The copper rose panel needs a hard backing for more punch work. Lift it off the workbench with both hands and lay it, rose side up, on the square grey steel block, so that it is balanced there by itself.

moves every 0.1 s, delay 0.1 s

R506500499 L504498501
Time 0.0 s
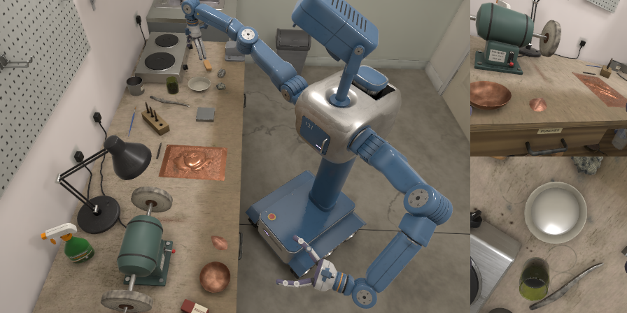C551 R458739630501600500558499419126t500425646i512574647m488574647e529701595 L553753350411506545542473587126t500575645i512426647m488426647e652699373

R506496499 L506497497
R506494498e494493494 L506493499e476497498
R506489498e495488495 L504487501e476490498
R506484500e494482494 L504481501e475485498
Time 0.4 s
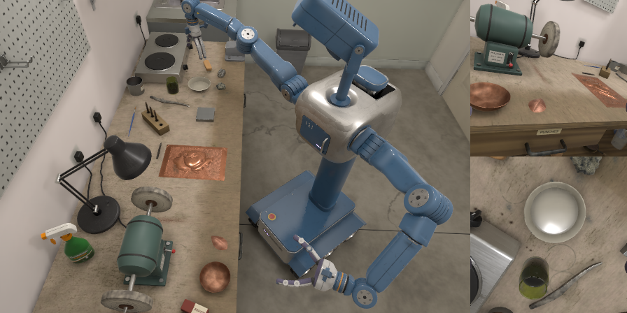C551 R458735630501600500558499419126t500425646i512574647m488574647e529698595 L554751350411506545542473587126t500575645i512426647m488426647e653697373

R506480499e493479492 L504477501e476482498
R506474499e490476488 L504472501e477478499
R506473498e489476487 L504472500e477478499
R506475498e491476490 L504473500e476479499
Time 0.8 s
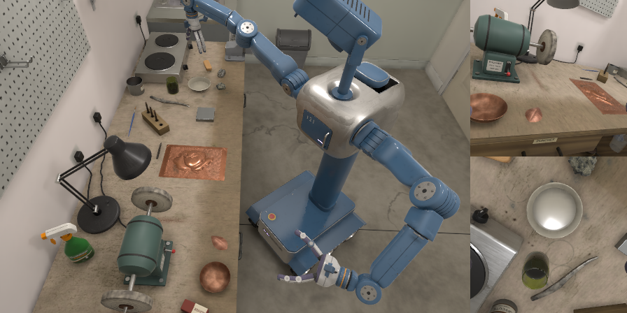C551 R458725630501600500558499419126t500425646i512574647m488574647e527689593 L553741350411506545542473587126t500575645i512426647m488426647e654688373

R506479498e493479493 L505477501e475480498
R506482499e495479495 L505479502e474481498
R506481499e494479494 L505478501e473480498
R506479499e493478493 L504476500e473479498
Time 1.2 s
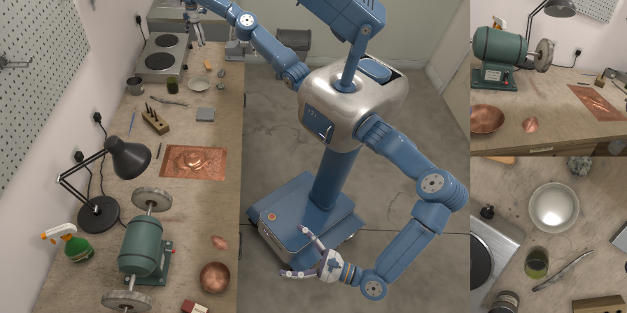C551 R458717630501600500558499419126t500425646i512574647m488574647e527680593 L554732350411506545542473587126t500575645i512426647m488426647e655680373

R506477498e493477492 L504475500e474478498
R506479498e494478493 L504477501e473479498
R506479498e494478493 L505477501e473480498
R507480499e494479494 L505478501e473480498
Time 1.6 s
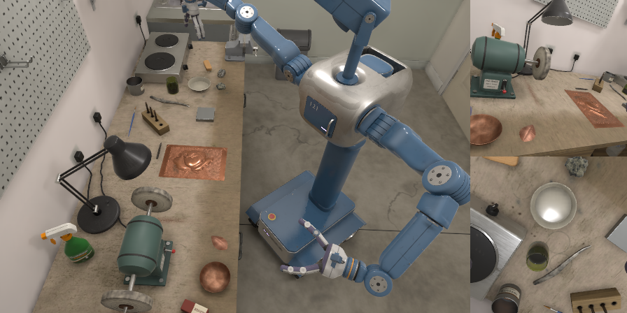C551 R458707630501600500558499418126t500425646i512574647m488574647e527671593 L553723350411506545542473587126t500575645i512426647m488426647e655671373

R507479498e494478493 L505477501500499499500e473480498
R507480498e493479493 L505477501e473480498
R506480498e493479492 L505477500e472480498
R506480499e494479493 L505478500e470480497
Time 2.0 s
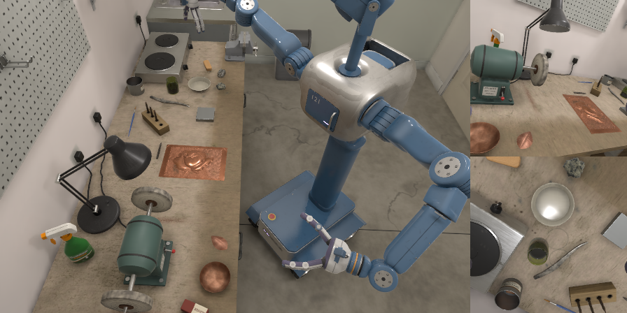C551 R458699630501600500558499418126t500425646i512574647m488574647e527663593 L554714350411507545541473587126t500575645i512426647m488426647e655662373

R506479498e494478493 L505477501e470480497
R507480498e494478493 L505477501e470480498
R507479498e493478493 L505477501e470480498
R507482499e495479495 L505480501e469481497
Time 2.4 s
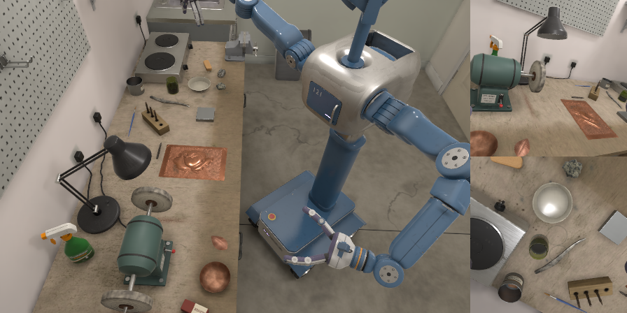C551 R458690630501600500558499419126t500425646i512574647m488574647e527654593 L554705350411507545541473587126t500575645i512426647m488426647e655653373

R507486499e498481499 L505484501e467483497
R507492498e497487498 L505489501e467489497
R507496498
hold
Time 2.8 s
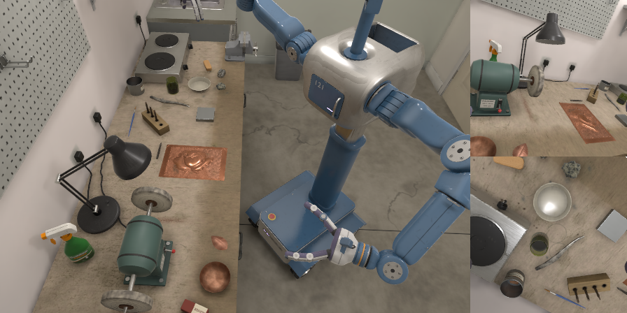C551 R458686630501600500558499419126t500425646i512574647m488574647e529649595 L554702350411507545541473587126t500575645i512426647m488426647e655648373

hold
hold
hold
hold
L505502503500500498500
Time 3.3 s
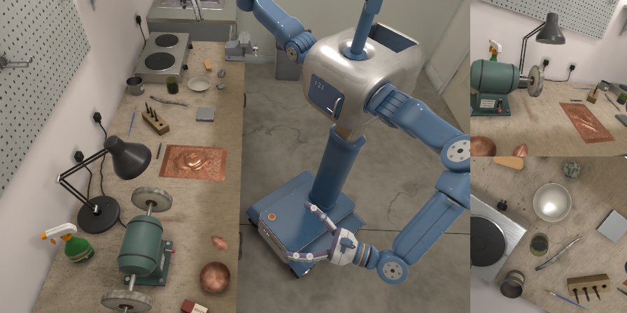C551 R458686630501600500558499419126t500425646i512574647m488574647e529649595 L554702350411507545541473587126t500575645i512426647m488426647e655648373

L505511508499501494500
L506522514498502489500
L508533520497504483500
L512543526495506479500
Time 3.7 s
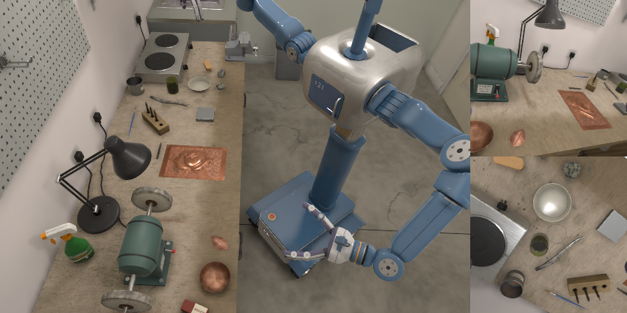C551 R458686630501600500558499419126t500425646i512574647m488574647e529649595 L554711355414520548541470586126t500575645i512426647m488426647e654648373

L517551530491507476500
L523557532488508473500
L530559530484509473500
L535557526481511474500
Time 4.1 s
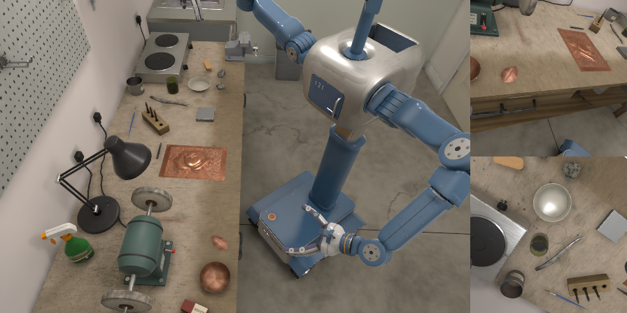C551 R458686630501600500558499419126t500425646i512574647m488574647e529649595 L561736367433555550540469586126t500575645i512426647m488426647e653646374

L538553522477512476500
L538546518474514480500
L534535513472515486500
L528526510471518492500
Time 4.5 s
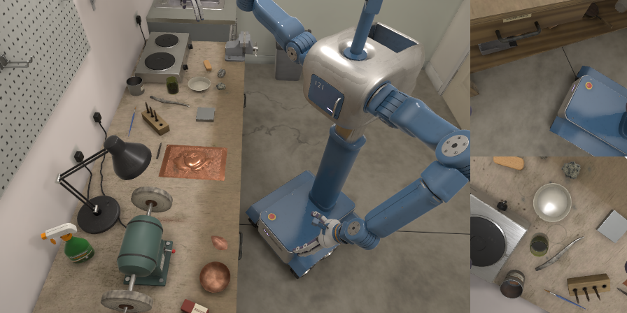C551 R458686630501600500558499419126t500425646i512574647m488574647e529649595 L574757375460585535550489586126t500575645i512426647m488426647e650644374

L520515510473519499500
L512506515477520505500
L504496521482519510500
L500488528486519514500
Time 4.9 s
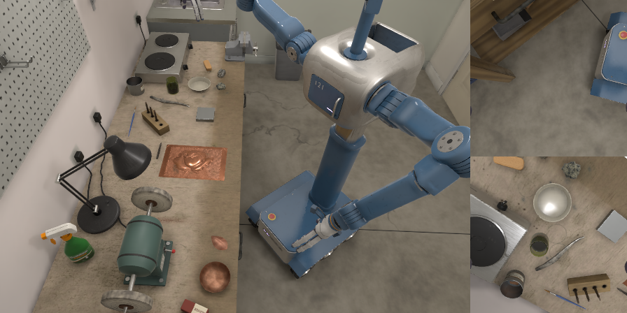C551 R458686630501600500558499419126t500425646i512574647m488574647e529649595 L573762380459590515573522565126t500575645i512426647m488426647e646642375

L498482535489517517500
L498477542491515519500
L501475544492514519500
L504476542495513517500
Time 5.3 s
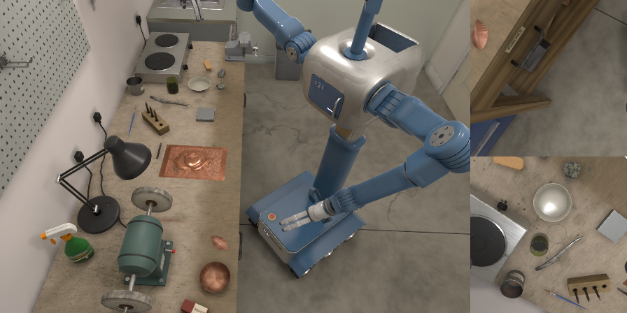C551 R458686630501600500558499419126t500425646i512574647m488574647e529649595 L565757393443581515577545546126t500575645i512426647m488426647e642639377

L504477537497512515500
L506482529500509511500
L507487520499507508500
L508493510498505505500
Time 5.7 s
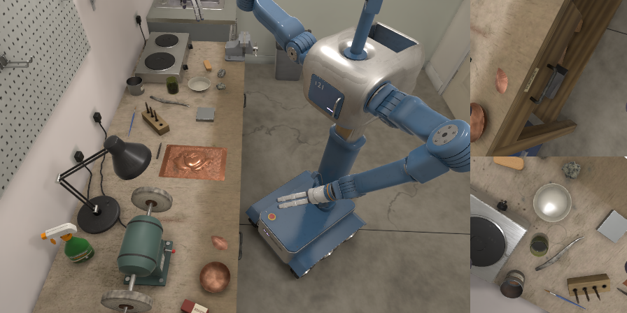C551 R458686630501600500558499419126t500425646i512574647m488574647e529649595 L563751405434572522573556538126t500575645i512426647m488426647e645639376

hold
hold
hold
hold
hold
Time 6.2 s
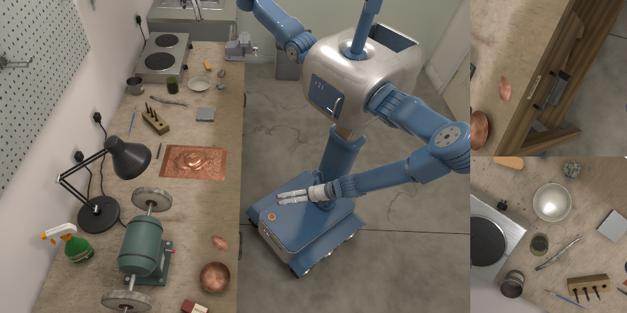C551 R458686630501600500558499419126t500425646i512574647m488574647e529649595 L563750405433571523573557537126t500575645i512426647m488426647e645640376

L511497502
L512497502
hold
L511497502
hold
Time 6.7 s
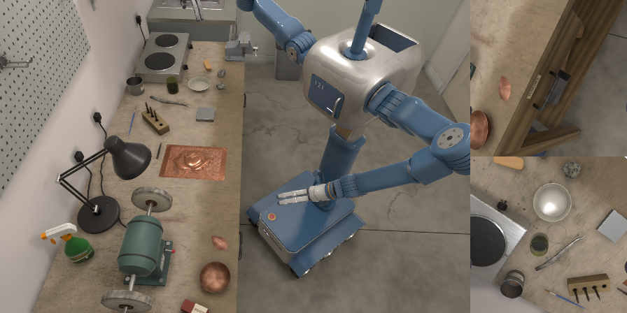C551 R458686630501600500558499419126t500425646i512574647m488574647e529649595 L564750405433571523573558537126t500575645i512426647m488426647e647641376

R506501498t500503500i500497500m500497500 Lt500497500i500504500m500504500
R502505489501496499500t500512500i500488500m500488500 L510499503497502502500t500488500i500512500m500512500
R497510478503491497500 L509502505496503503500t500488500i500512500m500512500
R493516467505487496500t500510499i500489499m500489499 L508504507496503503500t500490500i500511500m500511500
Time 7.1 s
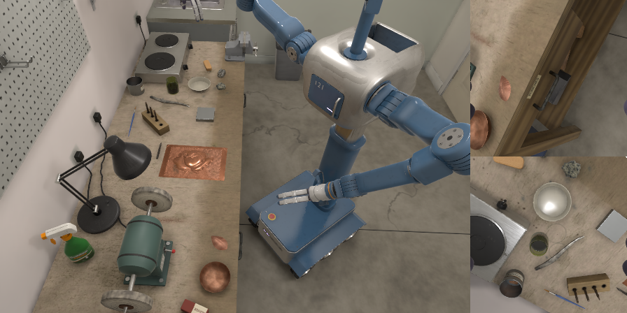C551 R457687628502600501561499421117t500432646i512566647m488566647e529649595 L564750406432570523573558536117t500568646i512434647m488434647e646641375

R490521459506484496500t500502500i500501500m500501500 L507506508497504503500t500493500i500511500m500511500
R489525455507481497500t500508502i500494501m500494501 L506508509497504504500t500494500i500511500m500511500
R490524454507481499500t500499500i500498500m500498500 L506510510497504505500t500494500i500511500m500511500
R493524454507480500500t500501499 L506511512497505506500t500494500i500511500m500511500
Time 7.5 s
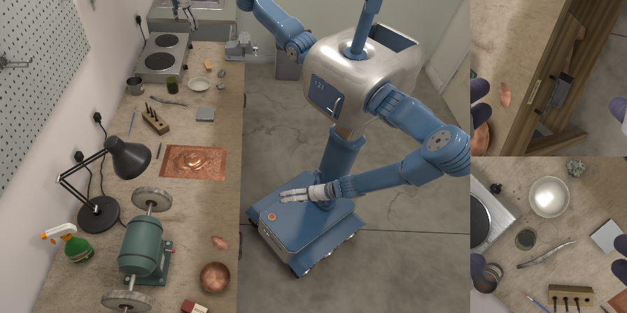C551 R449695611506599512578503438103t500440647i512560647m488560647e529649595 L563754409430568524572563531094t500558646i512447647m488447647e638643375

R495524455507480501500t500499499i500501499m500501499 L505512513497506506500t500493500i500511500m500511500
R495525456507480502500t500513501i500491501m500491501 L503514513497506506500t500492500i500511500m500511500
R495525457508480503500t500502500i500498500m500498500 L501514513497506506500t500491500i500512500m500512500
R495526456508480504500t500510501i500491501m500491501 L501515513497506506500t500491500i500512500m500512500
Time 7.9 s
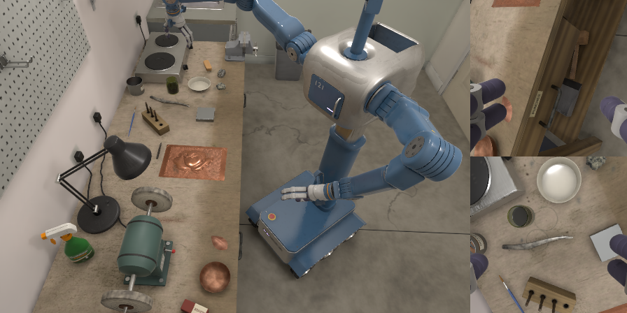C551 R443705591498597524592511463094t500445646i512555647m488555647e527647593 L563760414427563528568570522074t500550646i512459647m488459647e625648376

R496526456508479505500t500495499i500504499m500504499 L501515513497507506500t500491500i500512500m500512500
R498527456508478505500 L501514513498507506500t500492500i500512500m500512500
R499526457508478505500 L501514513498506506500t500489500i500513500m500513500
R499527458508478505500 L501514513498506506500t500488500i500506500m500506500
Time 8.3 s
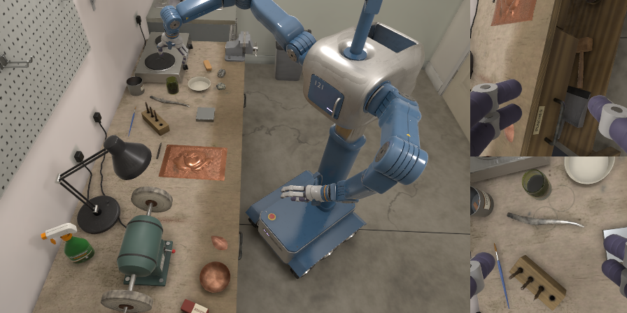C551 R437717569480592534598522499098t500442646i512557647m488557647e524641585 L562766420425557533563577512047t500539646i512475647m488475647e611656378

R499528457508477505500 L501515513498507506500t500488500i500506500m500506500
R498527457507477506500 L501515513498507506500t500487499
R498527456507477506500 L501515513498506506500t500497499i500504499m500504499
R499526456507477505500 L500514513498506506500t500490497i500509497m500509497
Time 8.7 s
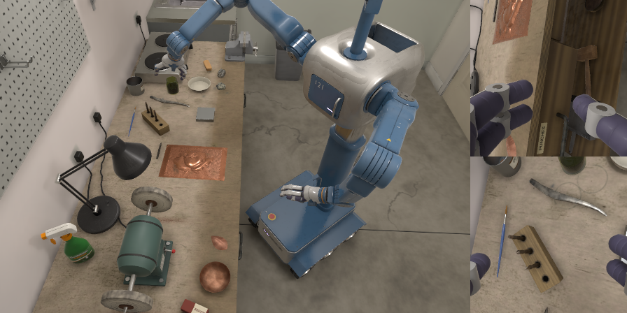C551 R434728549461585535590528533099t500441646i512558646m488558646e519635571 L562773426423551539557582504027t500525646i512480647m488480647e602666382

R499526456507476504500 L500514513498506506500t500498499i500502499m500502499
R498527456507476504500 L500514513498506506500t500490497i500506498m500506498
R498527457507476504500 L500514514498506506500t500501501i500496501m500496501
R499529456507476503500 L500514514498506507500t500499500i500500501m500500501
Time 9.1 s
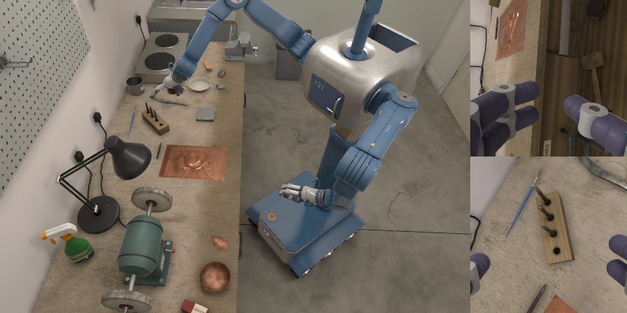C551 R432737531447580529575528560099t500441646i512558646m488558646e514634551 L561778431423546544551586498017t500519644i512485645m488485645e595675387

R499529455507476503500 L500515514498506507500t500502502i500495502m500496502
R499528456507476503500 L499514513498506506500t500500501i500497501m500497501
R499529456507476503500 L499514514498506506500
R498529456508475503500 L500513514498505506500
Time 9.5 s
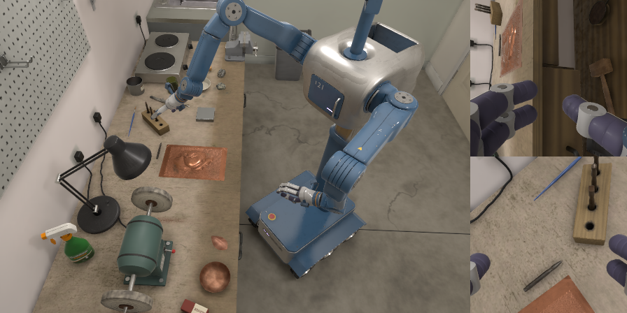C551 R430748511436575517549523584099t500441646i512558646m488558646e510639531 L560784436423540550542590491022t500520645i512482647m488482647e590685392

R498529456508475504500 L500513514498505506500
R498529457507475504500 L499513513498505506500
R498529459507475504500 L499512512498505505500
R498528463507474504500 L500510511498504505500
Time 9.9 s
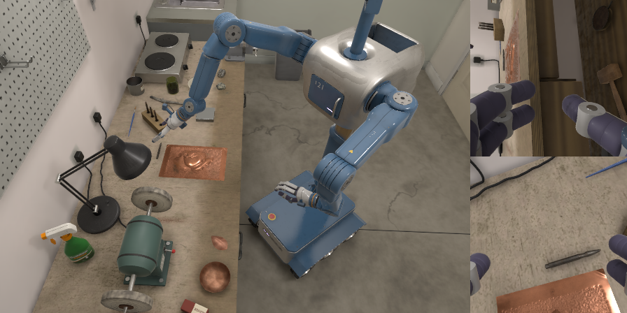C551 R428760492429571501516515598099t500441646i512558646m488558646e509650516 L559790441424535554533593486022t500520645i512481647m488481647e587693396

R498529467507474504500 L500509511499504504500
R499529473507474503500 L500508510499503504500
R499530478507474503500 L500507508499503503500
R499529485507475504500 L501505506499502503500
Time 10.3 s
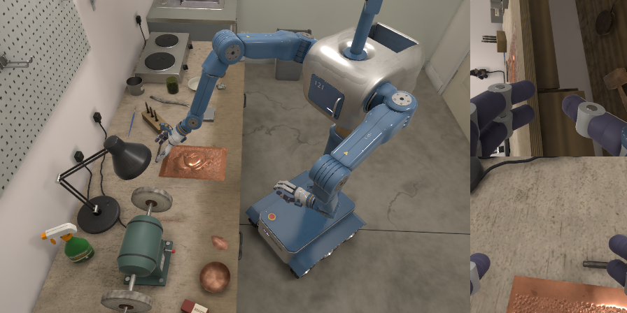C551 R427772477429568482480505598099t500441646i512558646m488558646e508662511 L558793445425532558527595483022t500520645i512481647m488481647e586698399

R500529491508476504500 L501505506499502502500
R501524496508480504500 L501504505499502502500
R501518499506485504500 L501503504
R502510500503490502500 L502501503500501501500
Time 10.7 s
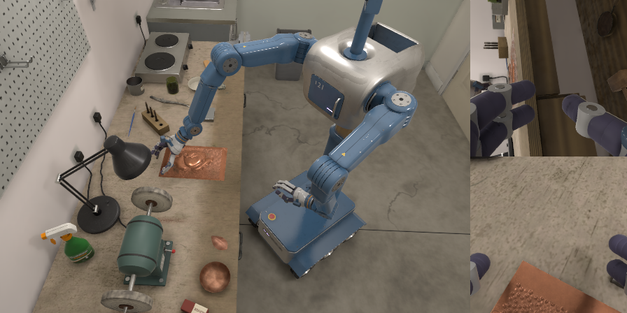C551 R426782473434568468452493587099t500441646i512558646m488558646e506673512 L558796447426530560523595481022t500520645i512481647m488481647e586701401

hold
R503499501
hold
hold
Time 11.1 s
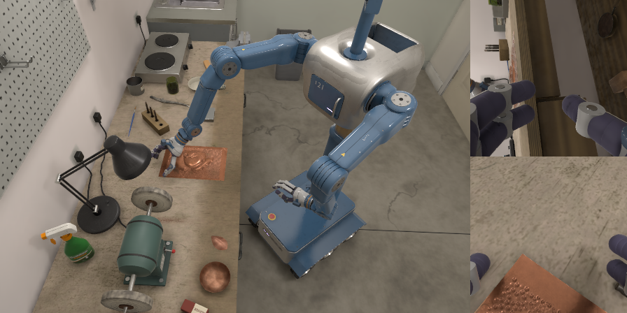C551 R426785473435568466446491584099t500441646i512558646m488558646e506674512 L558796448426530560523596481022t500520645i512481647m488481647e586701401

hold
L500500501
R503497501 L500500502
R503497501500500501500
L501499502
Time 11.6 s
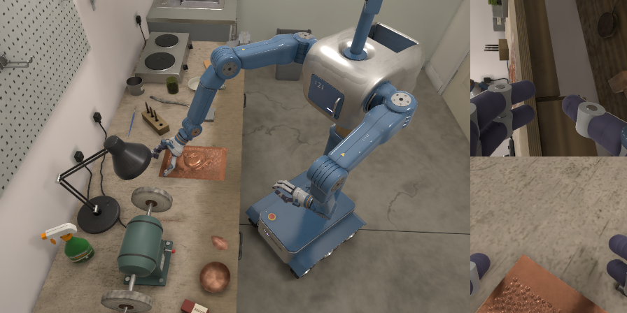C551 R426784473435567466447491584099t500441646i512558646m488558646e506674512 L558796448426530560523596481022t500520645i512481647m488481647e586701401

hold
hold
R504501500
R508507498500500499500
R510511496499500498500
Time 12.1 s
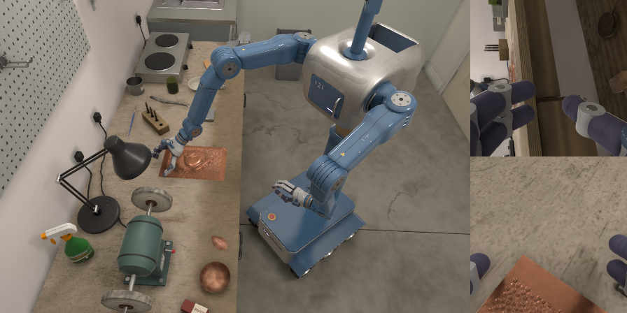C551 R427785472434567466447491584099t500441646i512558646m488558646e506675511 L558796448426530560523596481022t500520645i512481647m488481647e586701401

R509512496
R507511497
R505509500
R503506501500499500500
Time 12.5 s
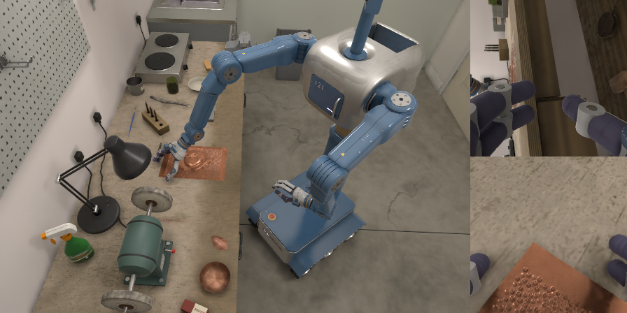C551 R429791470436568465447493584099t500441646i512558646m488558646e507679509 L558796448426530560523596481022t500520645i512481647m488481647e586701401

R503503501
R503502502
hold
Rt500499500
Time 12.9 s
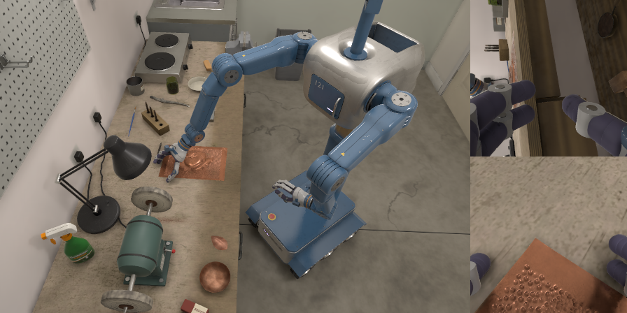C551 R429792470436568464446493584099t500442646i512558646m488558646e507681510 L558796448426530560523596481022t500520645i512481647m488481647e586701401

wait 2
R503503502
R503506503
R504507504
R505507506t500498499
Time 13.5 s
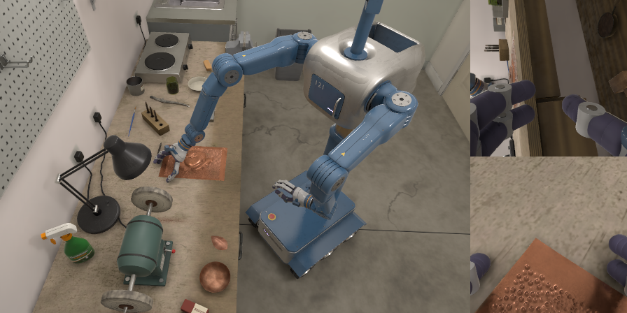C551 R429792470436567464446493584099t500441646i512558646m488558646e507681510 L558796448426529560522596481022t500520645i512481647m488481647e586701401

R506506509
R508507513m500501501
R511507515
R514507514t500501501
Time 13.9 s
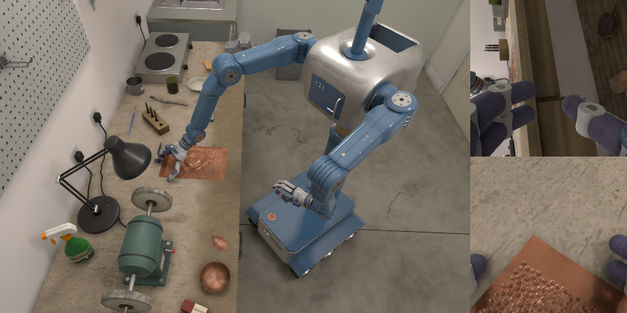C551 R430792472435567464446493584102t500438644i512558646m488558647e506680511 L558796448426529560522596481022t500520645i512481647m488481647e586701401

R515506511t500502501
R515506509t500503501
R516507507m500498500
R519507505t500502501
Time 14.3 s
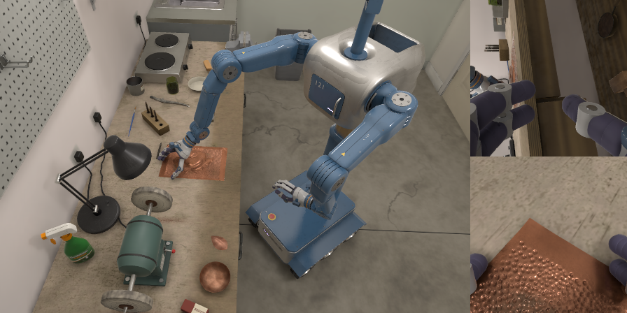C551 R435792475435567464446493584102t500440645i512558646m488560647e506677512 L558796448426530560523596481022t500520645i512481647m488481647e586701401

R522507503
R527506502m500495500
R531506501
R535507500m500494500
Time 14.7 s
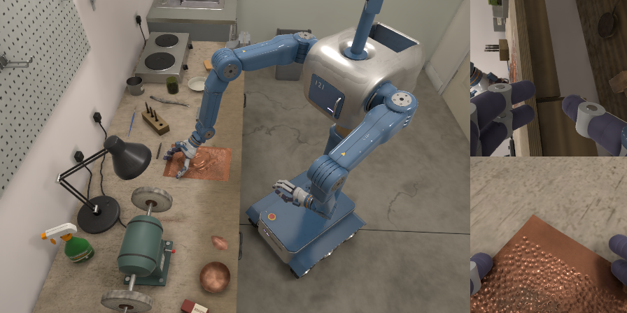C551 R444792475435567464446494584098t500444646i512558646m488560646e507674510 L558796448426530560523596481022t500520645i512481647m488481647e586701401

R536507499t500497500
R538506499t500496500m500494501
R538506500
R537506500t500495499
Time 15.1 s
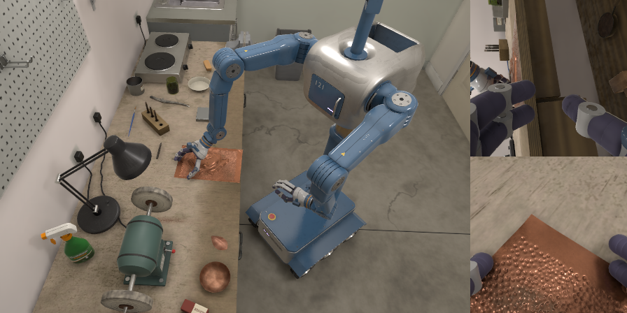C551 R456792474435567464446494584098t500443646i512558646m488559646e509672505 L558796448426530560523596481022t500520645i512481647m488481647e586701401

R537506499m500495501
R538506499t500495499
R537505499
R536505499m500494501
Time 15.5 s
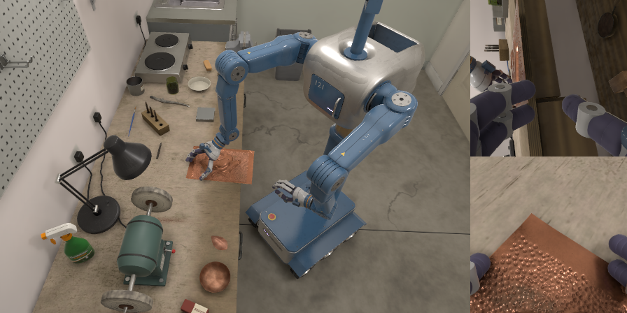C551 R470792473435567464446493584100t500441646i512558646m488559646e513671498 L558796448426530560523596481022t500520645i512481647m488481647e586701401

R532505499502500499500
R527505500
R521505501m500495501
hold
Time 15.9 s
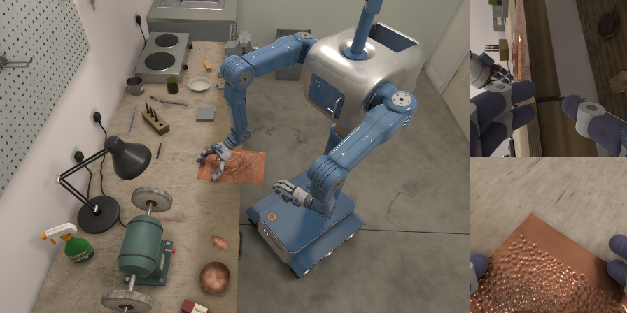C551 R481792472435567464446493584101t500440645i512558646m488558646e518672491 L558796448426530560523596481022t500520645i512481647m488481647e586701401

Rt500498499
hold
R504505502t500499500
R504503502502498500500
R503496501502495502500 L500500501
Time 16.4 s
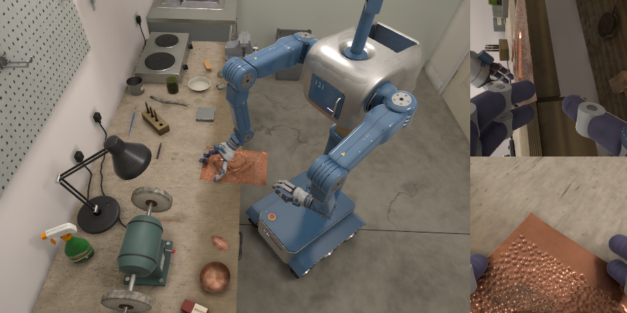C551 R482792472435567464446493584101t500440645i512558646m488558647e518672490 L558796448426530560523596481022t500520645i512481647m488481647e586701401

R502488502502491506500t500510500i500490500m500499500 L499499501
R503482503502487510500t500513500i500488500m500502500 L499499501
R507481506503485512500i500488500 L500499502
R511482509503485512500t500507500i500488500 L500499502
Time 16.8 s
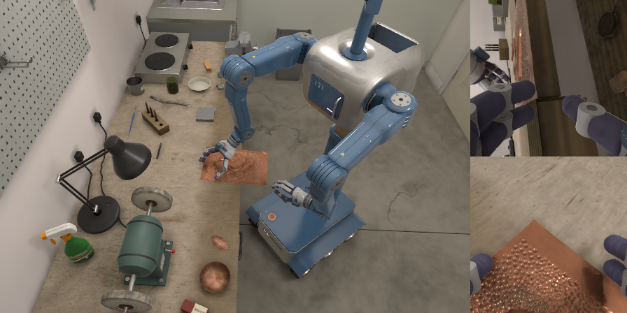C551 R483787472435562457436485575086t500449645i512549646m488556647e515670494 L557796448426530560523596481022t500520645i512481647m488481647e585701402

R514484512503485512500t500505500i500488500 L499499502500501500500
R516488516504485513500t500505500i500488500 L498500501
R518491519505485513500t500506500i500488500 L498500502
R519494521505485512500t500506500i500488500 L499500502
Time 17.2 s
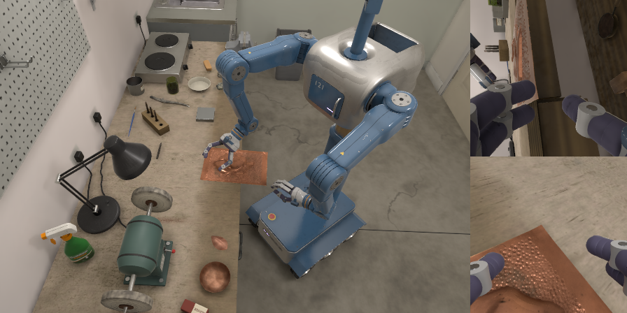C551 R489781477435553446426469559074t500455645i512536647m488557647e510672504 L556796448426530561523595481022t500520645i512481647m488481647e585700402

R520495522505486513500t500506500i500488500 L499499502500501500500
R522496524506486514500t500511500i500488500 L498499502
R523497525506486514500t500511500i500495500 L498499501
R523498524505487513500t500512500i500495500m500501500 L498500501
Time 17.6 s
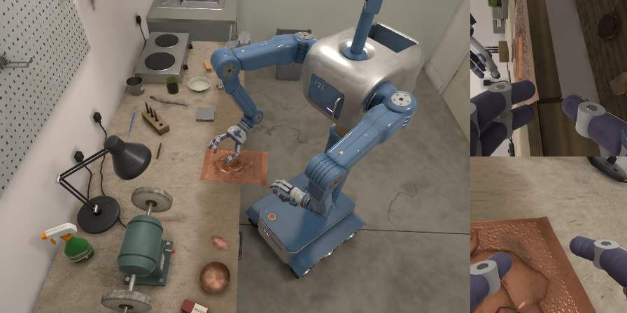C551 R497778486437546438423450540058t500464645i512522647m488557647e504679519 L555796448427530561523595481022t500520645i512481647m488481647e584700403

R524499525505487514500t500512500 L498500501
R524500524505487514500t500502500m500498500 L498499502500501500500
R525501524506486514500t500512496i500489496m500487500 L498499502
R524502523506487514500t500505500i500499500m500493499 L498499502
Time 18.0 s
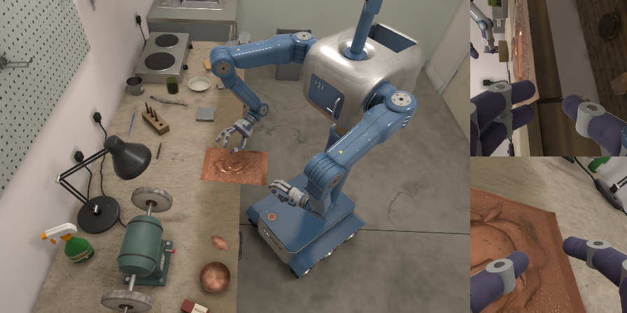C551 R506778495441539430429433522046t500475645i512519647m488557647e502688536 L554796449427530562523595480022t500520645i512481647m488481647e584700404

R523503523505487514500t500504501m500490500 L499500502500501501500
R524505522505486514500i500505502m500489500 L499500501
R524506521506486514500m500488500 L499499501
R523508519506487514500m500489500 L498499502
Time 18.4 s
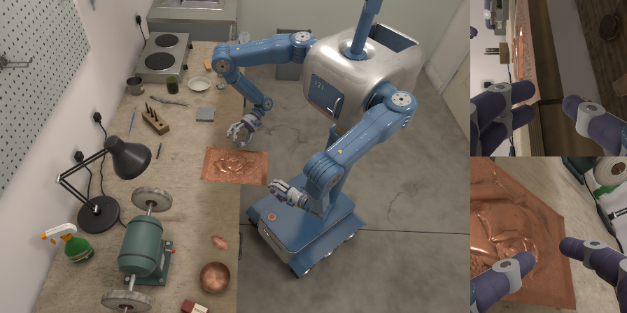C551 R516779504447534422442419504034t500480646i512518646m488543647e504695550 L552796449428529563522596480022t500520645i512481647m488481647e583700404

R522510517506487514500m500488500
R520512515506486513500m500488500 L499499501500501500500
R520514512506486513500m500488500
R519517509505486513500m500487500 L499499501
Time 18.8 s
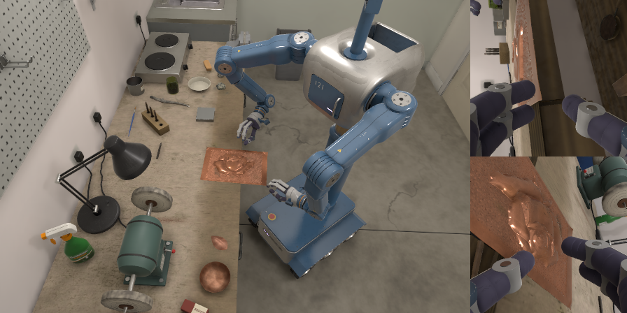C551 R524784511456532416460409487028t500479646i512519647m488530647e506702554 L551796449428529563522596480022t500520645i512481647m488481647e583699404

R519518505505486512500t500509496i500493498m500495498
R518518503505486512500t500501500i500501500m500497500 L500500501
R516517501504488511500t500499500i500501500m500497500
R513515500503490510500 L500499502
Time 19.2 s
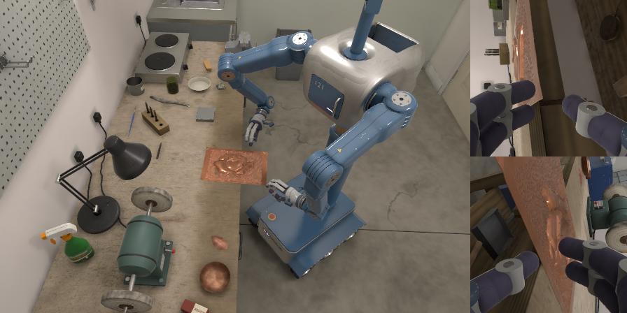C551 R532792512469530410483405474020t500482645i512517646m488522647e509711550 L551796449428529563522596480022t500520645i512481647m488481647e583699405

R509511500503493507500
hold
hold
hold
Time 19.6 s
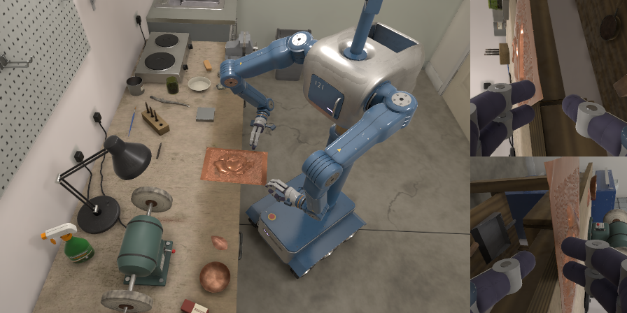C551 R534795512473531409491405471022t500480645i512519646m488519647e510713548 L550796449428529563522596480022t500520645i512481647m488481647e582699405

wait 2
R502500501
hold
R502501501
hold
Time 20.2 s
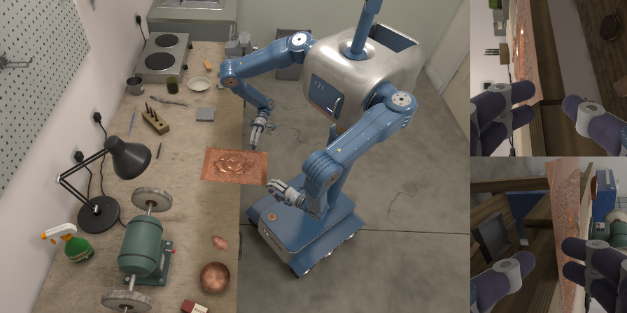C551 R535795512472531409491405470022t500480645i512519646m488519647e510713548 L551796449428529563522596480022t500520645i512481647m488481647e582699405

hold
R500500494499499500500 L497499505501501500500
R498501487 L492499510
R497501481499499501500 L488499513
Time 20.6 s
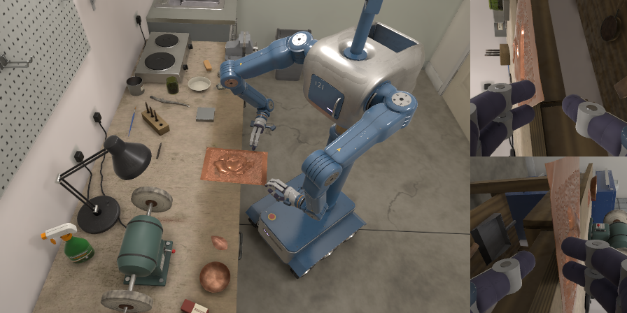C551 R534795509473530408491405471022t500480645i512519646m488519647e510713545 L549796451429529564521596481022t500520645i512481647m488481647e581699407

R497501480499499501500 L487499513i500501500m500501500
R498501482t500505499i500497499m500496499 L488499513t500496499i500504499m500504499
R498500486t500504500i500496500m500495500 L491499511t500496500i500505500m500505500
R499499491t500504500m500495500 L495499508i500505500m500505500
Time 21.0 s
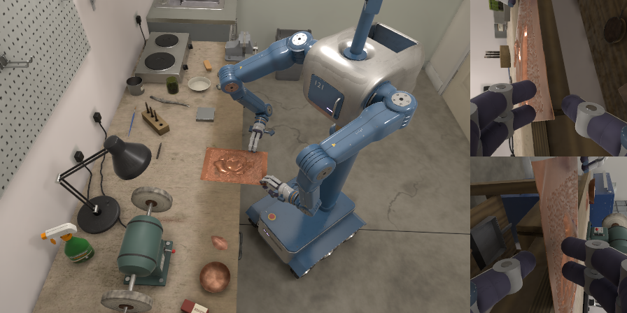C551 R532796502474529408492404472017t500483645i512517646m488517646e510713538 L543796455429529564522596481017t500518645i512484646m488484646e578699412

R500499494t500504501i500497501m500496501 L497499505t500497501i500504500m500504500
Rt500504500i500496500m500495500 L499499503t500496501i500505500m500505500
Rt500505500i500495500m500495500 Lt500496500i500505500m500505500
Rt500505500i500495500m500494500 Lt500495500i500505500m500505500
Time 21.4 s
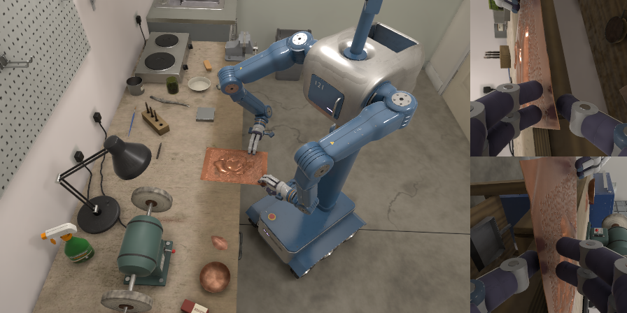C551 R532796500474529408492404472008t500487645i512513646m488511647e509713536 L542796457429529564522596481008t500514646i512489647m488489647e577699414

Rt500505500i500495500m500495500 Lt500494500i500505500m500505500
R501500501t500505500i500495500m500494500 Li500503500m500503500
Rt500503500i500495500m500499499 Lt500495500i500500499m500500499
R501499501500500501500t500502499i500499500m500497499 L502499501t500495498i500505498m500505498
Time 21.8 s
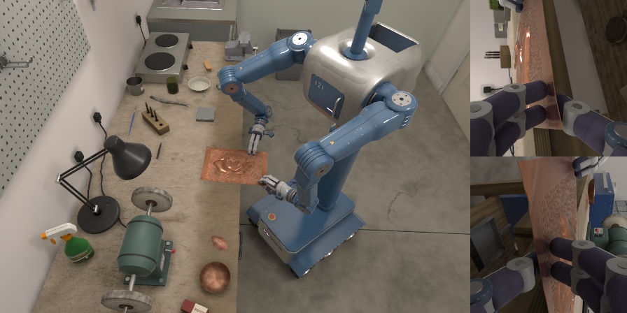C551 R532796500474529408492404472000t500491646i512508647m488508648e510713537 L542796457429529564521596481000t500508646i512491647m488491647e577699414

R501498501501498505500t500511494i500492496m500490495 L502497501496502503500t500486492i500513494m500513494
R501496500503496510500t500521488i500485492m500482491 L501495501492503507500t500478486i500520490m500521490
R501491500504496513500t500527484i500480489m500479489 L501491501490504509500t500477484i500521489m500520489
R502486501504496514500t500526484m500481490 L502486501489504510500t500476485i500521489m500518491
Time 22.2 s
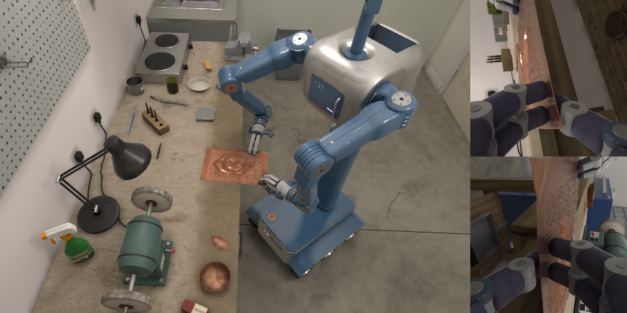C551 R532794500474529408504405469000t500492645i512507646m488504645e509711537 L542794457429529564513595471000t500507645i512492646m488496645e576697414

R502480502504496514500m500484492 L502479501489504509500i500522489m500516492
R501476502504496513500i500479489m500486493 L502475501490504508500m500513494
R501474502503497510500i500477488 L501474501493503507500i500524488m500512494
R502478502502497507500 L501477502495502505500
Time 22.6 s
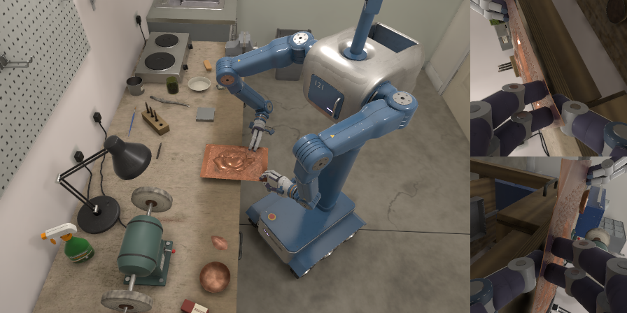C551 R532785500473529408522409465000t500492645i512509647m488502645e505703544 L542785457429529564501591459000t500507645i512491647m488498644e574688415

R502486501 L502485501
Rm500488494 L502494501
L502499501499501501500
L501499501t500475484i500525487m500511495
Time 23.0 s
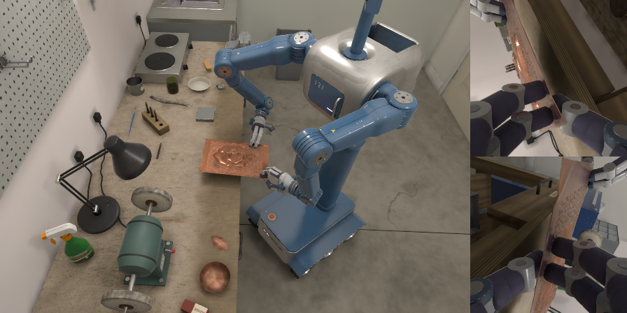C551 R532782500474529408524410465000t500492646i512510647m488502645e505700548 L542782457429529564499591458000t500508645i512491647m488498644e573685415

R501499502501500501500 L500499502
R499499508501503501500 L493499507498504501500
R496499514501506501500 L485499512499507501500
R494500520501509500500 L477499517500510502500
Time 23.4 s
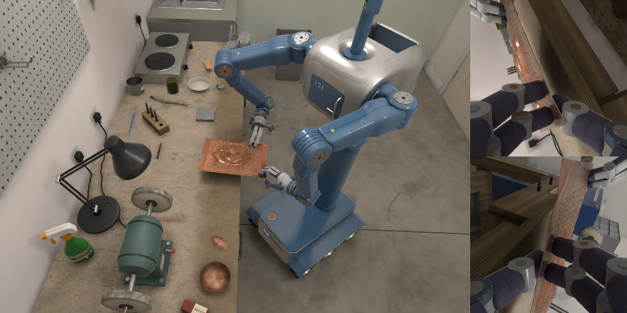C551 R530782503469529409523410464000t500492646i512509647m488502645e505700550 L539782459432528567496591458000t500508645i512491647m488498645e572685417

R491499523502511500500t500527483i500476487m500489495 L472499520501512503500
R490499524503512500500 L468499522502513504500
R490499524503512500500 L468499523504513505500i500526486m500509496
R490500523503512500500 L469499523504513504500
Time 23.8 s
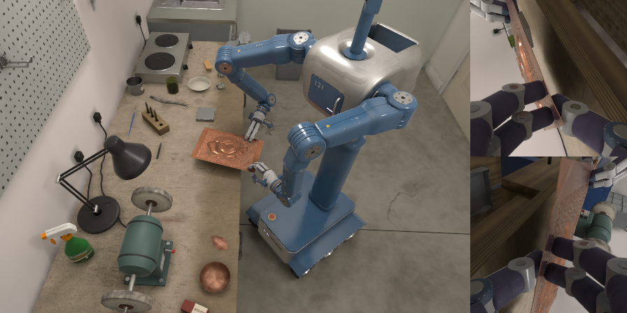C551 R525782512455531416515410459000t500492646i512510647m488502645e506701558 L526782467443522580485592464000t500507645i512491647m488498645e570688424

R489500522503512500500 L469498523504512504500
R489502520503511500500 L470498522503511503500
R490503519502510500500 L473498522503511503500
R491504516502509500500 L477498520502509502500
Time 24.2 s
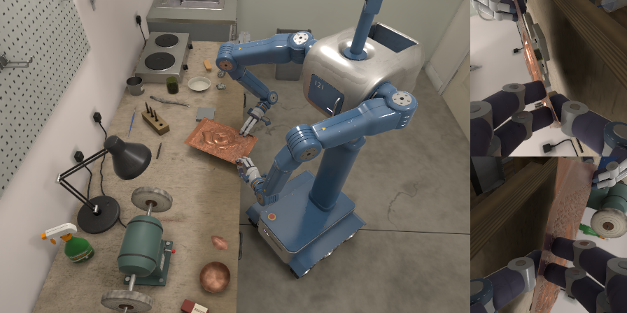C551 R520782521442533426507411455000t500491646i512510647m488503645e507701561 L513782477458515589476593473000t500507645i512491647m488498645e571697430

R493504513502508500500i500475486m500490495 L481499517501508501500
R494505511502506500500 L486498515500506501500
R496505509501505500500 L490497513500505501500
R497503507499505498500 L495495510501503498500
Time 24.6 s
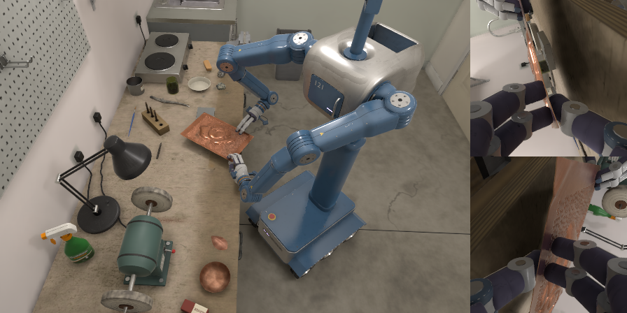C551 R516784526435533432502411455000t500491646i512510647m488503645e508703560 L505783482467514593473593476000t500507645i512492647m488498645e573707434

R498503505496505495500 L499495507502502495500
R500501502494505492500m500490496 L503494505503500493500
R502500501492505490500 L506493503504499491500
R502500501491505490500 L507492502504498490500
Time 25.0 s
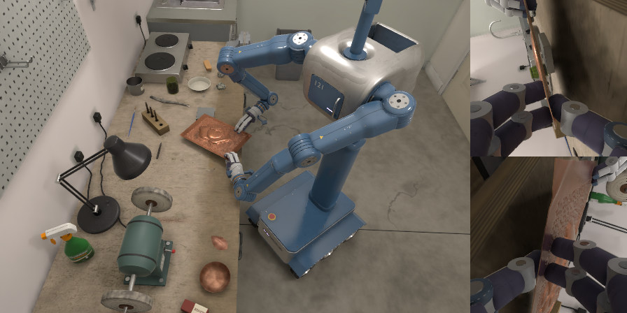C551 R515785527433534434489407464000t500492646i512509646m488503645e508703560 L503784484469514594483597480000t500507645i512492647m488498645e575711435

R502500501490506489500 L507493502504498490500
R502500501490505489500 L507493502503499491500
R502500501491505490500 L507493502503499491500
R501500501493504492500t500527482i500480489m500487494 L507492502503499492500
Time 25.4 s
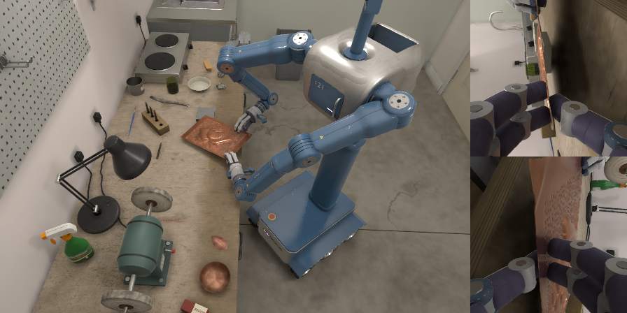C551 R515785527433534434472406480000t500492645i512506645m488505646e508703560 L503784484469514594499599485000t500507644i512493646m488496645e575711435

R502500500494503494500 L507492502502499494500
hold
R502500501
Ri500482491m500485494
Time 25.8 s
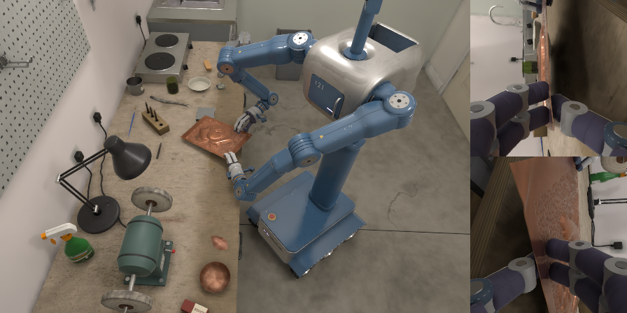C551 R515785527433534434467407486000t500492645i512505644m488506646e508704559 L503784484469514594504599486000t500507644i512494646m488496646e575711435

L507493502501500500500
hold
hold
R501500501497497497500 L507492502501500501500t500481489i500517491m500510496
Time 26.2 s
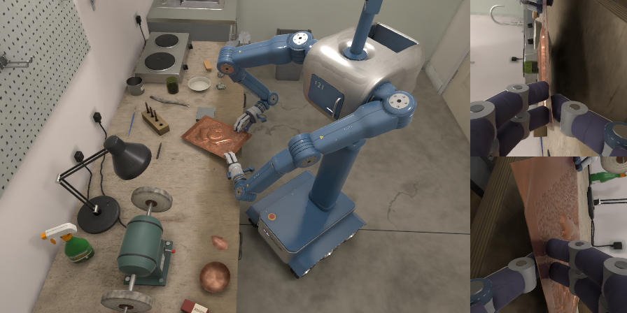C551 R515785527433534434467407486000t500492645i512505645m488506646e508704559 L503784484469514594505599487000t500507644i512494646m488496646e575711435

R501500501494495494500 Lt500493497i500506497m500503499
R501500502493496493500 L508492502t500501500i500499500m500499500
R501500503494498494500i500484491m500484493 L508491502t500503500i500497500m500497500
R501500504494499494500 Lt500504500i500495500m500495500
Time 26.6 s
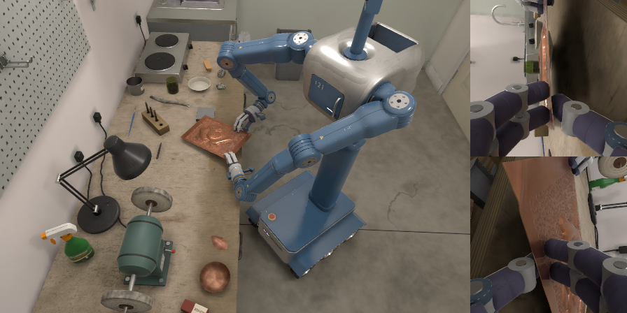C551 R515785527439533428461408492000t500492645i512504644m488507647e509700565 L503784484468513594504599488000t500510645i512493646m488494646e575711435

R500500505495500494500i500485492m500482492 Lt500506499i500493500m500492500
R499500507496501495500 L506493502t500506499
R498500510497502496500 L506493502500500500500t500504499
R498501512498504498500i500486493m500480491 Lt500502500m500497501
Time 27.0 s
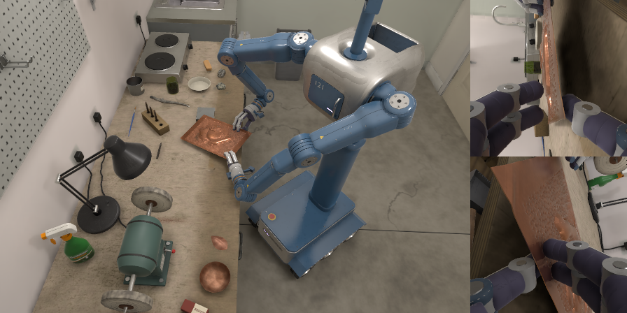C551 R514785530439532427455411498000t500492645i512503644m488509647e510699570 L503783483469513594504599488014t500518645i512487646m488487646e575711435

R498502512499505499500 Lt500501500i500498501m500497501
R497504512502507499500 L507493501500500500500
R496505511506509499500i500488494m500478490 L508492498499500500500t500502499i500496500m500496500
R495505511508513499500 L509490493498499499500t500502499
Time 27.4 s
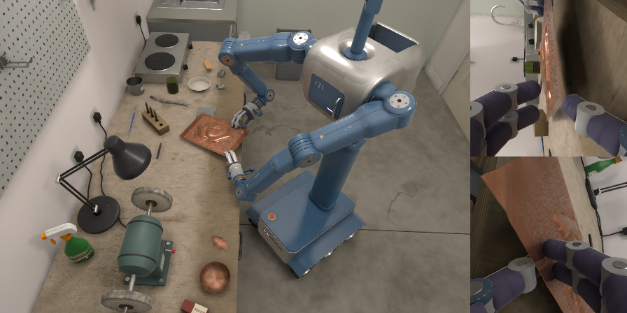C551 R512786535433535435454411499000t500492645i512503644m488509648e510700569 L503783482469514594505599486019t500521646i512485647m488484647e574709434

R494505511507515498500 L509489489496498499500t500503500i500495500m500495500
R493503511506517498500m500476488 L511487483494496498500t500501500i500496500
R492502511505517499500 L514486480493495498500t500502500i500495500m500495500
R491501512505517501500 L515484477492496497500
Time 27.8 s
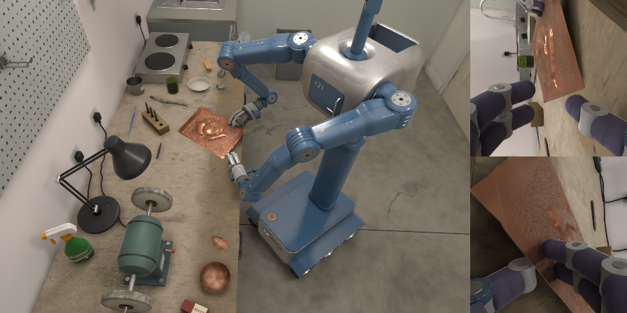C551 R508788540421541454453411502000t500492645i512503644m488510648e508702562 L507780475464523590509597479026t500523645i512480647m488480647e570694430

R490500512507517502500i500489495m500475487 L514483476492496496500t500504500i500495500m500495500
R490499511508516502500 L513482475492496496500
R490499511508515501500 L514482476492496496500t500505500i500495500m500495500
R492500510508512501500 L513485480492497497500i500496500
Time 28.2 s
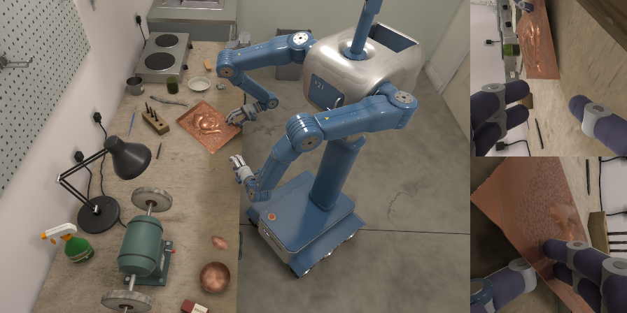C551 R503788544412541477457410502000t500492645i512504644m488510648e506704551 L512774463460536584516593468035t500527645i512475647m488475647e569677427

R493500510507510501500 L511486484493498497500t500504500i500496500m500496500
R495500508506507500500 L508489490495499498500
R497500506505505500500 L505492494498500498500
L503495498499500499500
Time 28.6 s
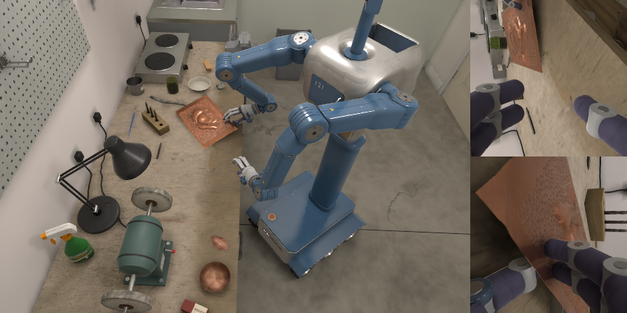C551 R501788548410542490458409498000t500492645i512504644m488509647e505703546 L515770457459544580520590461042t500530645i512471647m488471647e569668426

R501500502
hold
hold
hold
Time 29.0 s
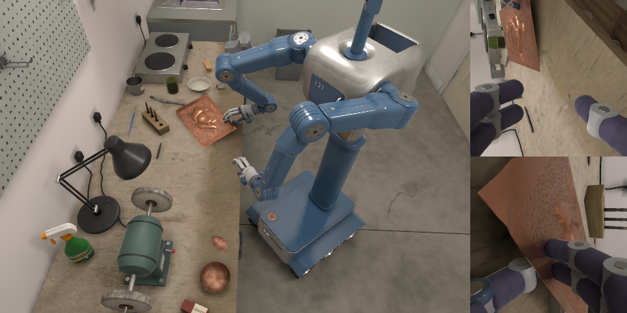C551 R501788548410541490459409498000t500492645i512504644m488508647e505703545 L515770457459544580520590461042t500530645i512471647m488471647e569668426

hold
Rt500527482i500488495 L502498503
R501501502
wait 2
L501498503
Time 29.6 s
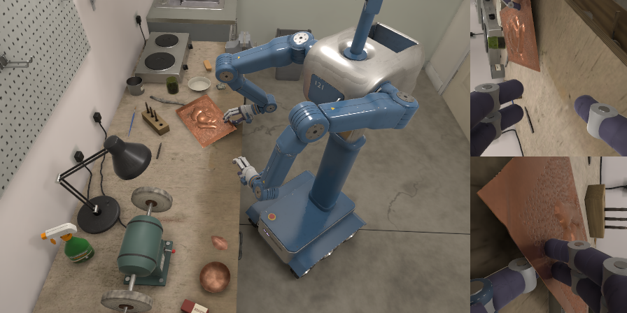C551 R500788548410541490459409498000t500492645i512504644m488509647e506704545 L515770457459544580520590461042t500530645i512471647m488471647e569668426

R501499501499501499500i500489495
R501499500494502498500
R501499500488503498500
R500500499486506499500
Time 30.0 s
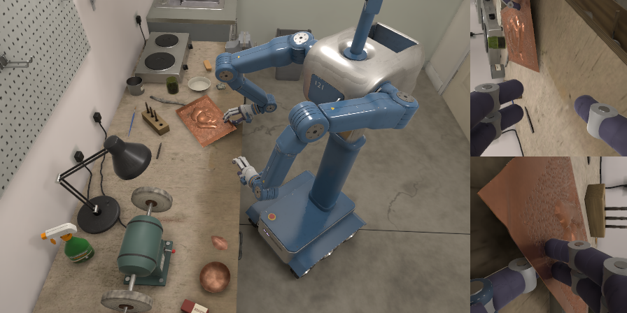C551 R500788548410542489458410503000t500492645i512505644m488508647e505703547 L514770457459544580520590461042t500530645i512471647m488471647e569668426

R498500499487509499500
R497500500492510499500i500489496m500476487
R496500503497510499500
R496500506501508499500i500490497m500474486
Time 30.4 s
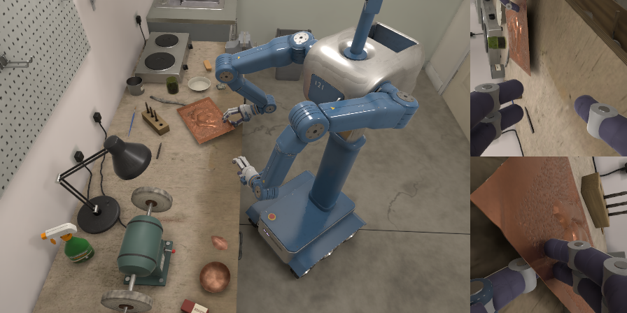C551 R499788548409541494459411521000t500492645i512504644m488510648e505703541 L514770457459544580520590461042t500530645i512471647m488471647e569668426

R497500509503506499500 L502498503
R498500509504503499500
R498500508505502499500
R499500506505501499500
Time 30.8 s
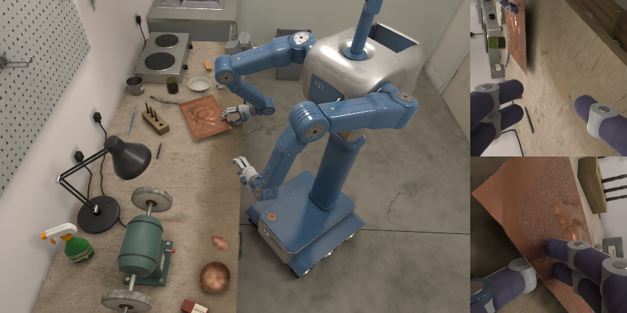C551 R497788551409541502460410519000t500492645i512505645m488509647e505702541 L515770457459544580520590461042t500530645i512471647m488471647e569668426

hold
R501500502502500499500
hold
hold
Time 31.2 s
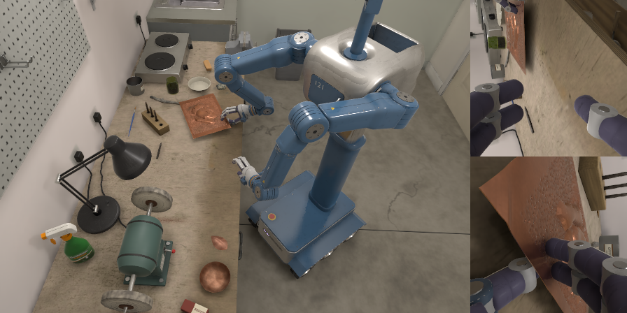C551 R497788552409541504460410515000t500492645i512505645m488508647e505701541 L514770457459544580520590461042t500530645i512471647m488471647e569668426

hold
R500500501506497498500t500515493i500494498m500487495
R499500501512495496500t500501500i500499500m500499500
R498501502509496493500t500498500i500502500m500503500
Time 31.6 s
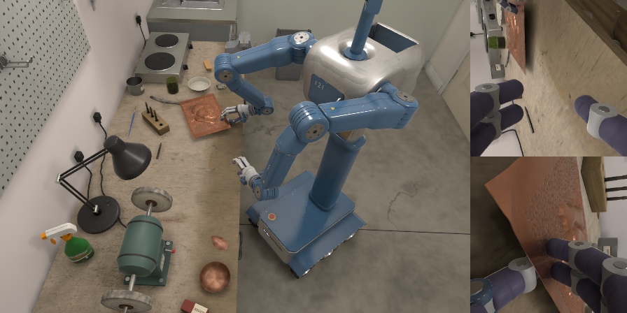C551 R497788552410543504457410506000t500491646i512506646m488508647e504700542 L514770457459544580520590461042t500530645i512471647m488471647e569668426

R498501502503498491500t500500499i500500499m500501500
R498502501500500490500t500499499i500502500m500503500
R499502501499500490500t500502499i500499500m500501500
R500500502499500491500t500492499i500511500m500510500
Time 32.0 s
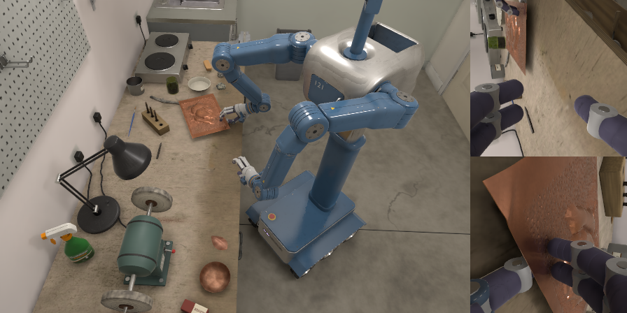C551 R495789552416555505445416503004t500488646i512508646m488510647e503691552 L514770457459544580520590461042t500530645i512471647m488471647e569668426

R502498501500499493500t500494499i500510501m500506500
R505498501500499494500t500489499i500514501m500508500
R507498501499500496500t500492500i500506501
R511499501499500498500t500496500
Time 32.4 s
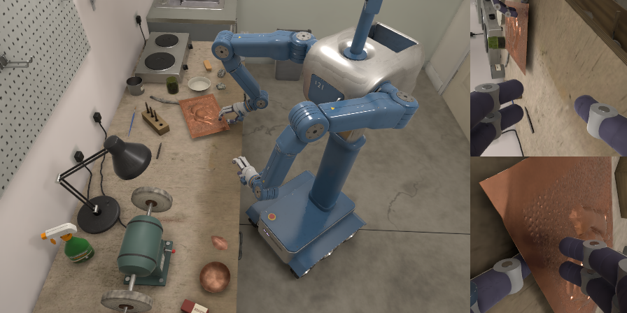C551 R497789552421562504438421503023t500478645i512520647m488518647e504686562 L514770457459544580520590461042t500530645i512471647m488471647e569668426

R514500501t500501501i500499500
R520500501
R523499500t500499501i500502500m500503500
R519496500
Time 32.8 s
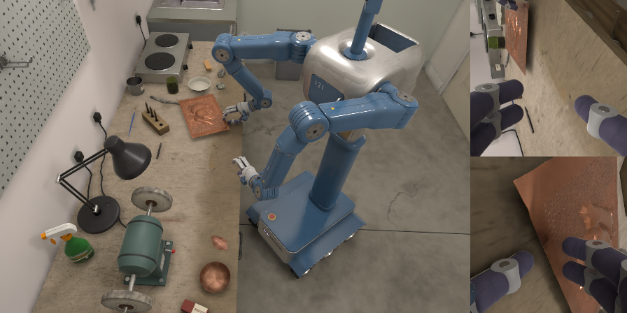C551 R504789551422562504438422504023t500479646i512519647m488519647e504690556 L514770457459544580520590461042t500530645i512471647m488471647e569668426

R514492501t500496500i500505500m500505500
R512489502
R511487502t500495500i500505500m500505500
R508487501i500504500
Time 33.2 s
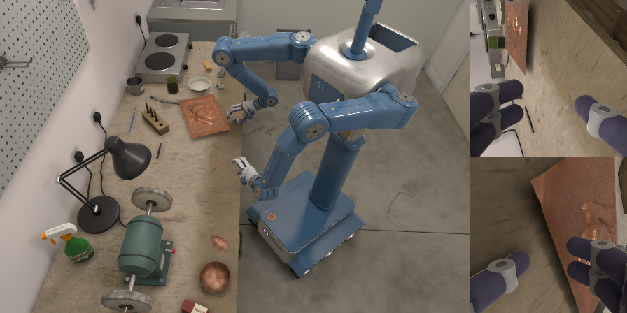C551 R509785551422562504438422503032t500475646i512524647m488524647e504690558 L514770457459544580520590461042t500530645i512471647m488471647e569668426

R506489501
hold
hold
R501499502
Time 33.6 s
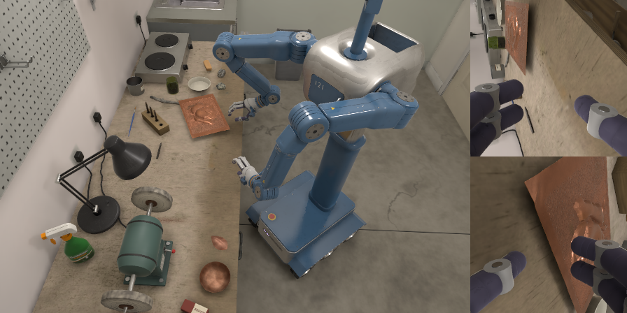C551 R510782551422562504438422503037t500472646i512527647m488527647e505689562 L514770457459544580520590461042t500530645i512471647m488471647e569668426

hold
hold
hold
hold
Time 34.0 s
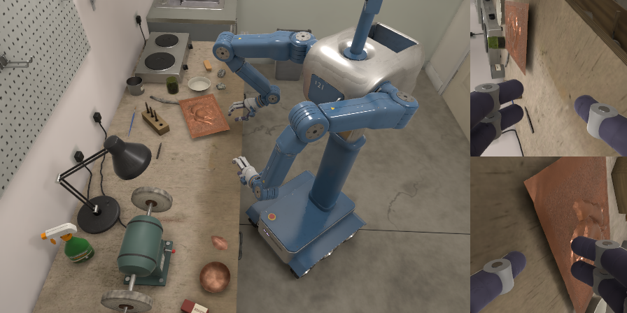C551 R510782551422562504438422503037t500472646i512527647m488527647e505689563 L514770457459544580520590461042t500530645i512471647m488471647e569668426

hold
hold
hold
hold
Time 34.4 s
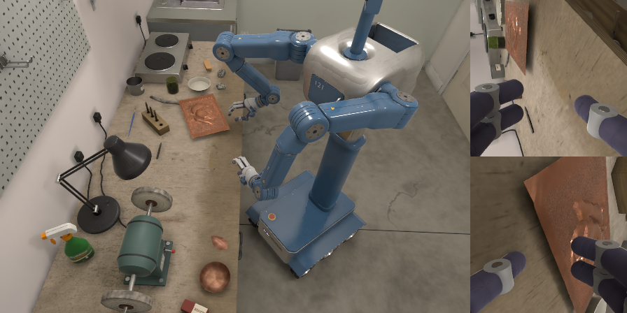C551 R510782551422562504438422503037t500472646i512527647m488527647e505689563 L514770457459544580520590461042t500530645i512471647m488471647e569668426

hold
hold
hold
hold
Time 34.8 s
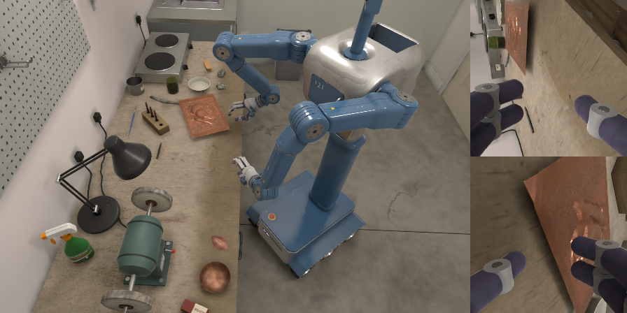C551 R510782551422562504438422503037t500472646i512527647m488527647e505689563 L514770457459544580520590461042t500530645i512471647m488471647e569668426

done
